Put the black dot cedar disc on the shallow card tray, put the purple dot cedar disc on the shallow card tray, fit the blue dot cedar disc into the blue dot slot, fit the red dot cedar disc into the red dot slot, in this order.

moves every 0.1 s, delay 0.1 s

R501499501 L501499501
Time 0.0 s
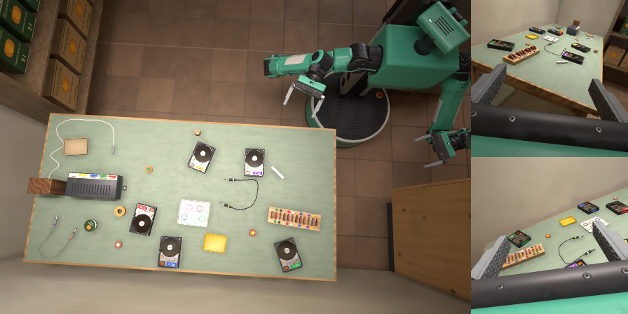C580 R560778344457516411410502544110e547846427 L703818311405507470470499595110e783899353

R501496501 L501497501
R501491501e500493500 L501492501e500493500
R502484501e500486500 L501485501e500486501
R502478502e500480500 L501478501e500479500
R501473502e499474501 L501473501e499476497
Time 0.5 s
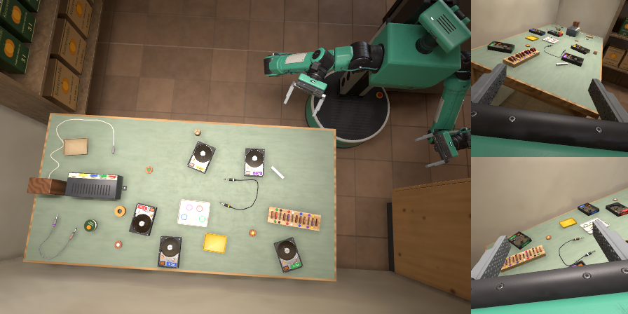C580 R560773344457516411410502544110e547843428 L703814311405507470470499595110e783896353

R501472501e499473501 L501473501e499475497
R501474501e499475501 L502475501e500477499
R502477501e500479500 L502477501e500479500
R502478501e500480500 L501478501e500479500
R502477501e500479500 L501477501e500479500
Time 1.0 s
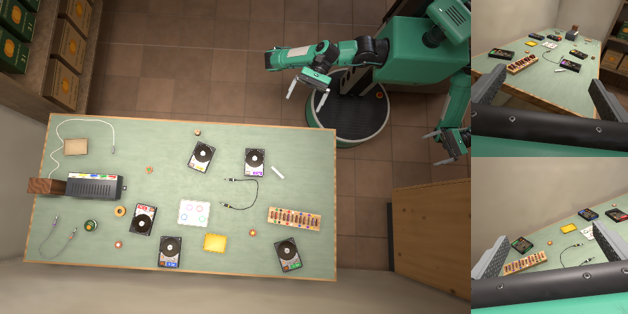C580 R560760344457516411410502544110e547829428 L703801311405507470470499595110e783883352

R501477501e500478501 L501477501e500478500
R501477501e500479500 L501477502e499479501
R501477501e500479500 L501478502e500479501
R502478502e500480500 L501479501e500479501
R502482502e501485499 L501482501e500482504
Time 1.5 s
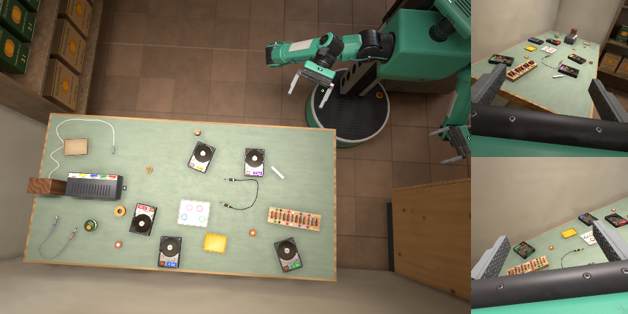C580 R560748344457516411410502544110e547816428 L703788311405507470470499595110e783870352

R501489501e502492499 L501489501e500489505
hold
hold
hold
L502498501
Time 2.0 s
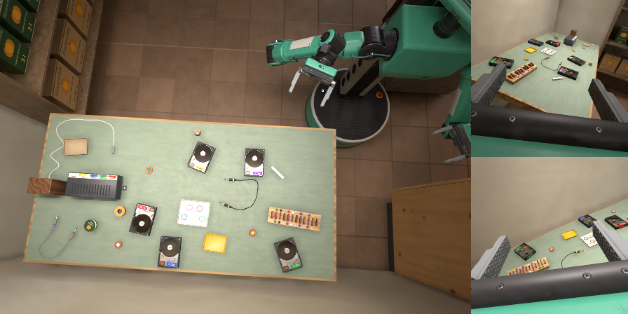C580 R560745344457516411410502544110e548814427 L703786311405507470470499595110e783867354

R502498502
B500499500
B499495502
B499489505
B498483508
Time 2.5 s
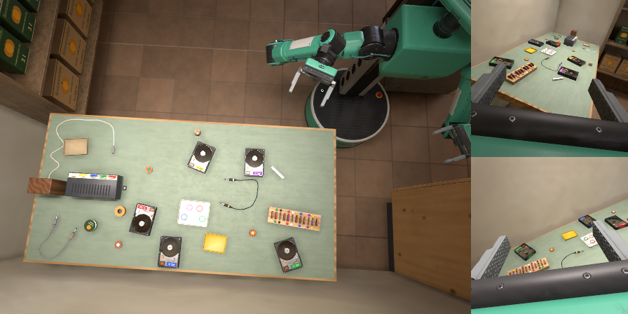C580 R560745343457516411410502543110e547814427 L703786311405507470469499595110e783867354

B497477510
B497471512
B496465515
B496459517
B495454520
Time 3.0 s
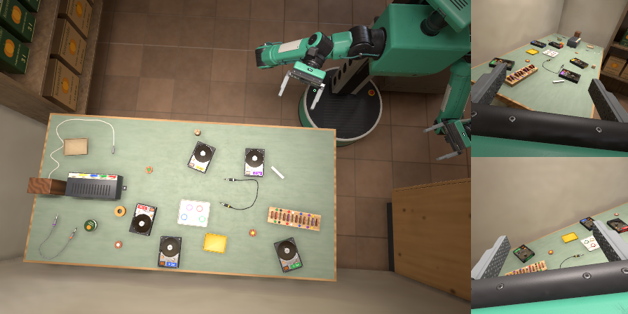C580 R550745339461516409408502539110e535814423 L694786314406507465465499594110e773867359

B495449522
B494444524
B494440525
B494437527
B494434528
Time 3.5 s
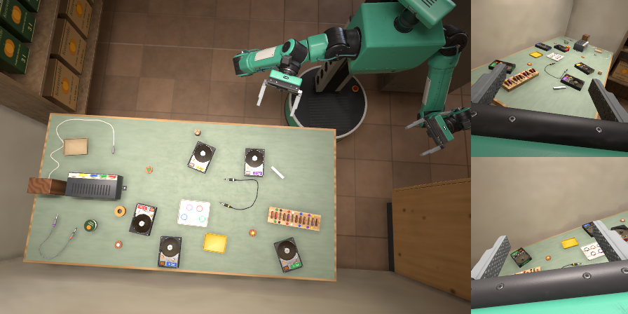C580 R530745331469516406405502531110e509814413 L676786317410507458457499590110e752867369

B494431529
B493428531
B493427532
B493425532
B493424532
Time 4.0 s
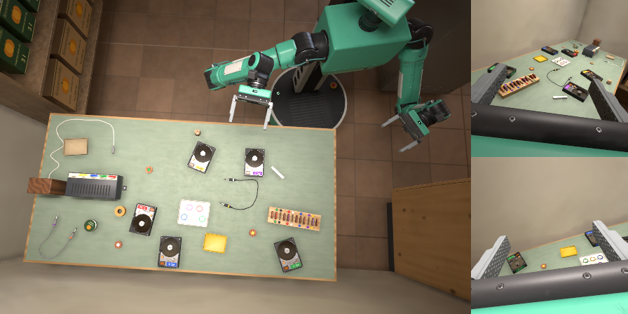C580 R507745317480516403402502521110e477814397 L653786320415507448448499585110e724867379

B493424532
B493424532
B493425532
B493426532
B493429531
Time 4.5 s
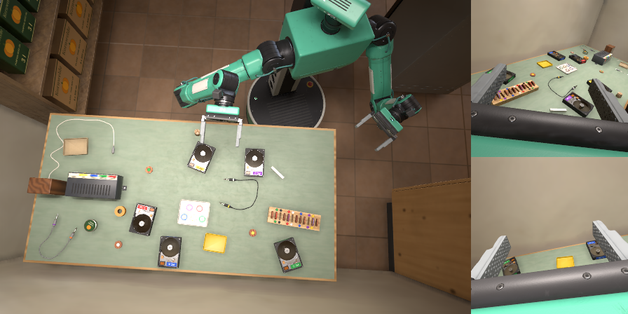C580 R481745298493516402400502508110e438813371 L625786319422507437437499578110e685867388

B493431529
B494433528
B494436527
B494440526
B494445524
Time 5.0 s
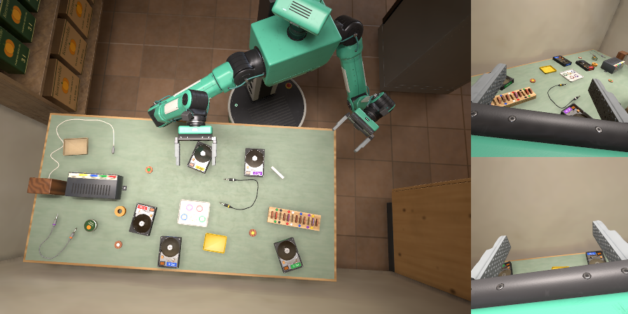C580 R464745282502516401400502498110e417813353 L606786316429507430430499571110e661867391

B495450522
B496454519
B496459517
B496465515
B496471513
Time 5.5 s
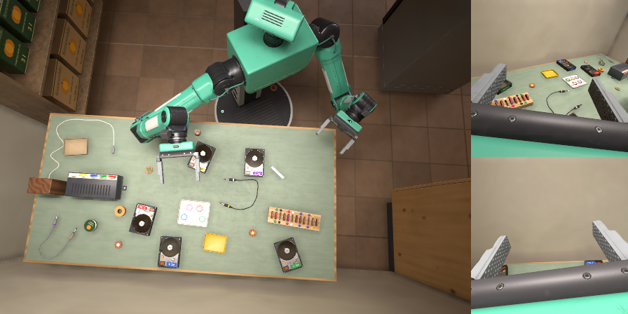C580 R452745268509516402400502491110e399813335 L591786313434507425425499566110e640867391

B497476510
B498483507
B499489505
hold
hold
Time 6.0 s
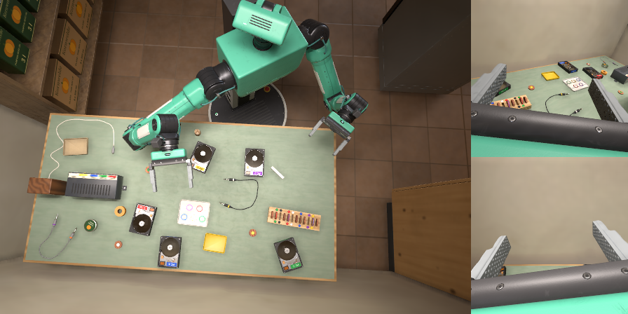C580 R448745262512516402401502488110e391813326 L585786312436507423423499564110e630867391

hold
hold
hold
hold
hold
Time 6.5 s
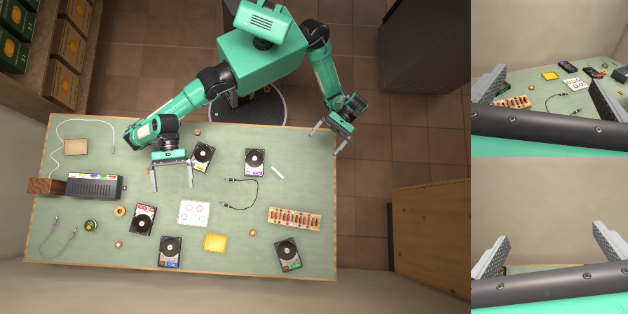C580 R448745262512516402401502488110e392814326 L585786312436507423423499564110e630867391

hold
R501499502
R500501500501500499500
R501504496502500498500
R502508492503499497500e503505498
R503513489505499496500e506509495
R504517485507499494500e507510494
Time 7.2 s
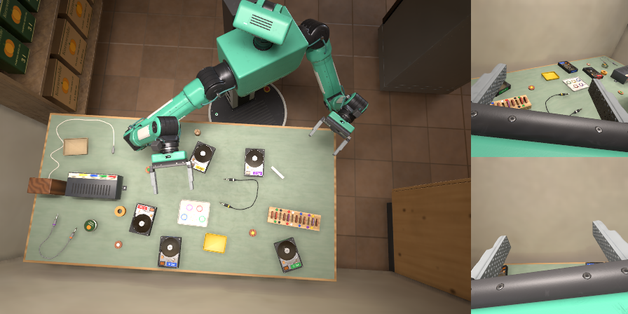C580 R448747260513518403401505488110e392815326 L585786312436507423423499564110e630867391

R506522482508499493500e509512493
R509527479509498492500e510514493
R513531476511498491500e512515491
R517535474513498490500e514515489
R523539473514498490500e518516486
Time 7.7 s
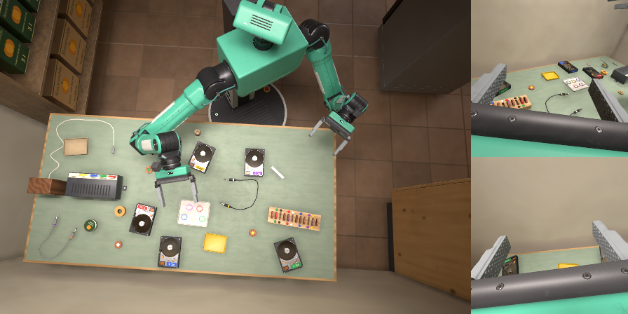C580 R452760249519531407403520487110e397821322 L585786312436507423423499564110e630867391

R529543472515497490500e520517485
R535545472515497490500e523517484
R542548474516496490500e527517482
R549549477517496491500e529515480
R556550480518496492500e531513479
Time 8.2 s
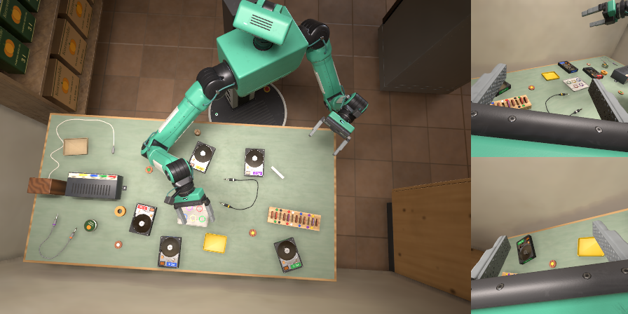C580 R468784234531551420409541491110e408830314 L585786312436507423423499564110e630867391

R563550484518496493500e535511478
R569549489517496495500e537508478
R573547494516495497500e540505477
R576546499516495499500e541502477
R577544504515496501500e543499477
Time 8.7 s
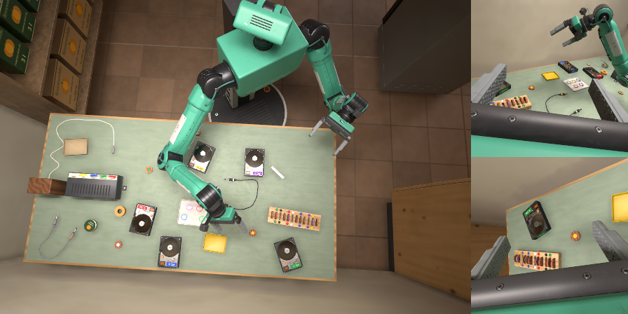C580 R502811225543569442415552499110e426834302 L585786312436507423423499564110e630867391

R576541509514496503500e544495478
R574538513512496504500e545492479
R570535516510497506500e544488481
R565533518508498508500e544485482
R560530518506499509500e544481483
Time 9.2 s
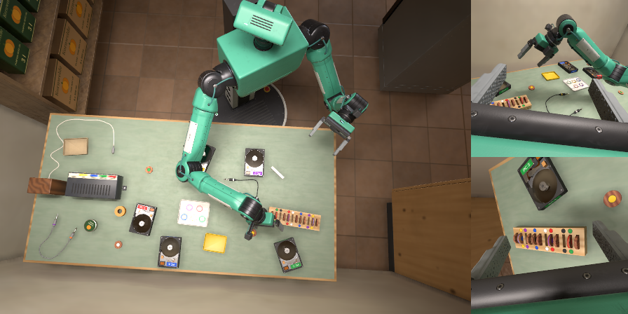C580 R541833229541584464411546506110e449831291 L585786312436507423423499564110e630867391

R553528518504499510500e543481486
R546524517502500511500e541479488
R538521514500501511500e539478490
R531518511499502511500e537477492
R525515508497502511500e533478495
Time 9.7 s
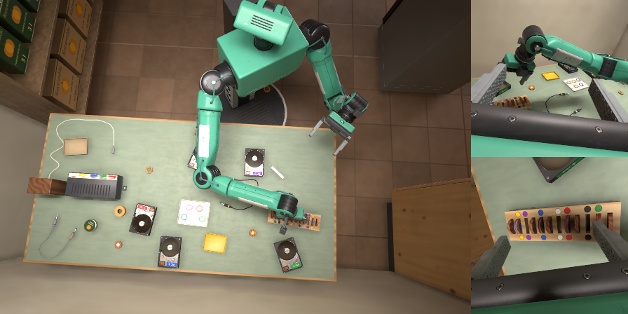C580 R568848237524592470404527508110e470821284 L586786312436507423423499564110e630867391

R520512505496502510500e531478496
R516509502495503509500e528479498
R512506499495503508500e525480499
R508503498494503508500e523482500
R505501497494503507500e521482500
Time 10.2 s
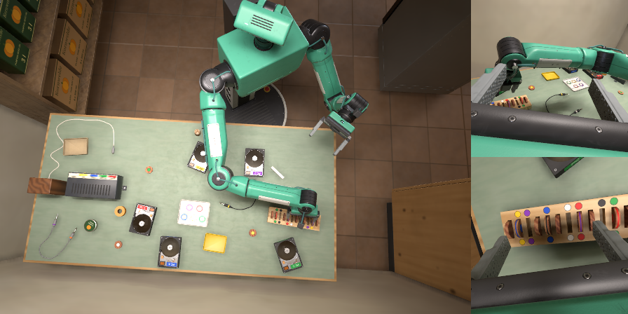C580 R578855238506593463401511512110e485809282 L586786312436507423423499564110e630867391

R504499496495502505500e516486501
R502498496495502504500e513488501
R502498497496502503500e513490501
R501499498497501503500
R500498499
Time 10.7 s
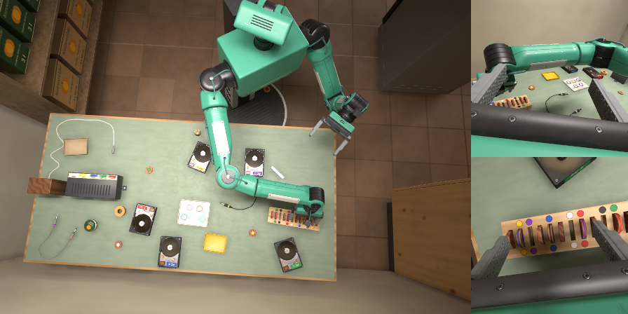C580 R581855236495589455401502515110e492801282 L586786312436507423423499564110e630867391

hold
hold
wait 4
R499498501
R499498502
hold
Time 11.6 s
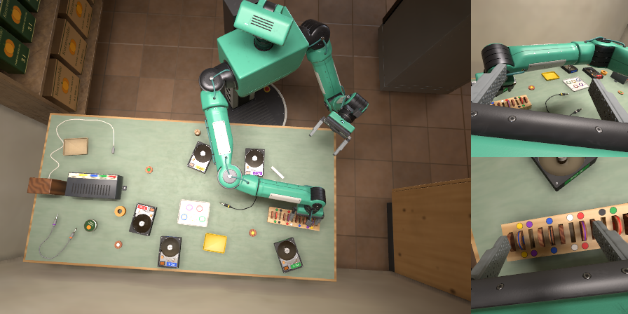C580 R581855235493588454401501516110e493801282 L586786312436507423423499564110e630867391

hold
hold
R500506501500501500460
R501514501500501500460
R502519502500500500460
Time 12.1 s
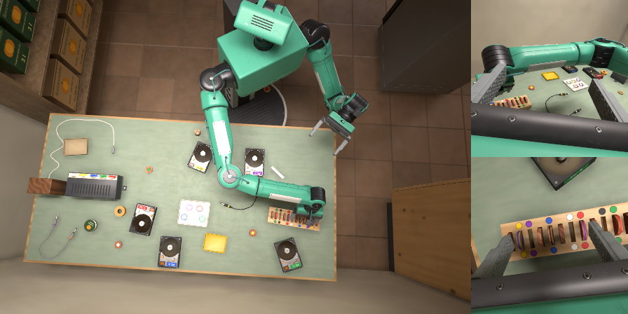C580 R581856236493588454401501516089e493801282 L586786312436507423423499564110e630867391

R502519501500500500460
R502519501500500500460
R502518502500500500471
R501513502
R500508501
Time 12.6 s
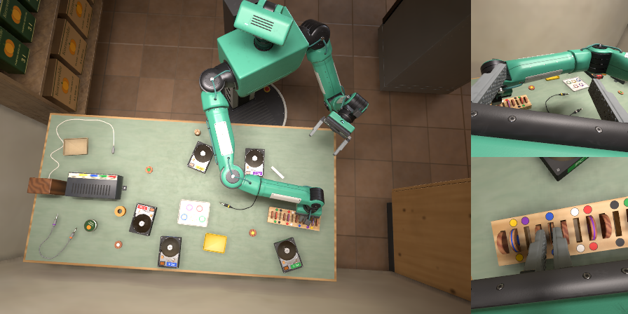C580 R582867236493588454401501516010e495806283 L586786312436507423423499564110e630867391

hold
hold
R500499501
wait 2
R499501501
R498503502
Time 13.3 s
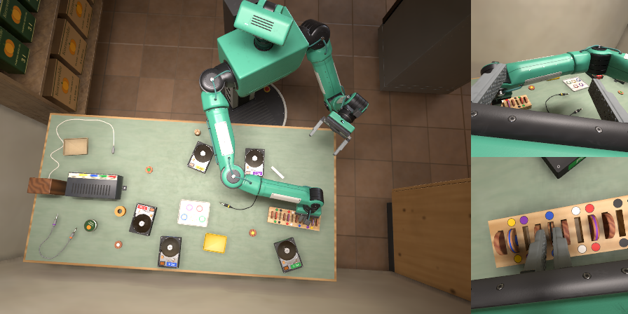C580 R582868236493588454401501516010e496808283 L586786312436507423423499564110e630867391

R498505502
R499505501
R499505501
R499504501
R499504501
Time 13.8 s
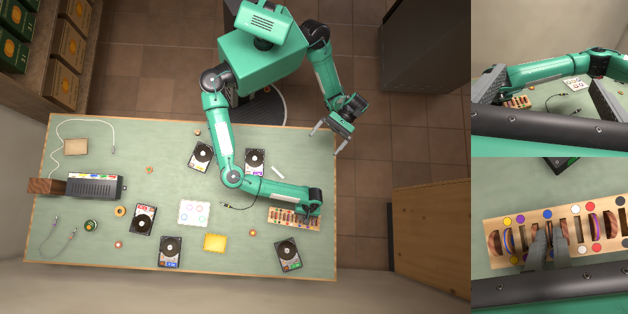C580 R582872236493588454401501516010e496809284 L586786312436507423423499564110e630867391

R500505501
R500505501
R500504501
R499502501
hold
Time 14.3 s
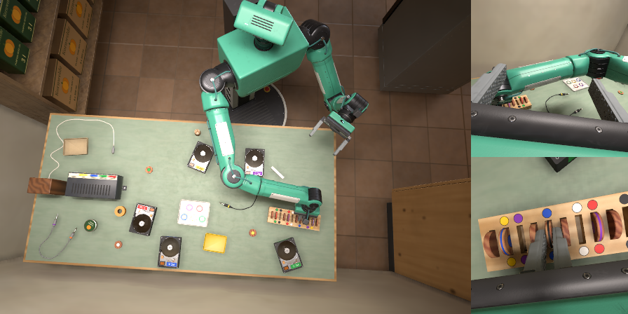C580 R582874236493588454401501516010e496811284 L586786312436507423423499564110e630867391

hold
R500499501500500500490
hold
hold
hold
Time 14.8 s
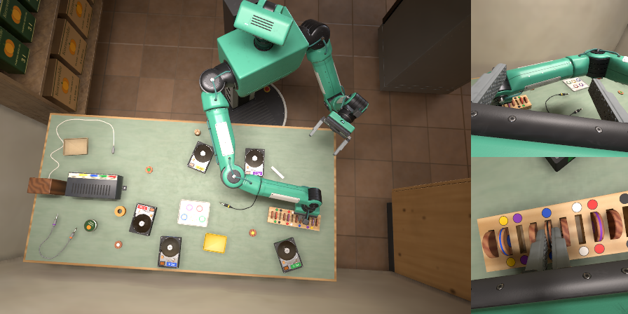C580 R582874236493588454401501516007e496811284 L586786312436507423423499564110e630867391

hold
hold
hold
R499490501
R499481501
R498471500
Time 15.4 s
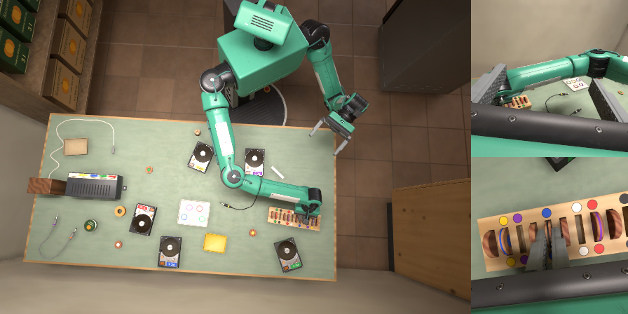C580 R582873236493588454401500516007e496810284 L586786312436507423423499564110e630867391

R496466501
R487460501
R475461502501500501500
R462467502501500502500
R455476502502500502500e462484494
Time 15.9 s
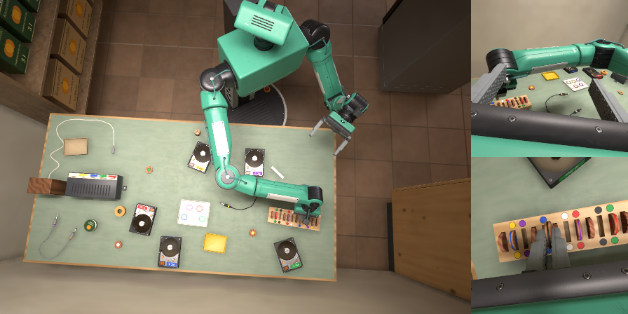C580 R577856237493589454401500516007e489802281 L586786312436507423423499564110e630867391

R452485502502500502500e459489496 Le499500501
R455490502502500502500
R465495502
R476499502501501501500
R489500501
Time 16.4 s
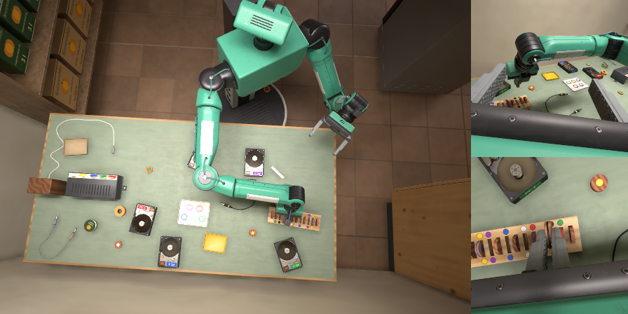C580 R553848237491589456401497516007e466797280 L585786312436507423423499564110e630867391

R497500501500500501500
R500499501
hold
hold
hold
R488498501501500500500
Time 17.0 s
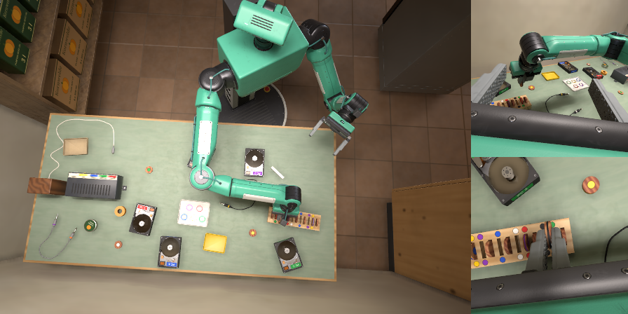C580 R552848237490589457401496516007e466797280 L586786312436507423423499564110e630867391

R475498502501500501500
R457498502502500502500
R443497503502500502500
R434496503502500502500
R431497504502500503500
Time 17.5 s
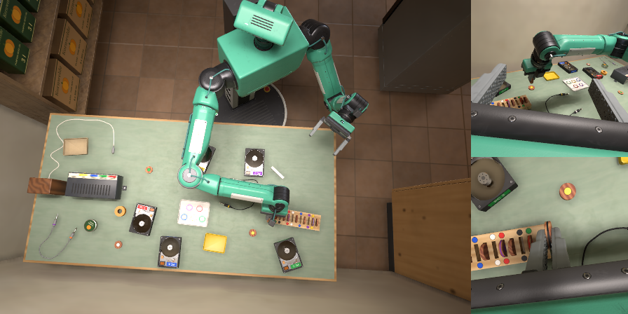C580 R536848238488590458401494516007e451796282 L586786312436507423423499564110e630867391

R431497504503500503500e446495520
R432497504503500503500e446495524
R432496505503500503500e449496527
R431496507503500503500e451496530
R431497508503500503500
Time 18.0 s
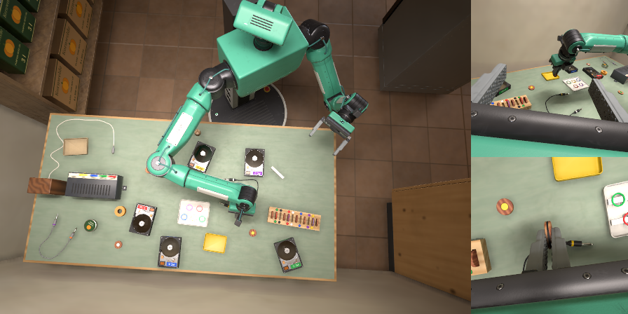C580 R499847239484591462402489515007e421794294 L585786312436507423423499564110e630867391

R432497509502500503500
R432497510502501503500
R432497512502500503500
R432497513503500503500
R433498514503500504500
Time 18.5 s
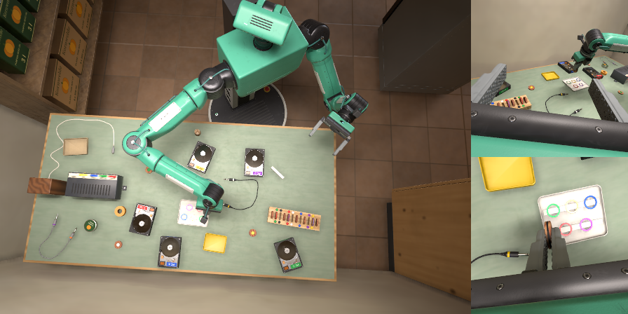C580 R463846244479592466402483514007e397793315 L585786312436507423423499564110e630867391

R434498515502500504500
R434498517502500503500
R434498519502500503500
R434499520503500503500e480500546 Le500500500
R434499522503500503500
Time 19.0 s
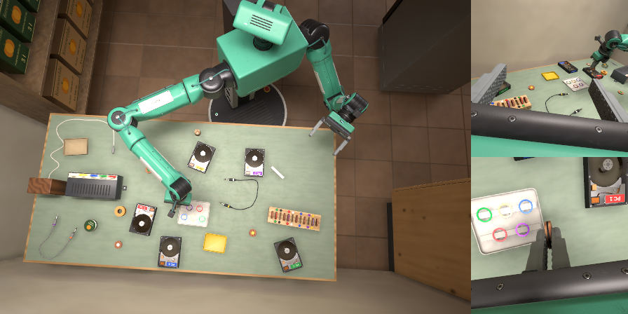C580 R427845252474592470404477513007e381791340 L585786312436507423423499564110e630867391

R435499523502501503500
R436499525502500503500
R437499526502500503500e491497544
R437499528502500503500e494501540
R438500529502500503500
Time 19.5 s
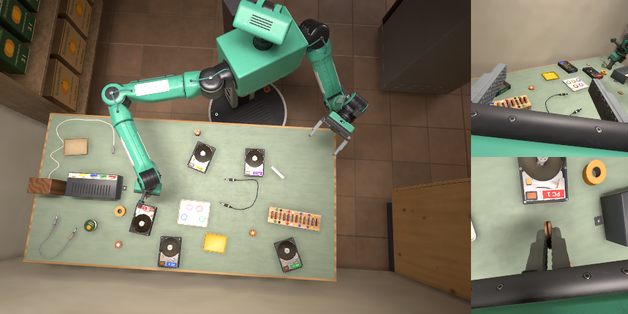C580 R393846264470592475405472512007e374790365 L585786312436507423423499564110e630867391

R438500531502500503500
R439500533502500503500e499497537
R440500535503500503500e501498534 Le500500499
R441501536502500503500e502497532
R442502537502500503500e503497531
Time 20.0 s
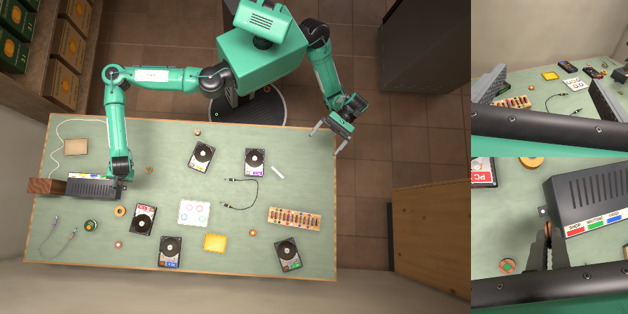C580 R360846281465591479406467510007e373789385 L585786312436507423423499564110e630866392

R442501538502500503500e503499526
R442501539502500503500e504499525
R443501539502500503500e504500522
R443501539502500504500e503500516
R443501539502500504500e503500514
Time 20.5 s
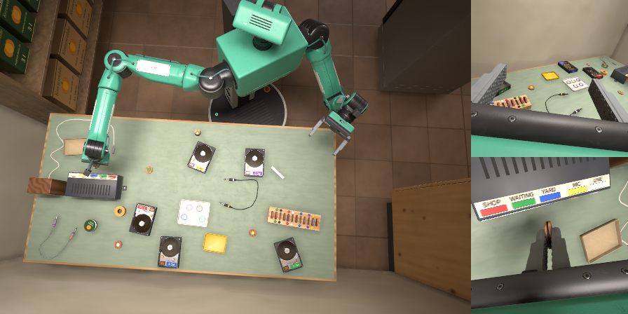C580 R329848300461590482408462509007e375788400 L585786312436507423423499564110e630867391

R443502540502500503500e502505510
R443502540502500503500e501507506
R443505539502500503500e499507499
R445510537502500503500e499509496
R452517532502500503500e498514491
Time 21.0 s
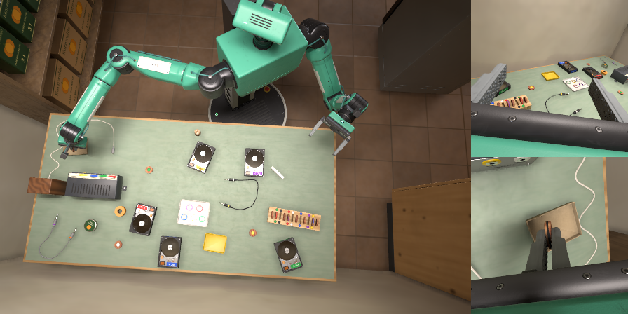C580 R299850321456589486410457507007e376790404 L585786312436507423423499564110e630867391

R460523527502500503500e498516489
R472531519e499520489
R481536513501500502500
R491531506
R497522503
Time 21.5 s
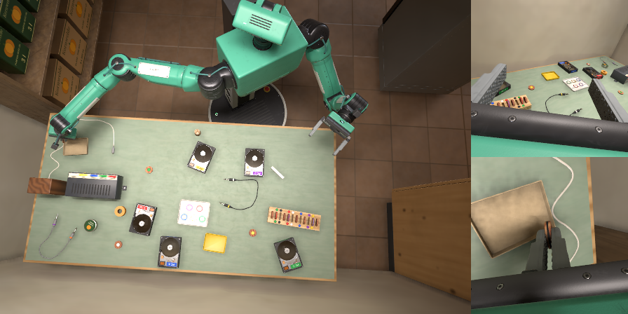C580 R280864334453588489412454505007e376800400 L585786312436507423423499564110e630867391

R500511502
hold
hold
hold
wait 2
R501498501
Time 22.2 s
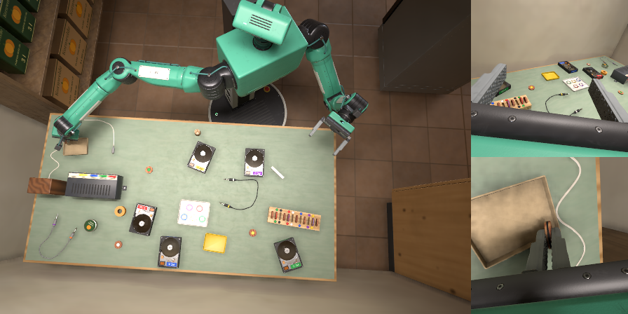C580 R279870334453587489412453505007e375802398 L585786312436507423423499564110e630867391

hold
hold
R501499501
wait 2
R499500500
R498501498
R497502497
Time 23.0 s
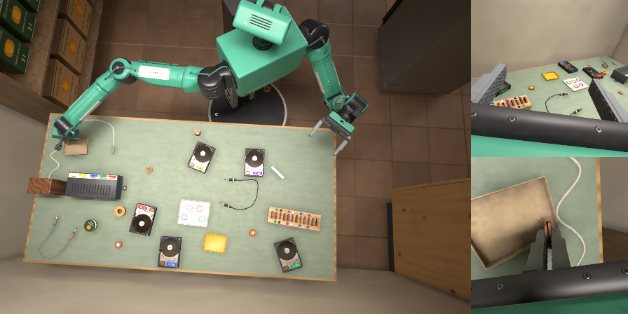C580 R279870334453588489412453505007e375802398 L585786312436507423423499564110e630867391

R497502497
R497502497
R497502497
R498503498
R498503499
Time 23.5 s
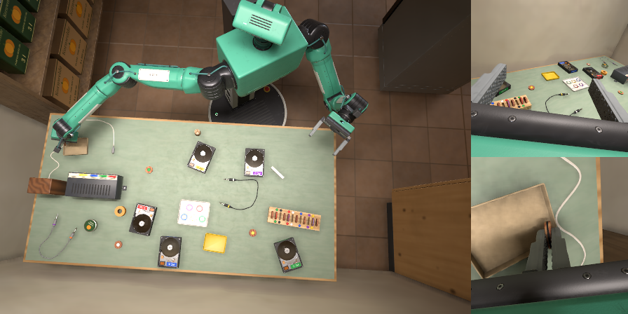C580 R277872332453588489412453505007e375804394 L585786312436507423423499564110e630867391

R498504499
R500504499
R500504501
R500505502
R501505502
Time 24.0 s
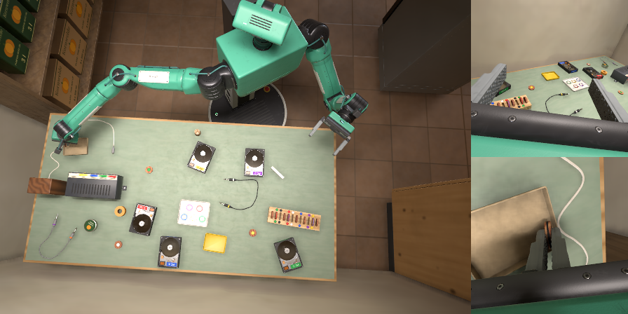C580 R276875331453587489412453505007e375805392 L585786312436507423423499564110e630867391

R500499501
R500499501
R500499501
hold
hold
hold
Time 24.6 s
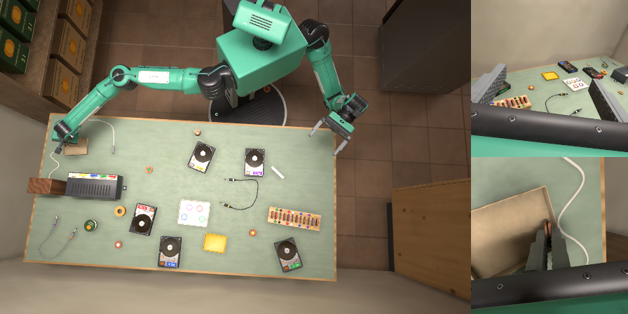C580 R276875331453587489412453505007e375806392 L585786312436507423423499564110e630867391

R501499501500500500513
hold
hold
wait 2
R503501502
R506504502
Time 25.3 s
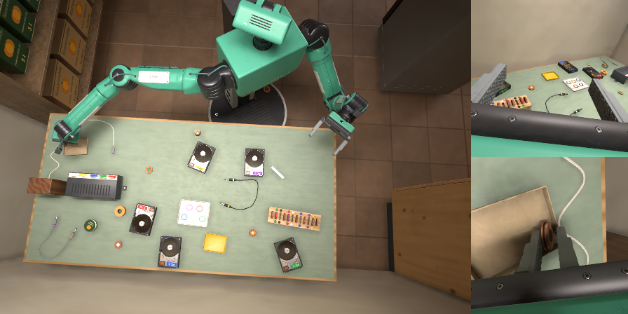C580 R276875331453587489412453505020e375806392 L585786312436507423423499564110e630867391

R508504502
R510503502
R512501501
R513499501
R511491501
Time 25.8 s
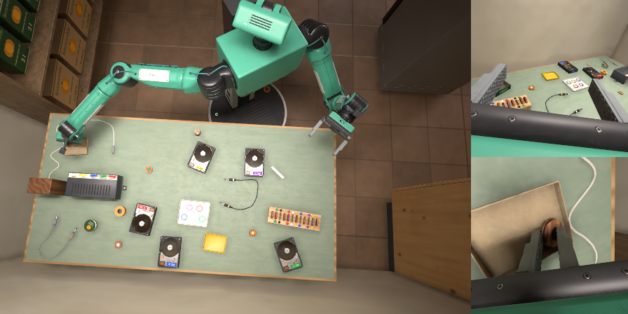C580 R280877331453587489412453505020e375805396 L585786312436507423423499564110e630867391

R507481501499500499490
R505469499
R505459499e499482506
R510457495e500483507
R516462491
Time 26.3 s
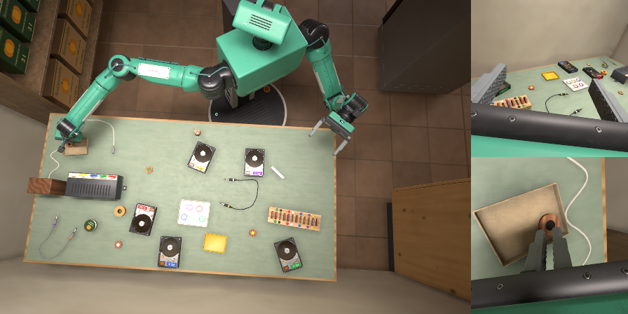C580 R285863331453588489412454505010e376796402 L585786312436507423423499564110e630867391

R518474489499500499500
R516486490
R510495494
hold
hold
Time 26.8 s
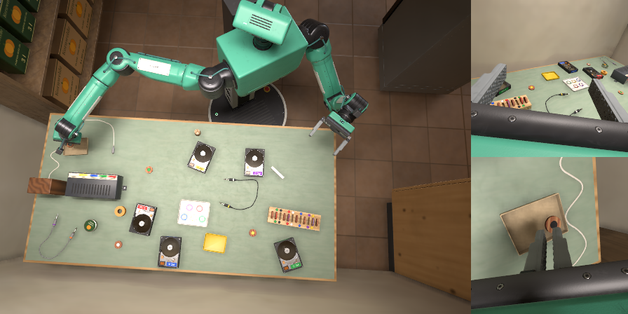C580 R292854326454588488411454506010e376791403 L585786312436507423423499564110e630867391

hold
R510498495499500499500
R521497487
R535496476498500498500e500496499
R546496468498501498500e499498496
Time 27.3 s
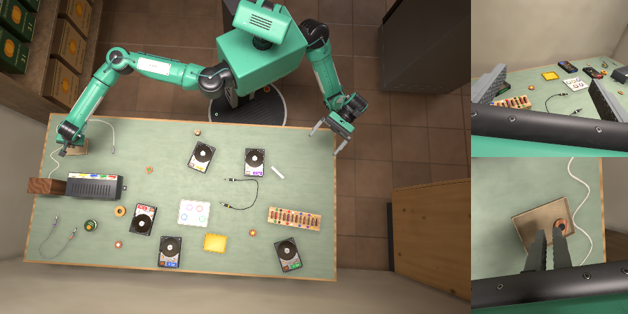C580 R300854320455588486410456506010e376790404 L585786312436507423423499564110e630867391

R554496464498501497500e499497494
R557496463498500497500e498498491
R557497463497500497500
R557496461497500497500
R558497462498500496500e496501477
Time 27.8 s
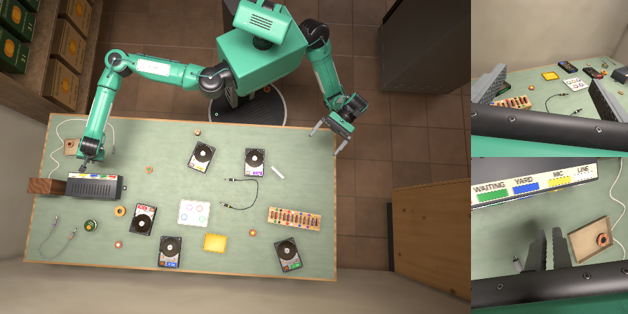C580 R329852300459590483409460509010e375788398 L585786312436507423423499564110e630867391

R558496463498500496500e496505475
R559496464497500497500e497502475
R559496465497500497500e497502472
R560497467498500497500e498505467
R560496466497500497500e499502464
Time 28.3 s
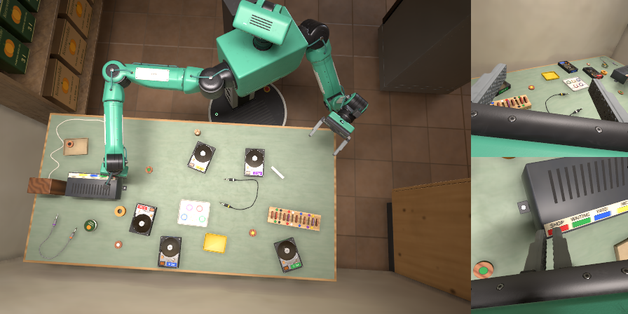C580 R357851282464591479407465511010e374789388 L585786312436507423423499564110e630867391

R560498468497500497500e500504464
R562496469497500496500e502505460
R563497471497500496500e504503458
R563497473497500497500e506503456
R564497474498500497500e508503455
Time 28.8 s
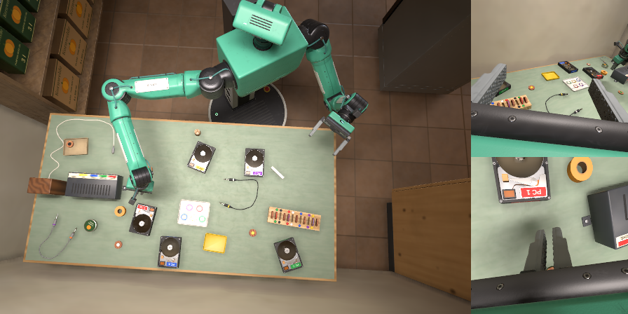C580 R389850265469592475405471513010e374791368 L585786312436507423423499564110e630867391

R565498475498499497500e510503454
R565498477497499497500
R565498479497500497500
R566499481497500497500
R567499482497500497500
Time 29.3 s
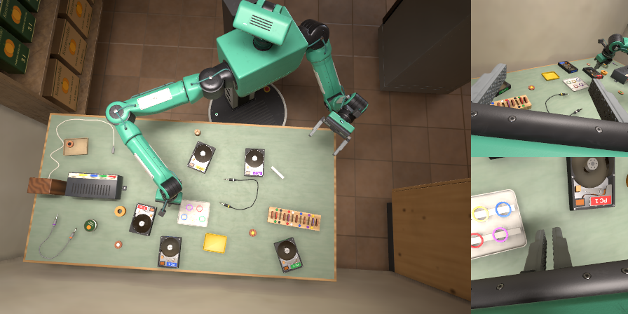C580 R423850251474592471404477514010e380792344 L585786312436507423423499564110e630867391

R567499483497500497500
R567499485497500497500
R568500488497500497500
R568500491497500497500e535501455
R569500492498500496500e538500456
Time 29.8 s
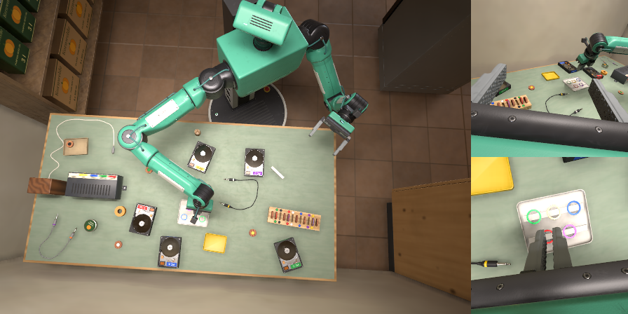C580 R459850243479592466403483515010e394794319 L585786312436507423423499564110e630867391

R569499494497500496500e542499458
R569500496497500497500
R569501498497500497500
R569502500497500497500
R569501500497500497500
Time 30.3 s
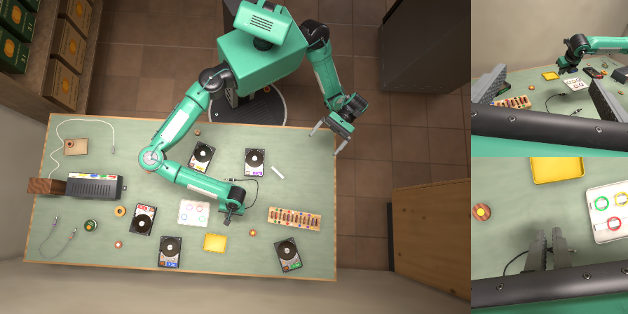C580 R499851240484591461402490516010e420795295 L585786312436507423423499564110e630867391

R570501500497500497500
R570501500497500497500e558504475
R569501500497500497500e559503479
R569501500497500497500e560503483
R569502500497499497500e561506487
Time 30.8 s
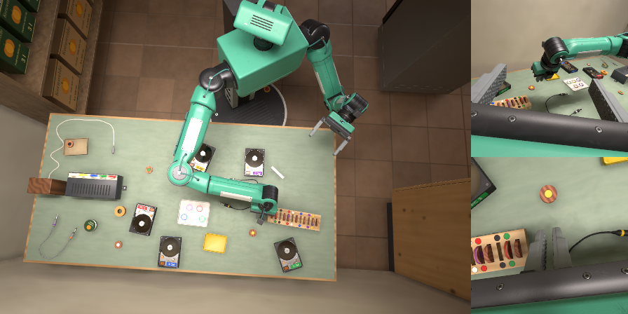C580 R532852239488590458402495517010e444796284 L585786312436507423423499564110e630867391

R568504500497499497500e562505491
R563512500498500497500
R555521500498500497500
R536528500498500498500
R517529500
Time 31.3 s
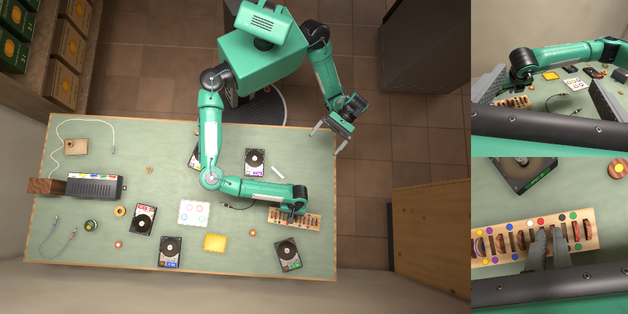C580 R564859238492589455401500517010e475800280 L586786312436507423423499564110e630867390

R504522500
R500512500
hold
R500500501
hold
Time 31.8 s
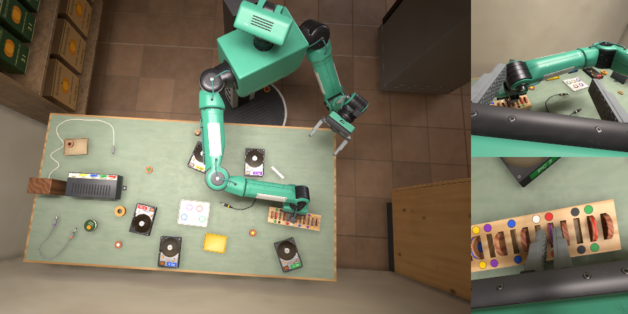C580 R567868238493588454401501517010e480806281 L586786312436507423423499564110e630867390

hold
R499499501
hold
R499499501
R498499501
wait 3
R500500501
R501502502
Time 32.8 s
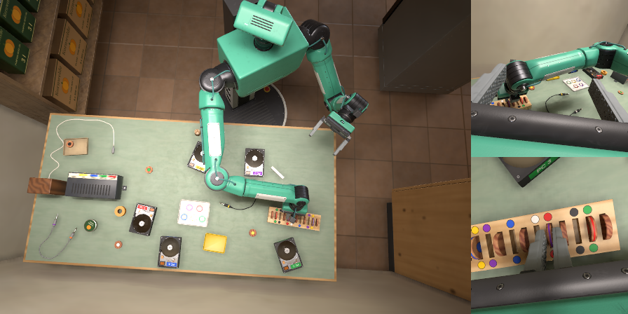C580 R566868238493588454401501517010e479806281 L586786312436507423423499564110e630867390

R501504502
R500505502
R500505502
R500505502
R500505501
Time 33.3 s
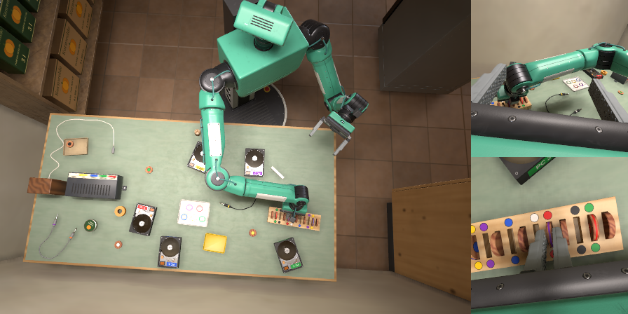C580 R567870238493588454401501517010e480807281 L586786312436507423423499564110e630867390

R500505501
R500505501
R500505501
R499504500
hold
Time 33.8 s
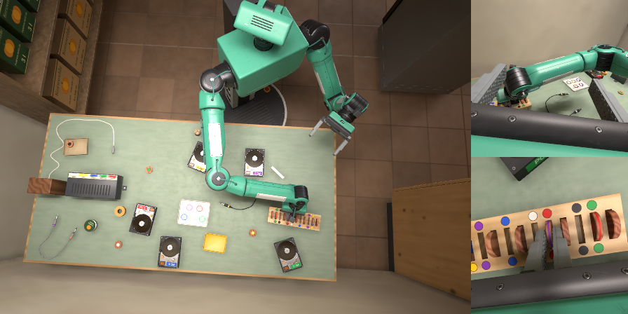C580 R567874239493588454401501517010e480809281 L586786312436507423423499564110e630867390

hold
R500499501499500500491
hold
hold
hold
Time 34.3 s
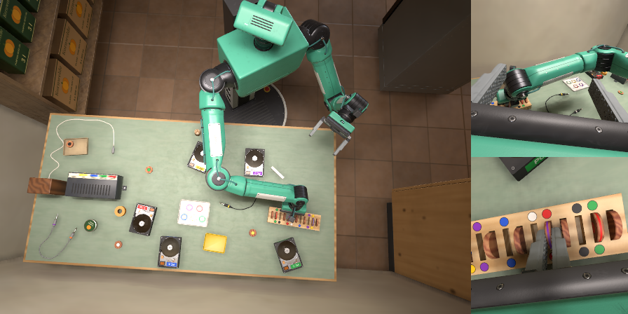C580 R567874238493588453401501517007e480809281 L586786312436507423423499564110e630867390

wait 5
R501499501
hold
hold
hold
R499492501
R499484501
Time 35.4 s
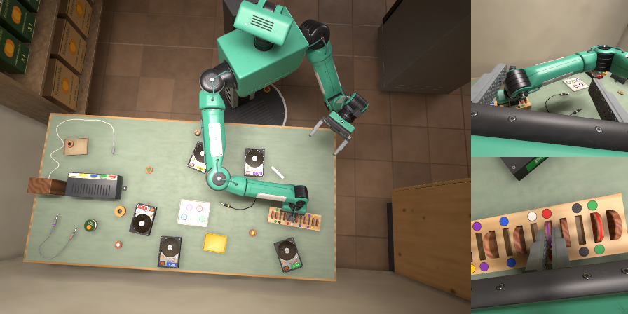C580 R567874238493588453401501517007e481809281 L586786312436507423423499564110e630867390

R500476501
R500471501
R497463501
R492458501501500500500
R484462501e485481498
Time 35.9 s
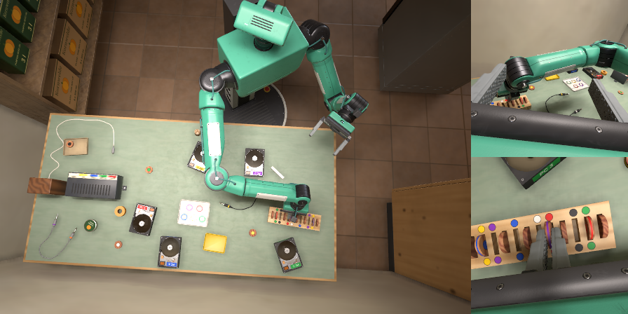C580 R566859239493588453401501516007e478801280 L586786312436507423423499564110e630867390

R479470501501500501500e481484499
R479483501e485489499
R484492501501500501500e487495500
R491498500e495500500
Re501501500
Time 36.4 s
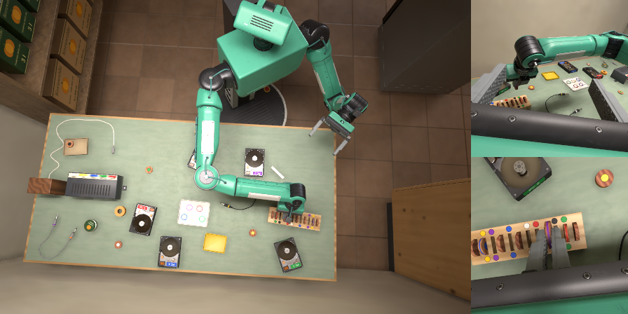C580 R558849239492589454401500516007e470796280 L585786312436507423423499564110e630867390

hold
hold
R489498501
R476498501501500501500
R458497500502500502500
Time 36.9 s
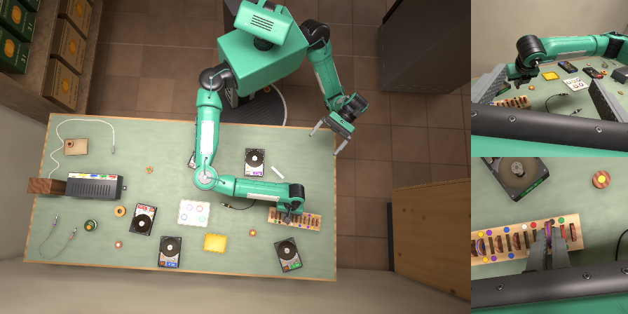C580 R556849239492589455401499516007e468796280 L586786312436507423423499564110e630867391

R445497501502500503500
R435496501502500503500
R433496501503500503500
R432496501503500503500e446494517
R432497501503500503500
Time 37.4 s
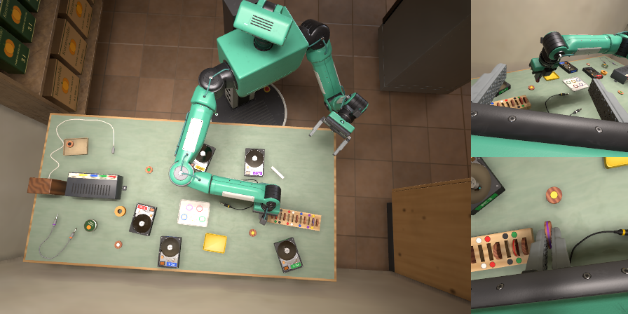C580 R527848239488590458401495516007e443795284 L585786312436507423423499564110e630867391

R432497502503500503500
R433496502503500503500
R433496504502500503500
R433497505502500503500
R433497506503500504500
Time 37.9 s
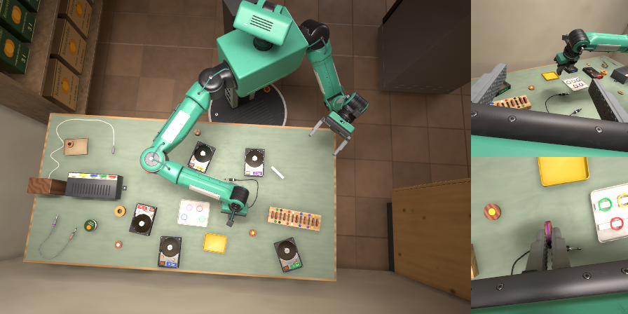C580 R491846239484591462402489515007e415794298 L585786312436507423423499564110e630867390

R433497507503500504500
R433497509503500503500
R434497510502500503500
R434497511502500503500
R434498513503500503500
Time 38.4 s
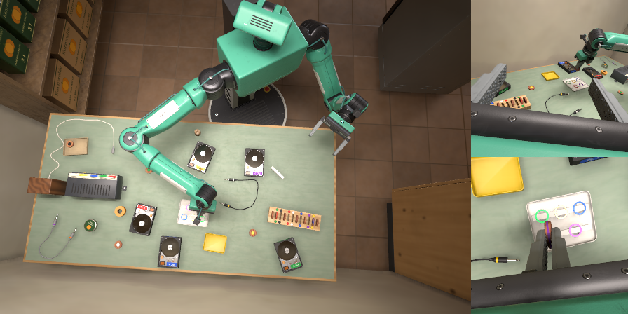C580 R456845243479592466402483514007e394793319 L585786312436507423423499564110e630867391

R434498514503500503500
R435498515502500503500
R435498517502500503500e481501542 Le500499500
R435498519502500504500e483503541
R436498521502500504500e486502540
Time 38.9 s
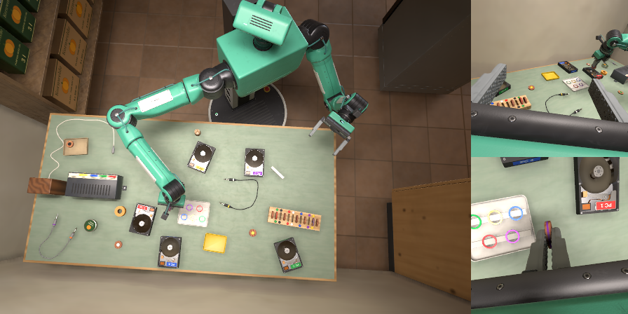C580 R421845250474592471404477513007e381792342 L585786312436507423423499564110e630867391

R437499523503501503500e488500539
R437499525503501503500e490499539
R438500526502500503500e492499538
R438500528502500503500e494498538
R439500530503500503500e496498536
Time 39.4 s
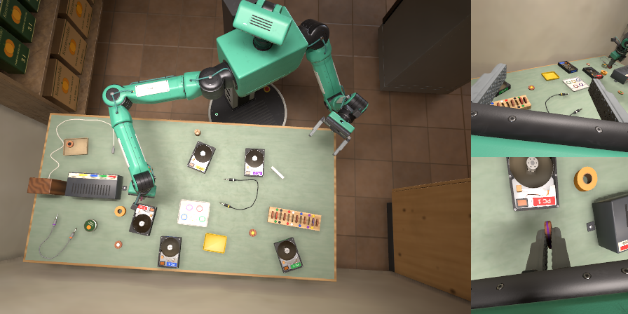C580 R384845263469592475405471512007e374792369 L585786312436507423423499564110e630867391

R441500532503500504500e497499536
R442501533502500504500e499497533
R442501535502500503500e500497533
R443501537502500503500e501498531
R444501539502500503500e502499530
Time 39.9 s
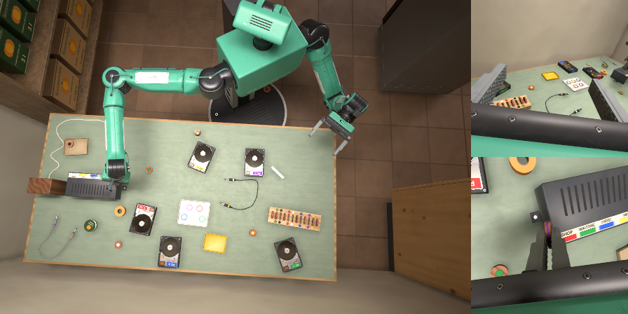C580 R355846278464591480407465510007e373791383 L585786312436507423423499564110e630867391

R444501539502500503500e502499525
R444502539503500503500e503499522
R445502539502500503500e503500520
R445502539502500504500e503502517
R444501539502500504500e502501512
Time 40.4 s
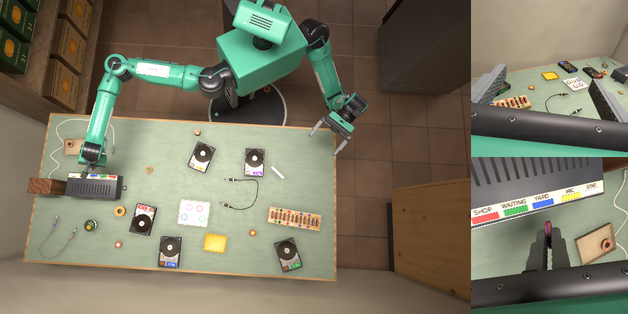C580 R326848299460590484408460508007e375791397 L585786312436507423423499564110e630867391

R445504538503500503500e501503506
R446509538502500503500e500504503
R450518534502500503500e500510500 Le500499499
R457526530502500503500e500514496
R469535522e500519494
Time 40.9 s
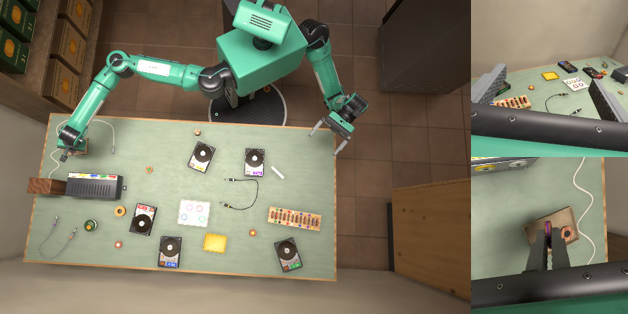C580 R295854320455588488411455506007e375795400 L585786312436507423423499564110e630867391

R480539514500500502500e500521493
R490533507
R497522503
R500511501
R501502501
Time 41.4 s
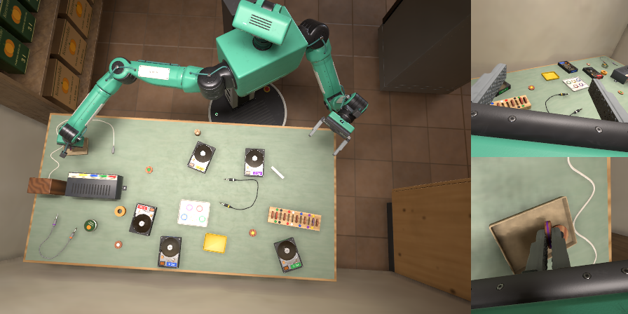C580 R287870325453587488412453505007e375802398 L585786312436507423423499564110e630867391

hold
hold
R500499501
R501502501
R502504501
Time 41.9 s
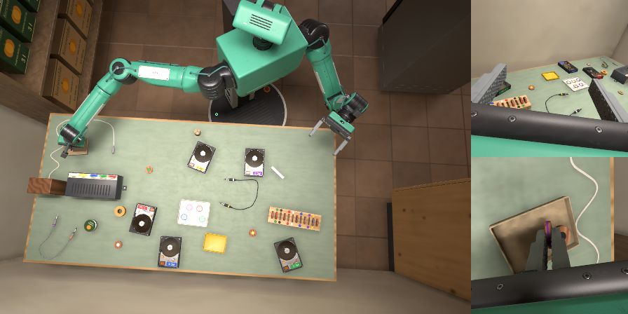C580 R287871325453588488412453505007e375802398 L585786312436507423423499564110e630867391

R502504502
R501504502
R501505502
R501505501
R501505501
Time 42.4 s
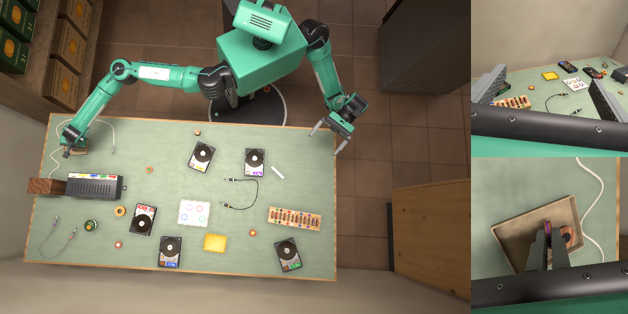C580 R287874325453587488412453505007e376803398 L585786312436507423423499564110e630867391

R500505501
R500505501
R500499501
hold
R500499501
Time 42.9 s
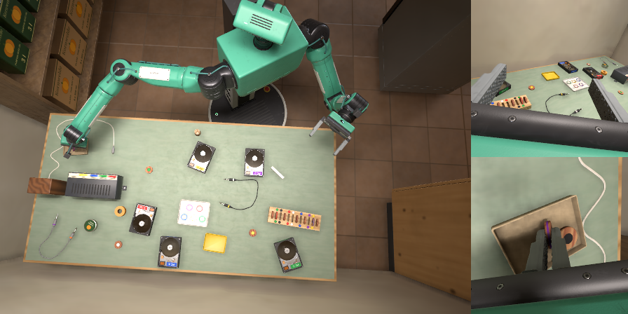C580 R287875325453587488412453505007e376804397 L585786312436507423423499564110e630867391

hold
hold
hold
R500499501500500500513
hold
hold
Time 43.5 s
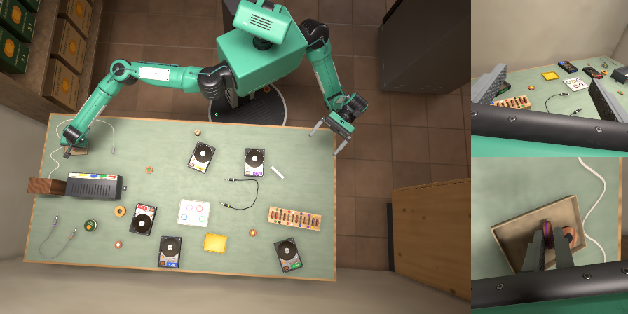C580 R287875325453587489412453505020e375804397 L585786312436507423423499564110e630867391

hold
R503500501
R506503502
R508505503
R510504503
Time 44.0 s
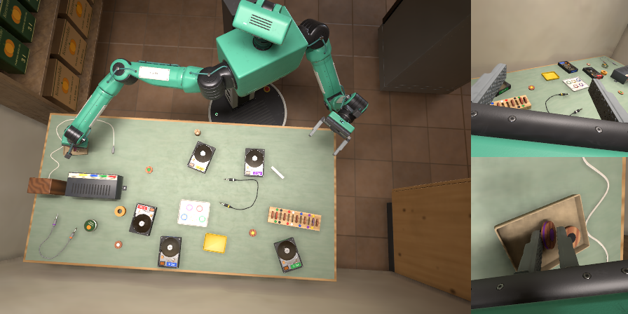C580 R289876326453587489412453505020e376804398 L585786312436507423423499564110e630867391

R512501502
R513498502
R511490501
R507477501e500491506
R508465498500500499490e501486507
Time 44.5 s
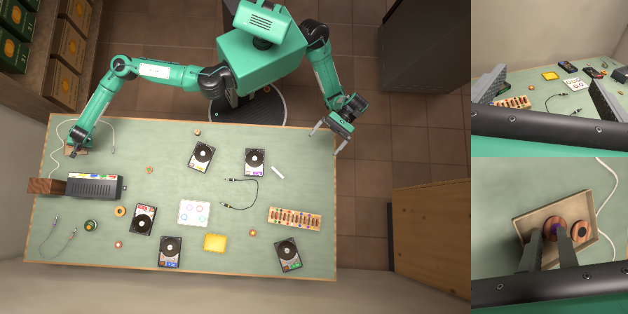C580 R294875326453587488412453505020e376802402 L585786312436507423423499564110e630867391

R514457493e501481507
R524458486499500499500e500480505
R534466479499500499500e500484502
R540477475499500498500e499491499
R541486474498500498500
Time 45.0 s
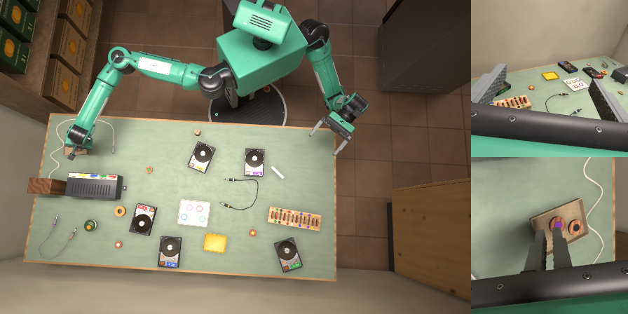C580 R306855318454588488411454506010e377793406 L586786312436507423423499564110e630867391

R535493479498500498500
R526496485499500498500
R515498492
R507499497
hold
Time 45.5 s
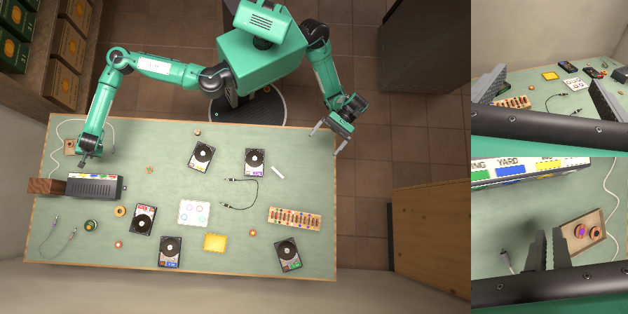C580 R320853310456589486410457507010e376790404 L585786312436507423423499564110e630867391

hold
hold
R509499495
R520498488499500499500e499504496
R536497479498500498500e498503491
R547496472498501498500e497502486
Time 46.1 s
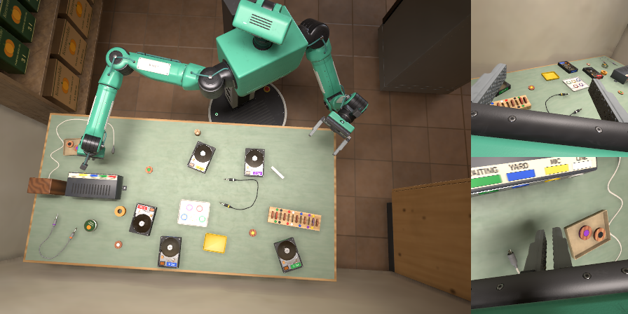C580 R324853307457589485410458507010e376791403 L585786312436507423423499564110e630867391

R555496466498500498500e496499479
R558496464498500497500e495502474
R558497465498500497500e497503472
R558497465497500497500e496504467
R559497466498500497500e498502465
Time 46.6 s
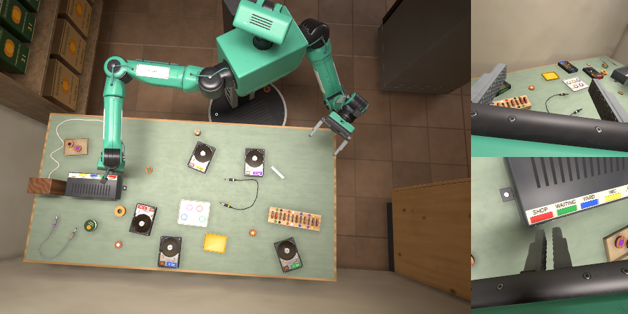C580 R354852287461590482408462509010e374792389 L585786312436507423423499564110e630867391

R560495467498500497500e498502461
R561497468498500497500e500503459
R561496469497500497500e502503457
R562497470497500497500e505502455
R562497471497500497500e507502453
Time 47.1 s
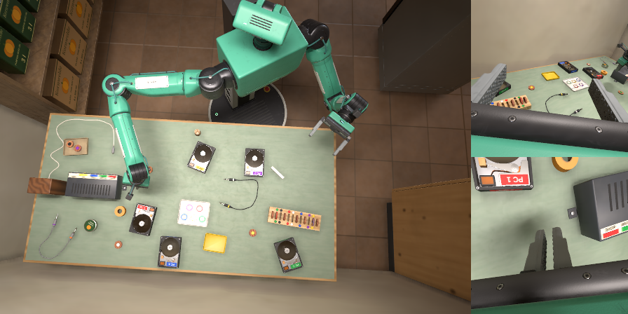C580 R383850271465591478406467511010e374793372 L585786312436507423423499564110e630867391

R563497473498500497500e510501451
R563498474498500497500e513501450
R564498475497500497500
R564498476497500497500
R565498478497500497500
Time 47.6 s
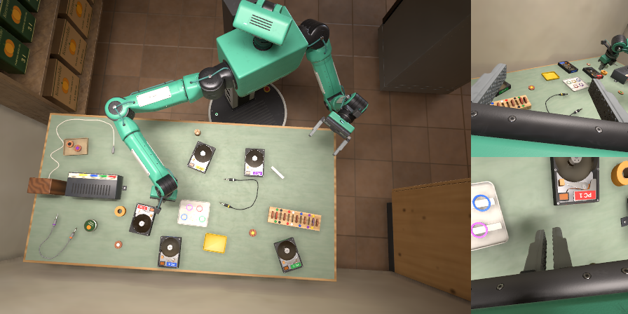C580 R419850254470592473405473513010e381793341 L585786312436507423423499564110e630867391

R565498480497500497500
R566498481497500497500
R566499483498500497500
R566499484498500497500
R567499486497500497500
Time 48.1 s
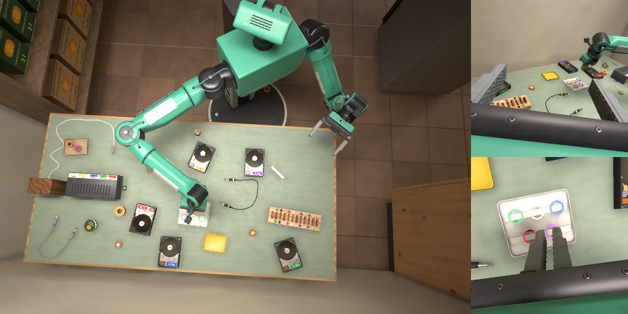C580 R454850243475592470403478514010e396793316 L585786312436507423423499564110e630867391

R568499488497500497500e541498457
R568499489497500497500e544498459
R568499491497500497500e547499462
R568501493497500497500e550501465
R569500495497500497500
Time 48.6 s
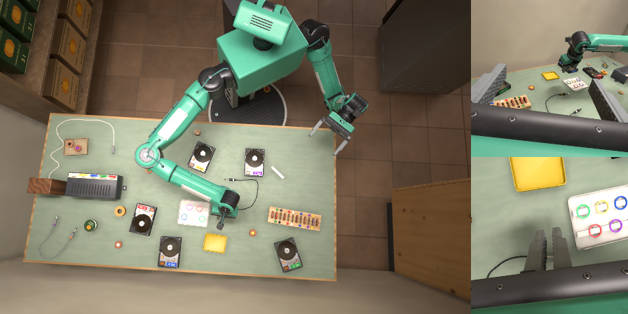C580 R486850237479592466403484515010e415793299 L585786312436507423423499564110e630867391

R569500497497499497500
R569501499497499497500
R569501500497500497500
R569501500497500497500e559501482
R569501500497500497500
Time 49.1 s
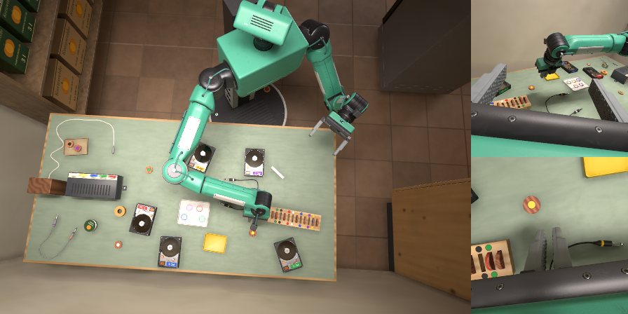C580 R526851235484591461402490516010e449794283 L585786312436507423423499564110e630867391

R569501500497500497500
R569501500498500497500
R568501500497500497500
R568501500497500497500
R569502500497500497500
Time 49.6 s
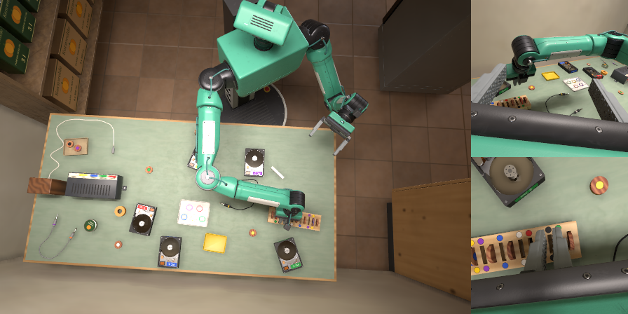C580 R559853234488590458402494516010e475796280 L586786312436507423423499564110e630867391

R568503500497499497500
R563511500497499497500
R554521499497500497500
R535528500498500498500
R517528500
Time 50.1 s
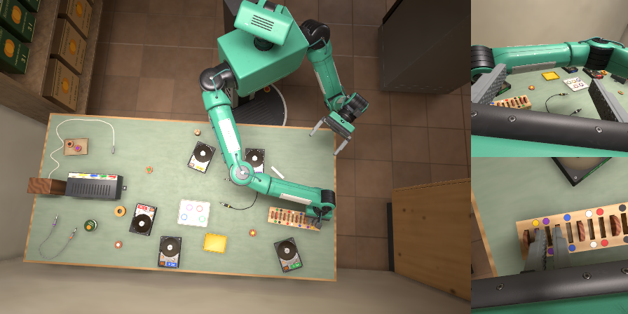C580 R593858234492589455401499517010e508800286 L586786312436507423423499564110e630867391

R504521499
R499512499
R498504500
R499501501
hold
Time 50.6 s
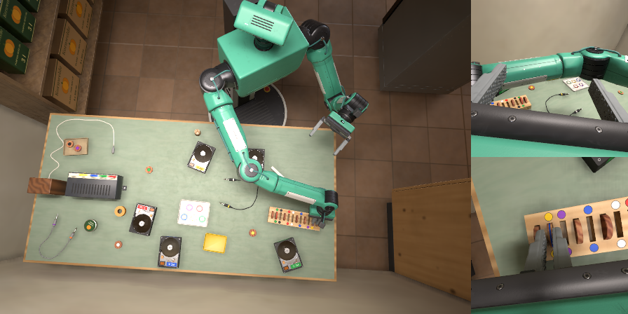C580 R597868233493588454401500516010e514805289 L586786312436507423423499564110e630867391

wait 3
R498498501
hold
R498499500
hold
hold
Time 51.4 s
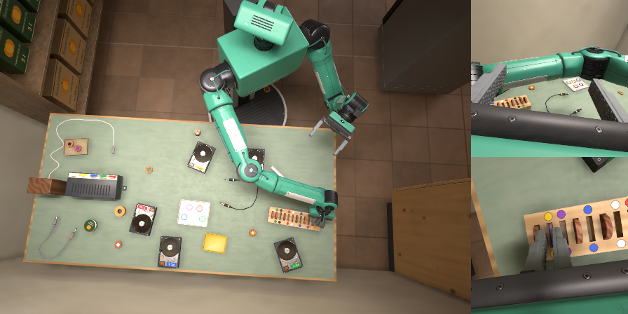C580 R597868233493588454401500516010e513806289 L586786312436507423423499564110e630867391

hold
R499500502
R500502502
R500504502
R500504502
R500504502
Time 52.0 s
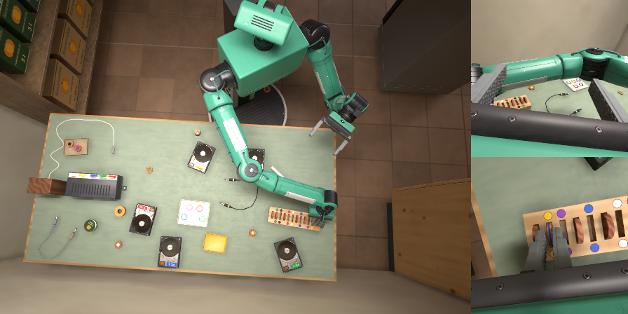C580 R597869234493588454401500516010e513806289 L586786312436507423423499564110e630867391

R500505501
R499505501
R499505501
R499505501
R499505501
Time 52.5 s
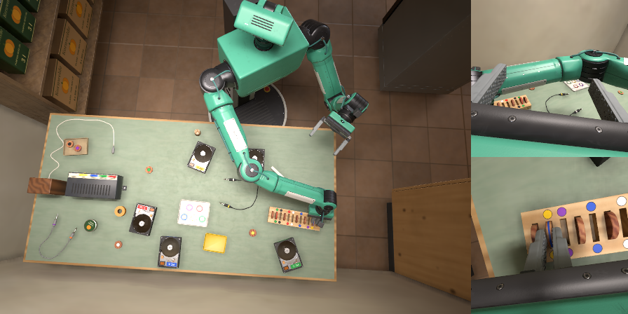C580 R597872234493588454401500516010e514808290 L586786312436507423423499564110e630867391

R499504501
R499502501
hold
R499499501500500499491
hold
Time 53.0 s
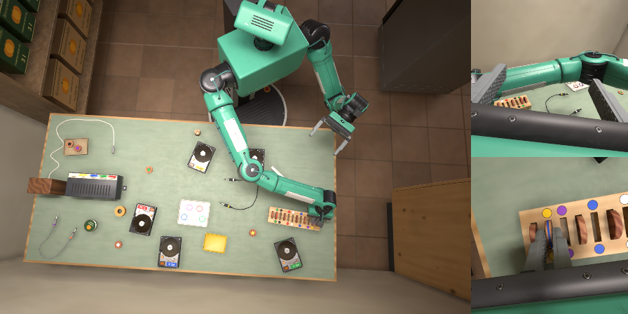C580 R597874234493588454401500516010e514809290 L586786312436507423423499564110e630867391

hold
hold
hold
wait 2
R499490501
R498479501
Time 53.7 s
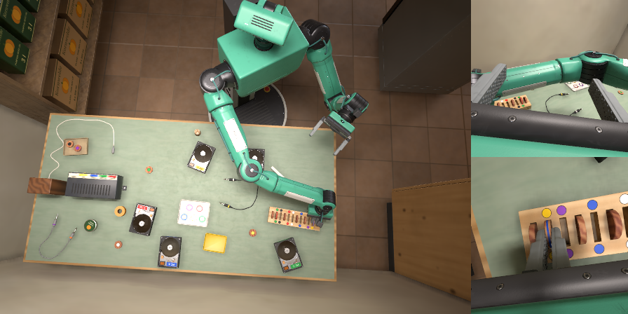C580 R597874234493589454401501516007e514809290 L586786312436507423423499564110e630867391

R494468501
R487466503
R472475504
R461492506
R466510505
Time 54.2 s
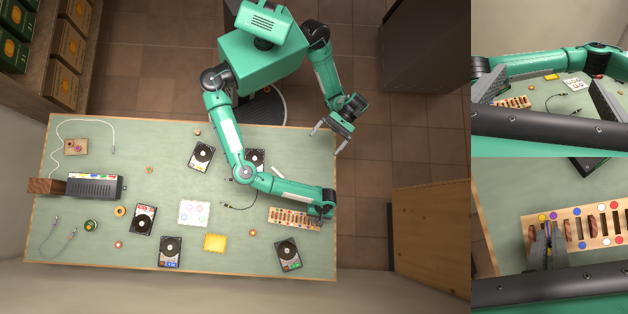C580 R592861235494588453401501516007e506802285 L586786312436507423423499564110e630867391

R480520504e484508497
R492519503e496507500
R497511502500500501500
hold
hold
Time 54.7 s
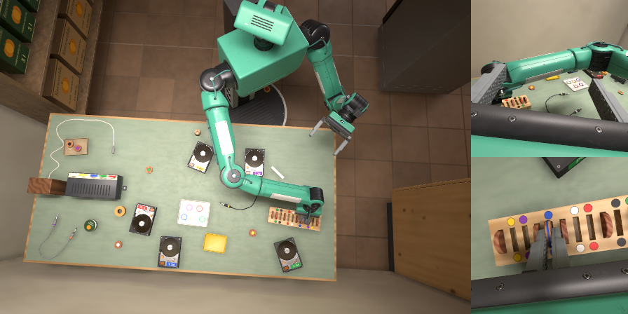C580 R582868236493588454401501516007e496804283 L586786312436507423423499564110e630867391

hold
R500500500
R500503500
R500505500
R500505501
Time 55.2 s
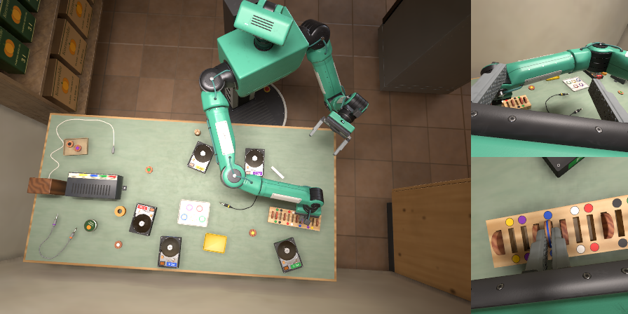C580 R582870236493588454401501516007e496805283 L586786312436507423423499564110e630867391

R500505501
R499505501
R499505501
R499504501
R500504501
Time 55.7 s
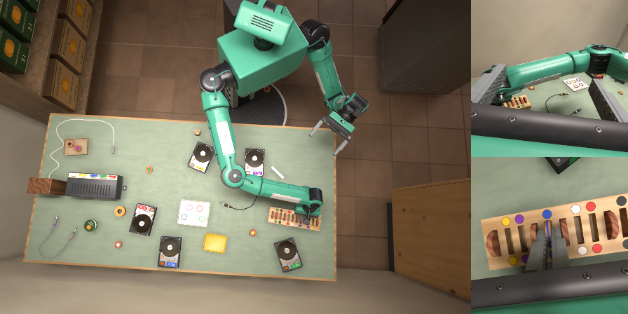C580 R582873236493588454401501516007e497806283 L586786312436507423423499564110e630867391

R500505501
R499505501
hold
R499499501
hold
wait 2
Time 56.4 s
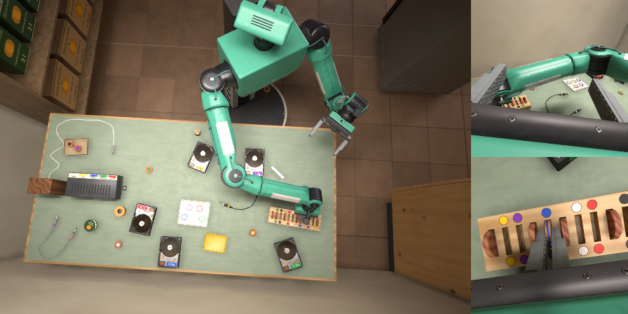C580 R582874236493588454401501516007e497807284 L586786312436507423423499564110e630867391

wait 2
R499499500500500500510
R499499500500500500503
R499497500
R500489501
R498481501
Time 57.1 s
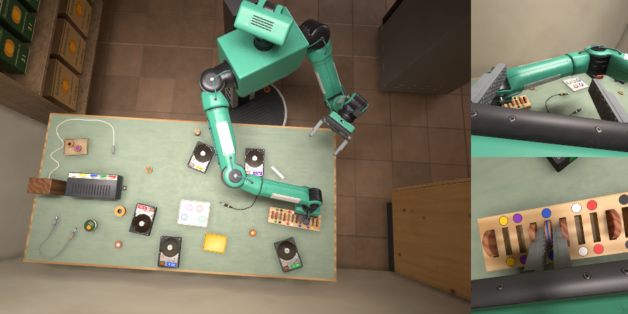C580 R582874236493589454401501516010e497807284 L586786312436507423423499564110e630867391

R492472502
R483469503
R467478506
R452490508
R445499509
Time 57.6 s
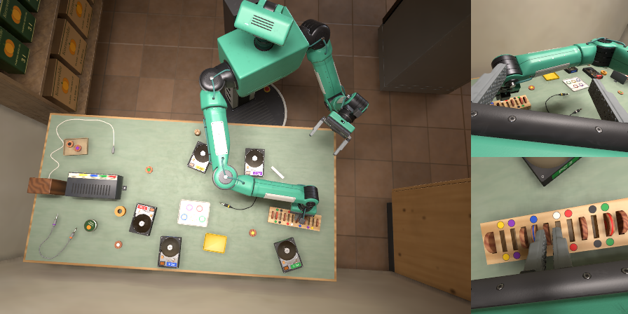C580 R573862238493588454401501516010e488801281 L586786312436507423423499564110e630867391

R448504508
R460513507
R474519505
R488516503
R496509502
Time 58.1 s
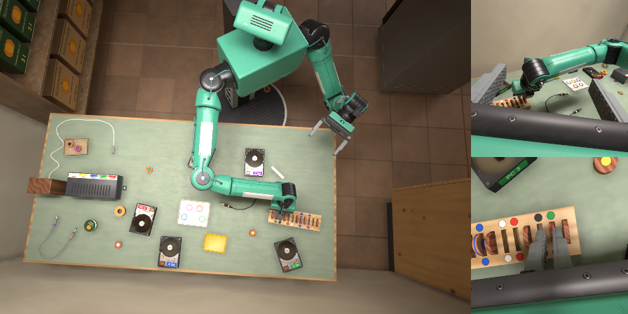C580 R552867241493588454401501516010e465803280 L586786312436507423423499564110e630867391

R500504502
hold
hold
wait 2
R501498501
hold
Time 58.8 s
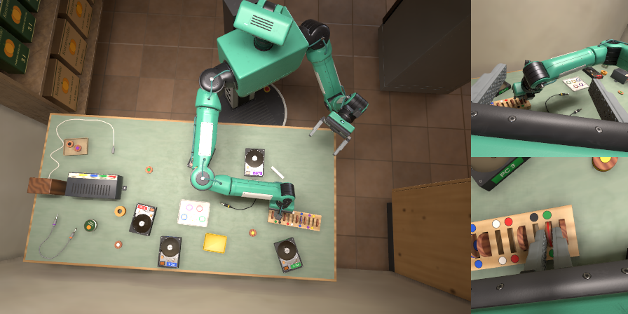C580 R552869241493588454401501516010e465804281 L586786312436507423423499564110e630867391

R501499501
hold
R500499501
hold
R500499501
R500501501
R500504501
R499505501
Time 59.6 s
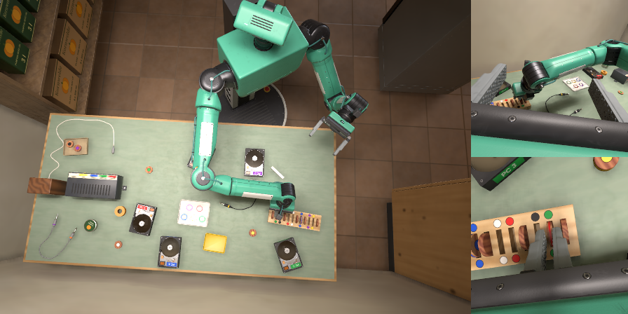C580 R552870241493588454401501516010e465804281 L586786312436507423423499564110e630867391

R499505501
R499505501
R500505501
R500505501
R500504501
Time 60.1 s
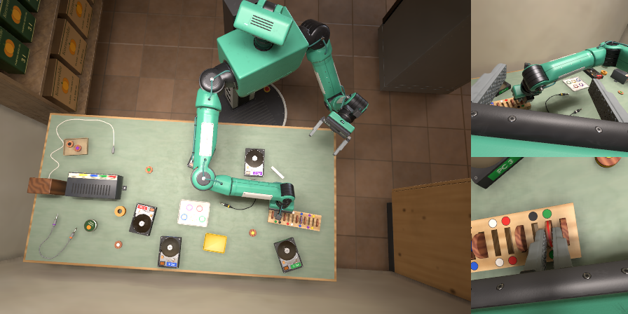C580 R552873241493588454401501516010e465806281 L586786312436507423423499564110e630867391

hold
hold
R500499501499501500491
Re504496499
R500499501500500500500
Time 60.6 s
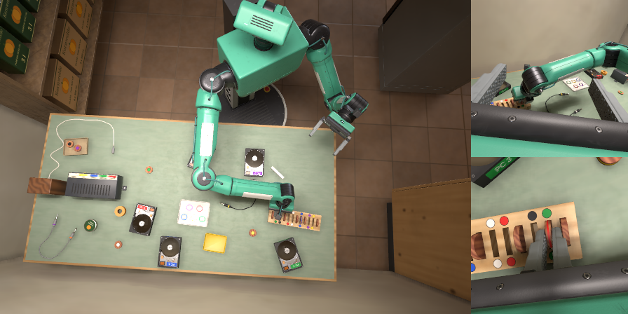C580 R552874241493588453401501517007e466806281 L586786312436507423423499564110e630867391

hold
hold
hold
R500490501
R500479501
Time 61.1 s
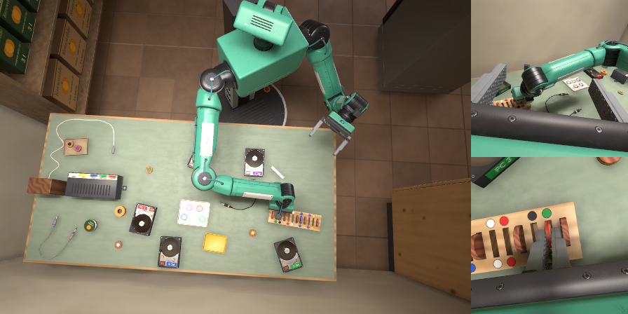C580 R552874241493588454401501517007e466805281 L586786312436507423423499564110e630867390

R504468500
R511465499
R527475497
R538491495
R534509496
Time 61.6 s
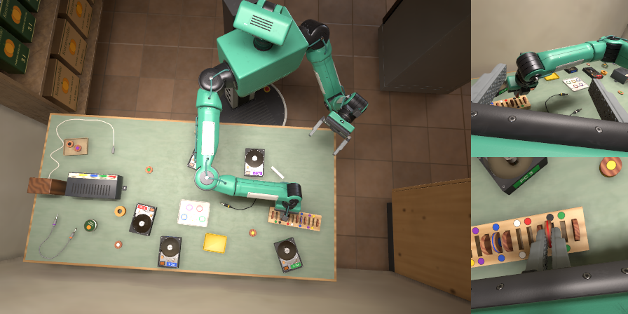C580 R560861240493589454401501517007e470800280 L585786312436507423423499564110e630867390

R520518497
R507517499
R501510500
R500504502
hold
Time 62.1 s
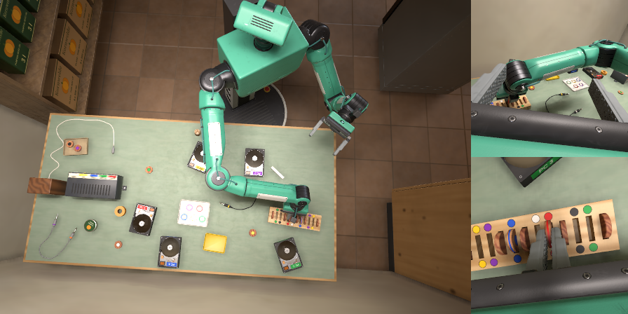C580 R567868238493588454401501517007e480804280 L585786312436507423423499564110e630867390

hold
hold
R499500501
R499502501
R500504501
R500504501
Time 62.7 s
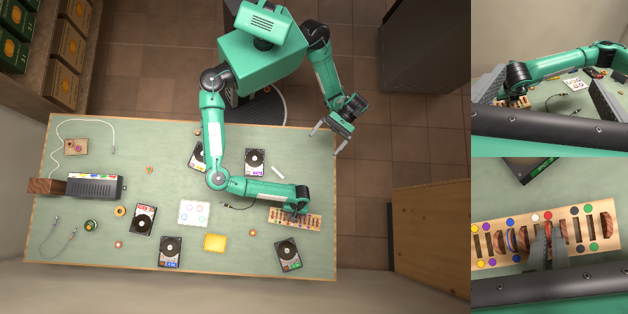C580 R567869238493588454401501517007e480804281 L586786312436507423423499564110e630867390

R500504501
R499505501
R500505501
R500505500
R500504501
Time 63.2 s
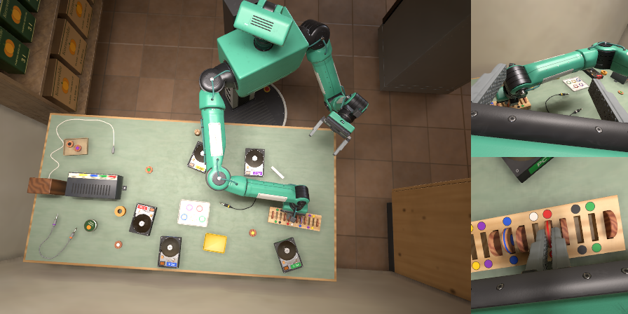C580 R568872238493588454401501517007e481806281 L586786312436507423423499564110e630867390

R499505501
R499505501
R499505501
R500503501
R500499501
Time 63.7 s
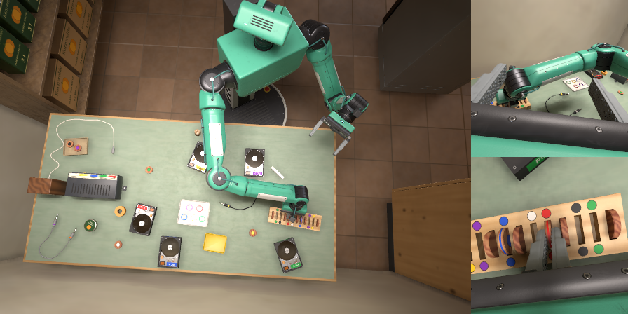C580 R567874238493588453401501517007e481807281 L586786312436507423423499564110e630867390

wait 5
R499499501500500500510
R499499501500500500503
R500497501
R500490501
R500480501
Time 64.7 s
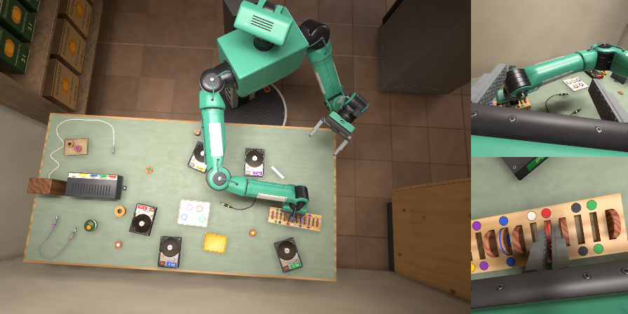C580 R567874238493588454401501517007e481807281 L586786312436507423423499564110e630867390

R498469502
R497460505500500500540
R493453511500500500540
R489451517501500500540
R485454522501500500523
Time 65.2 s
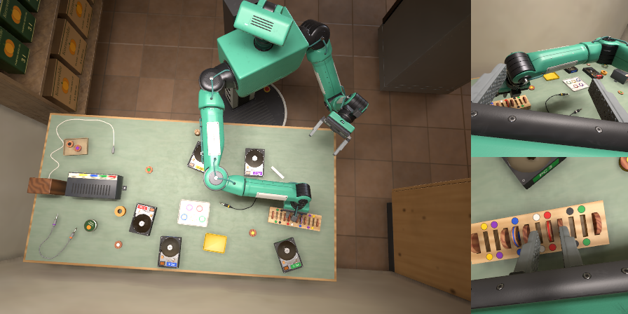C580 R565855241493588454401501516048e476797280 L586786312436507423423499564110e630867390

R484461524
R486471521501500501500
R490481514
R496491507
R499497503
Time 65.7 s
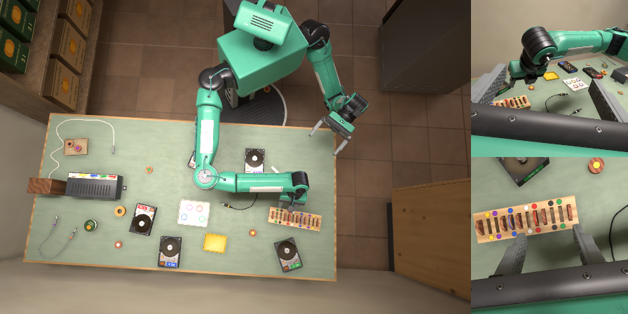C580 R559840250493589455401500516060e470792280 L586786312436507423423499564110e630867390

hold
hold
hold
hold
hold
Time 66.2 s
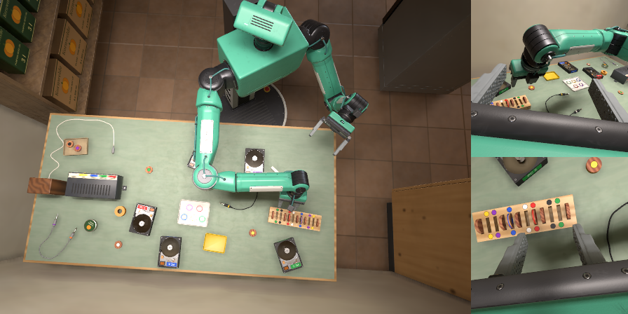C580 R559839251493589455401500516060e470791280 L586786312436507423423499564110e630867390

hold
hold
hold
hold
hold
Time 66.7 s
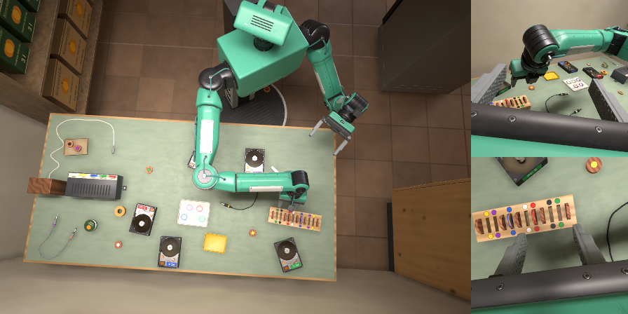C580 R559839251493589455401500516060e470791280 L586786312436507423423499564110e630867390

done
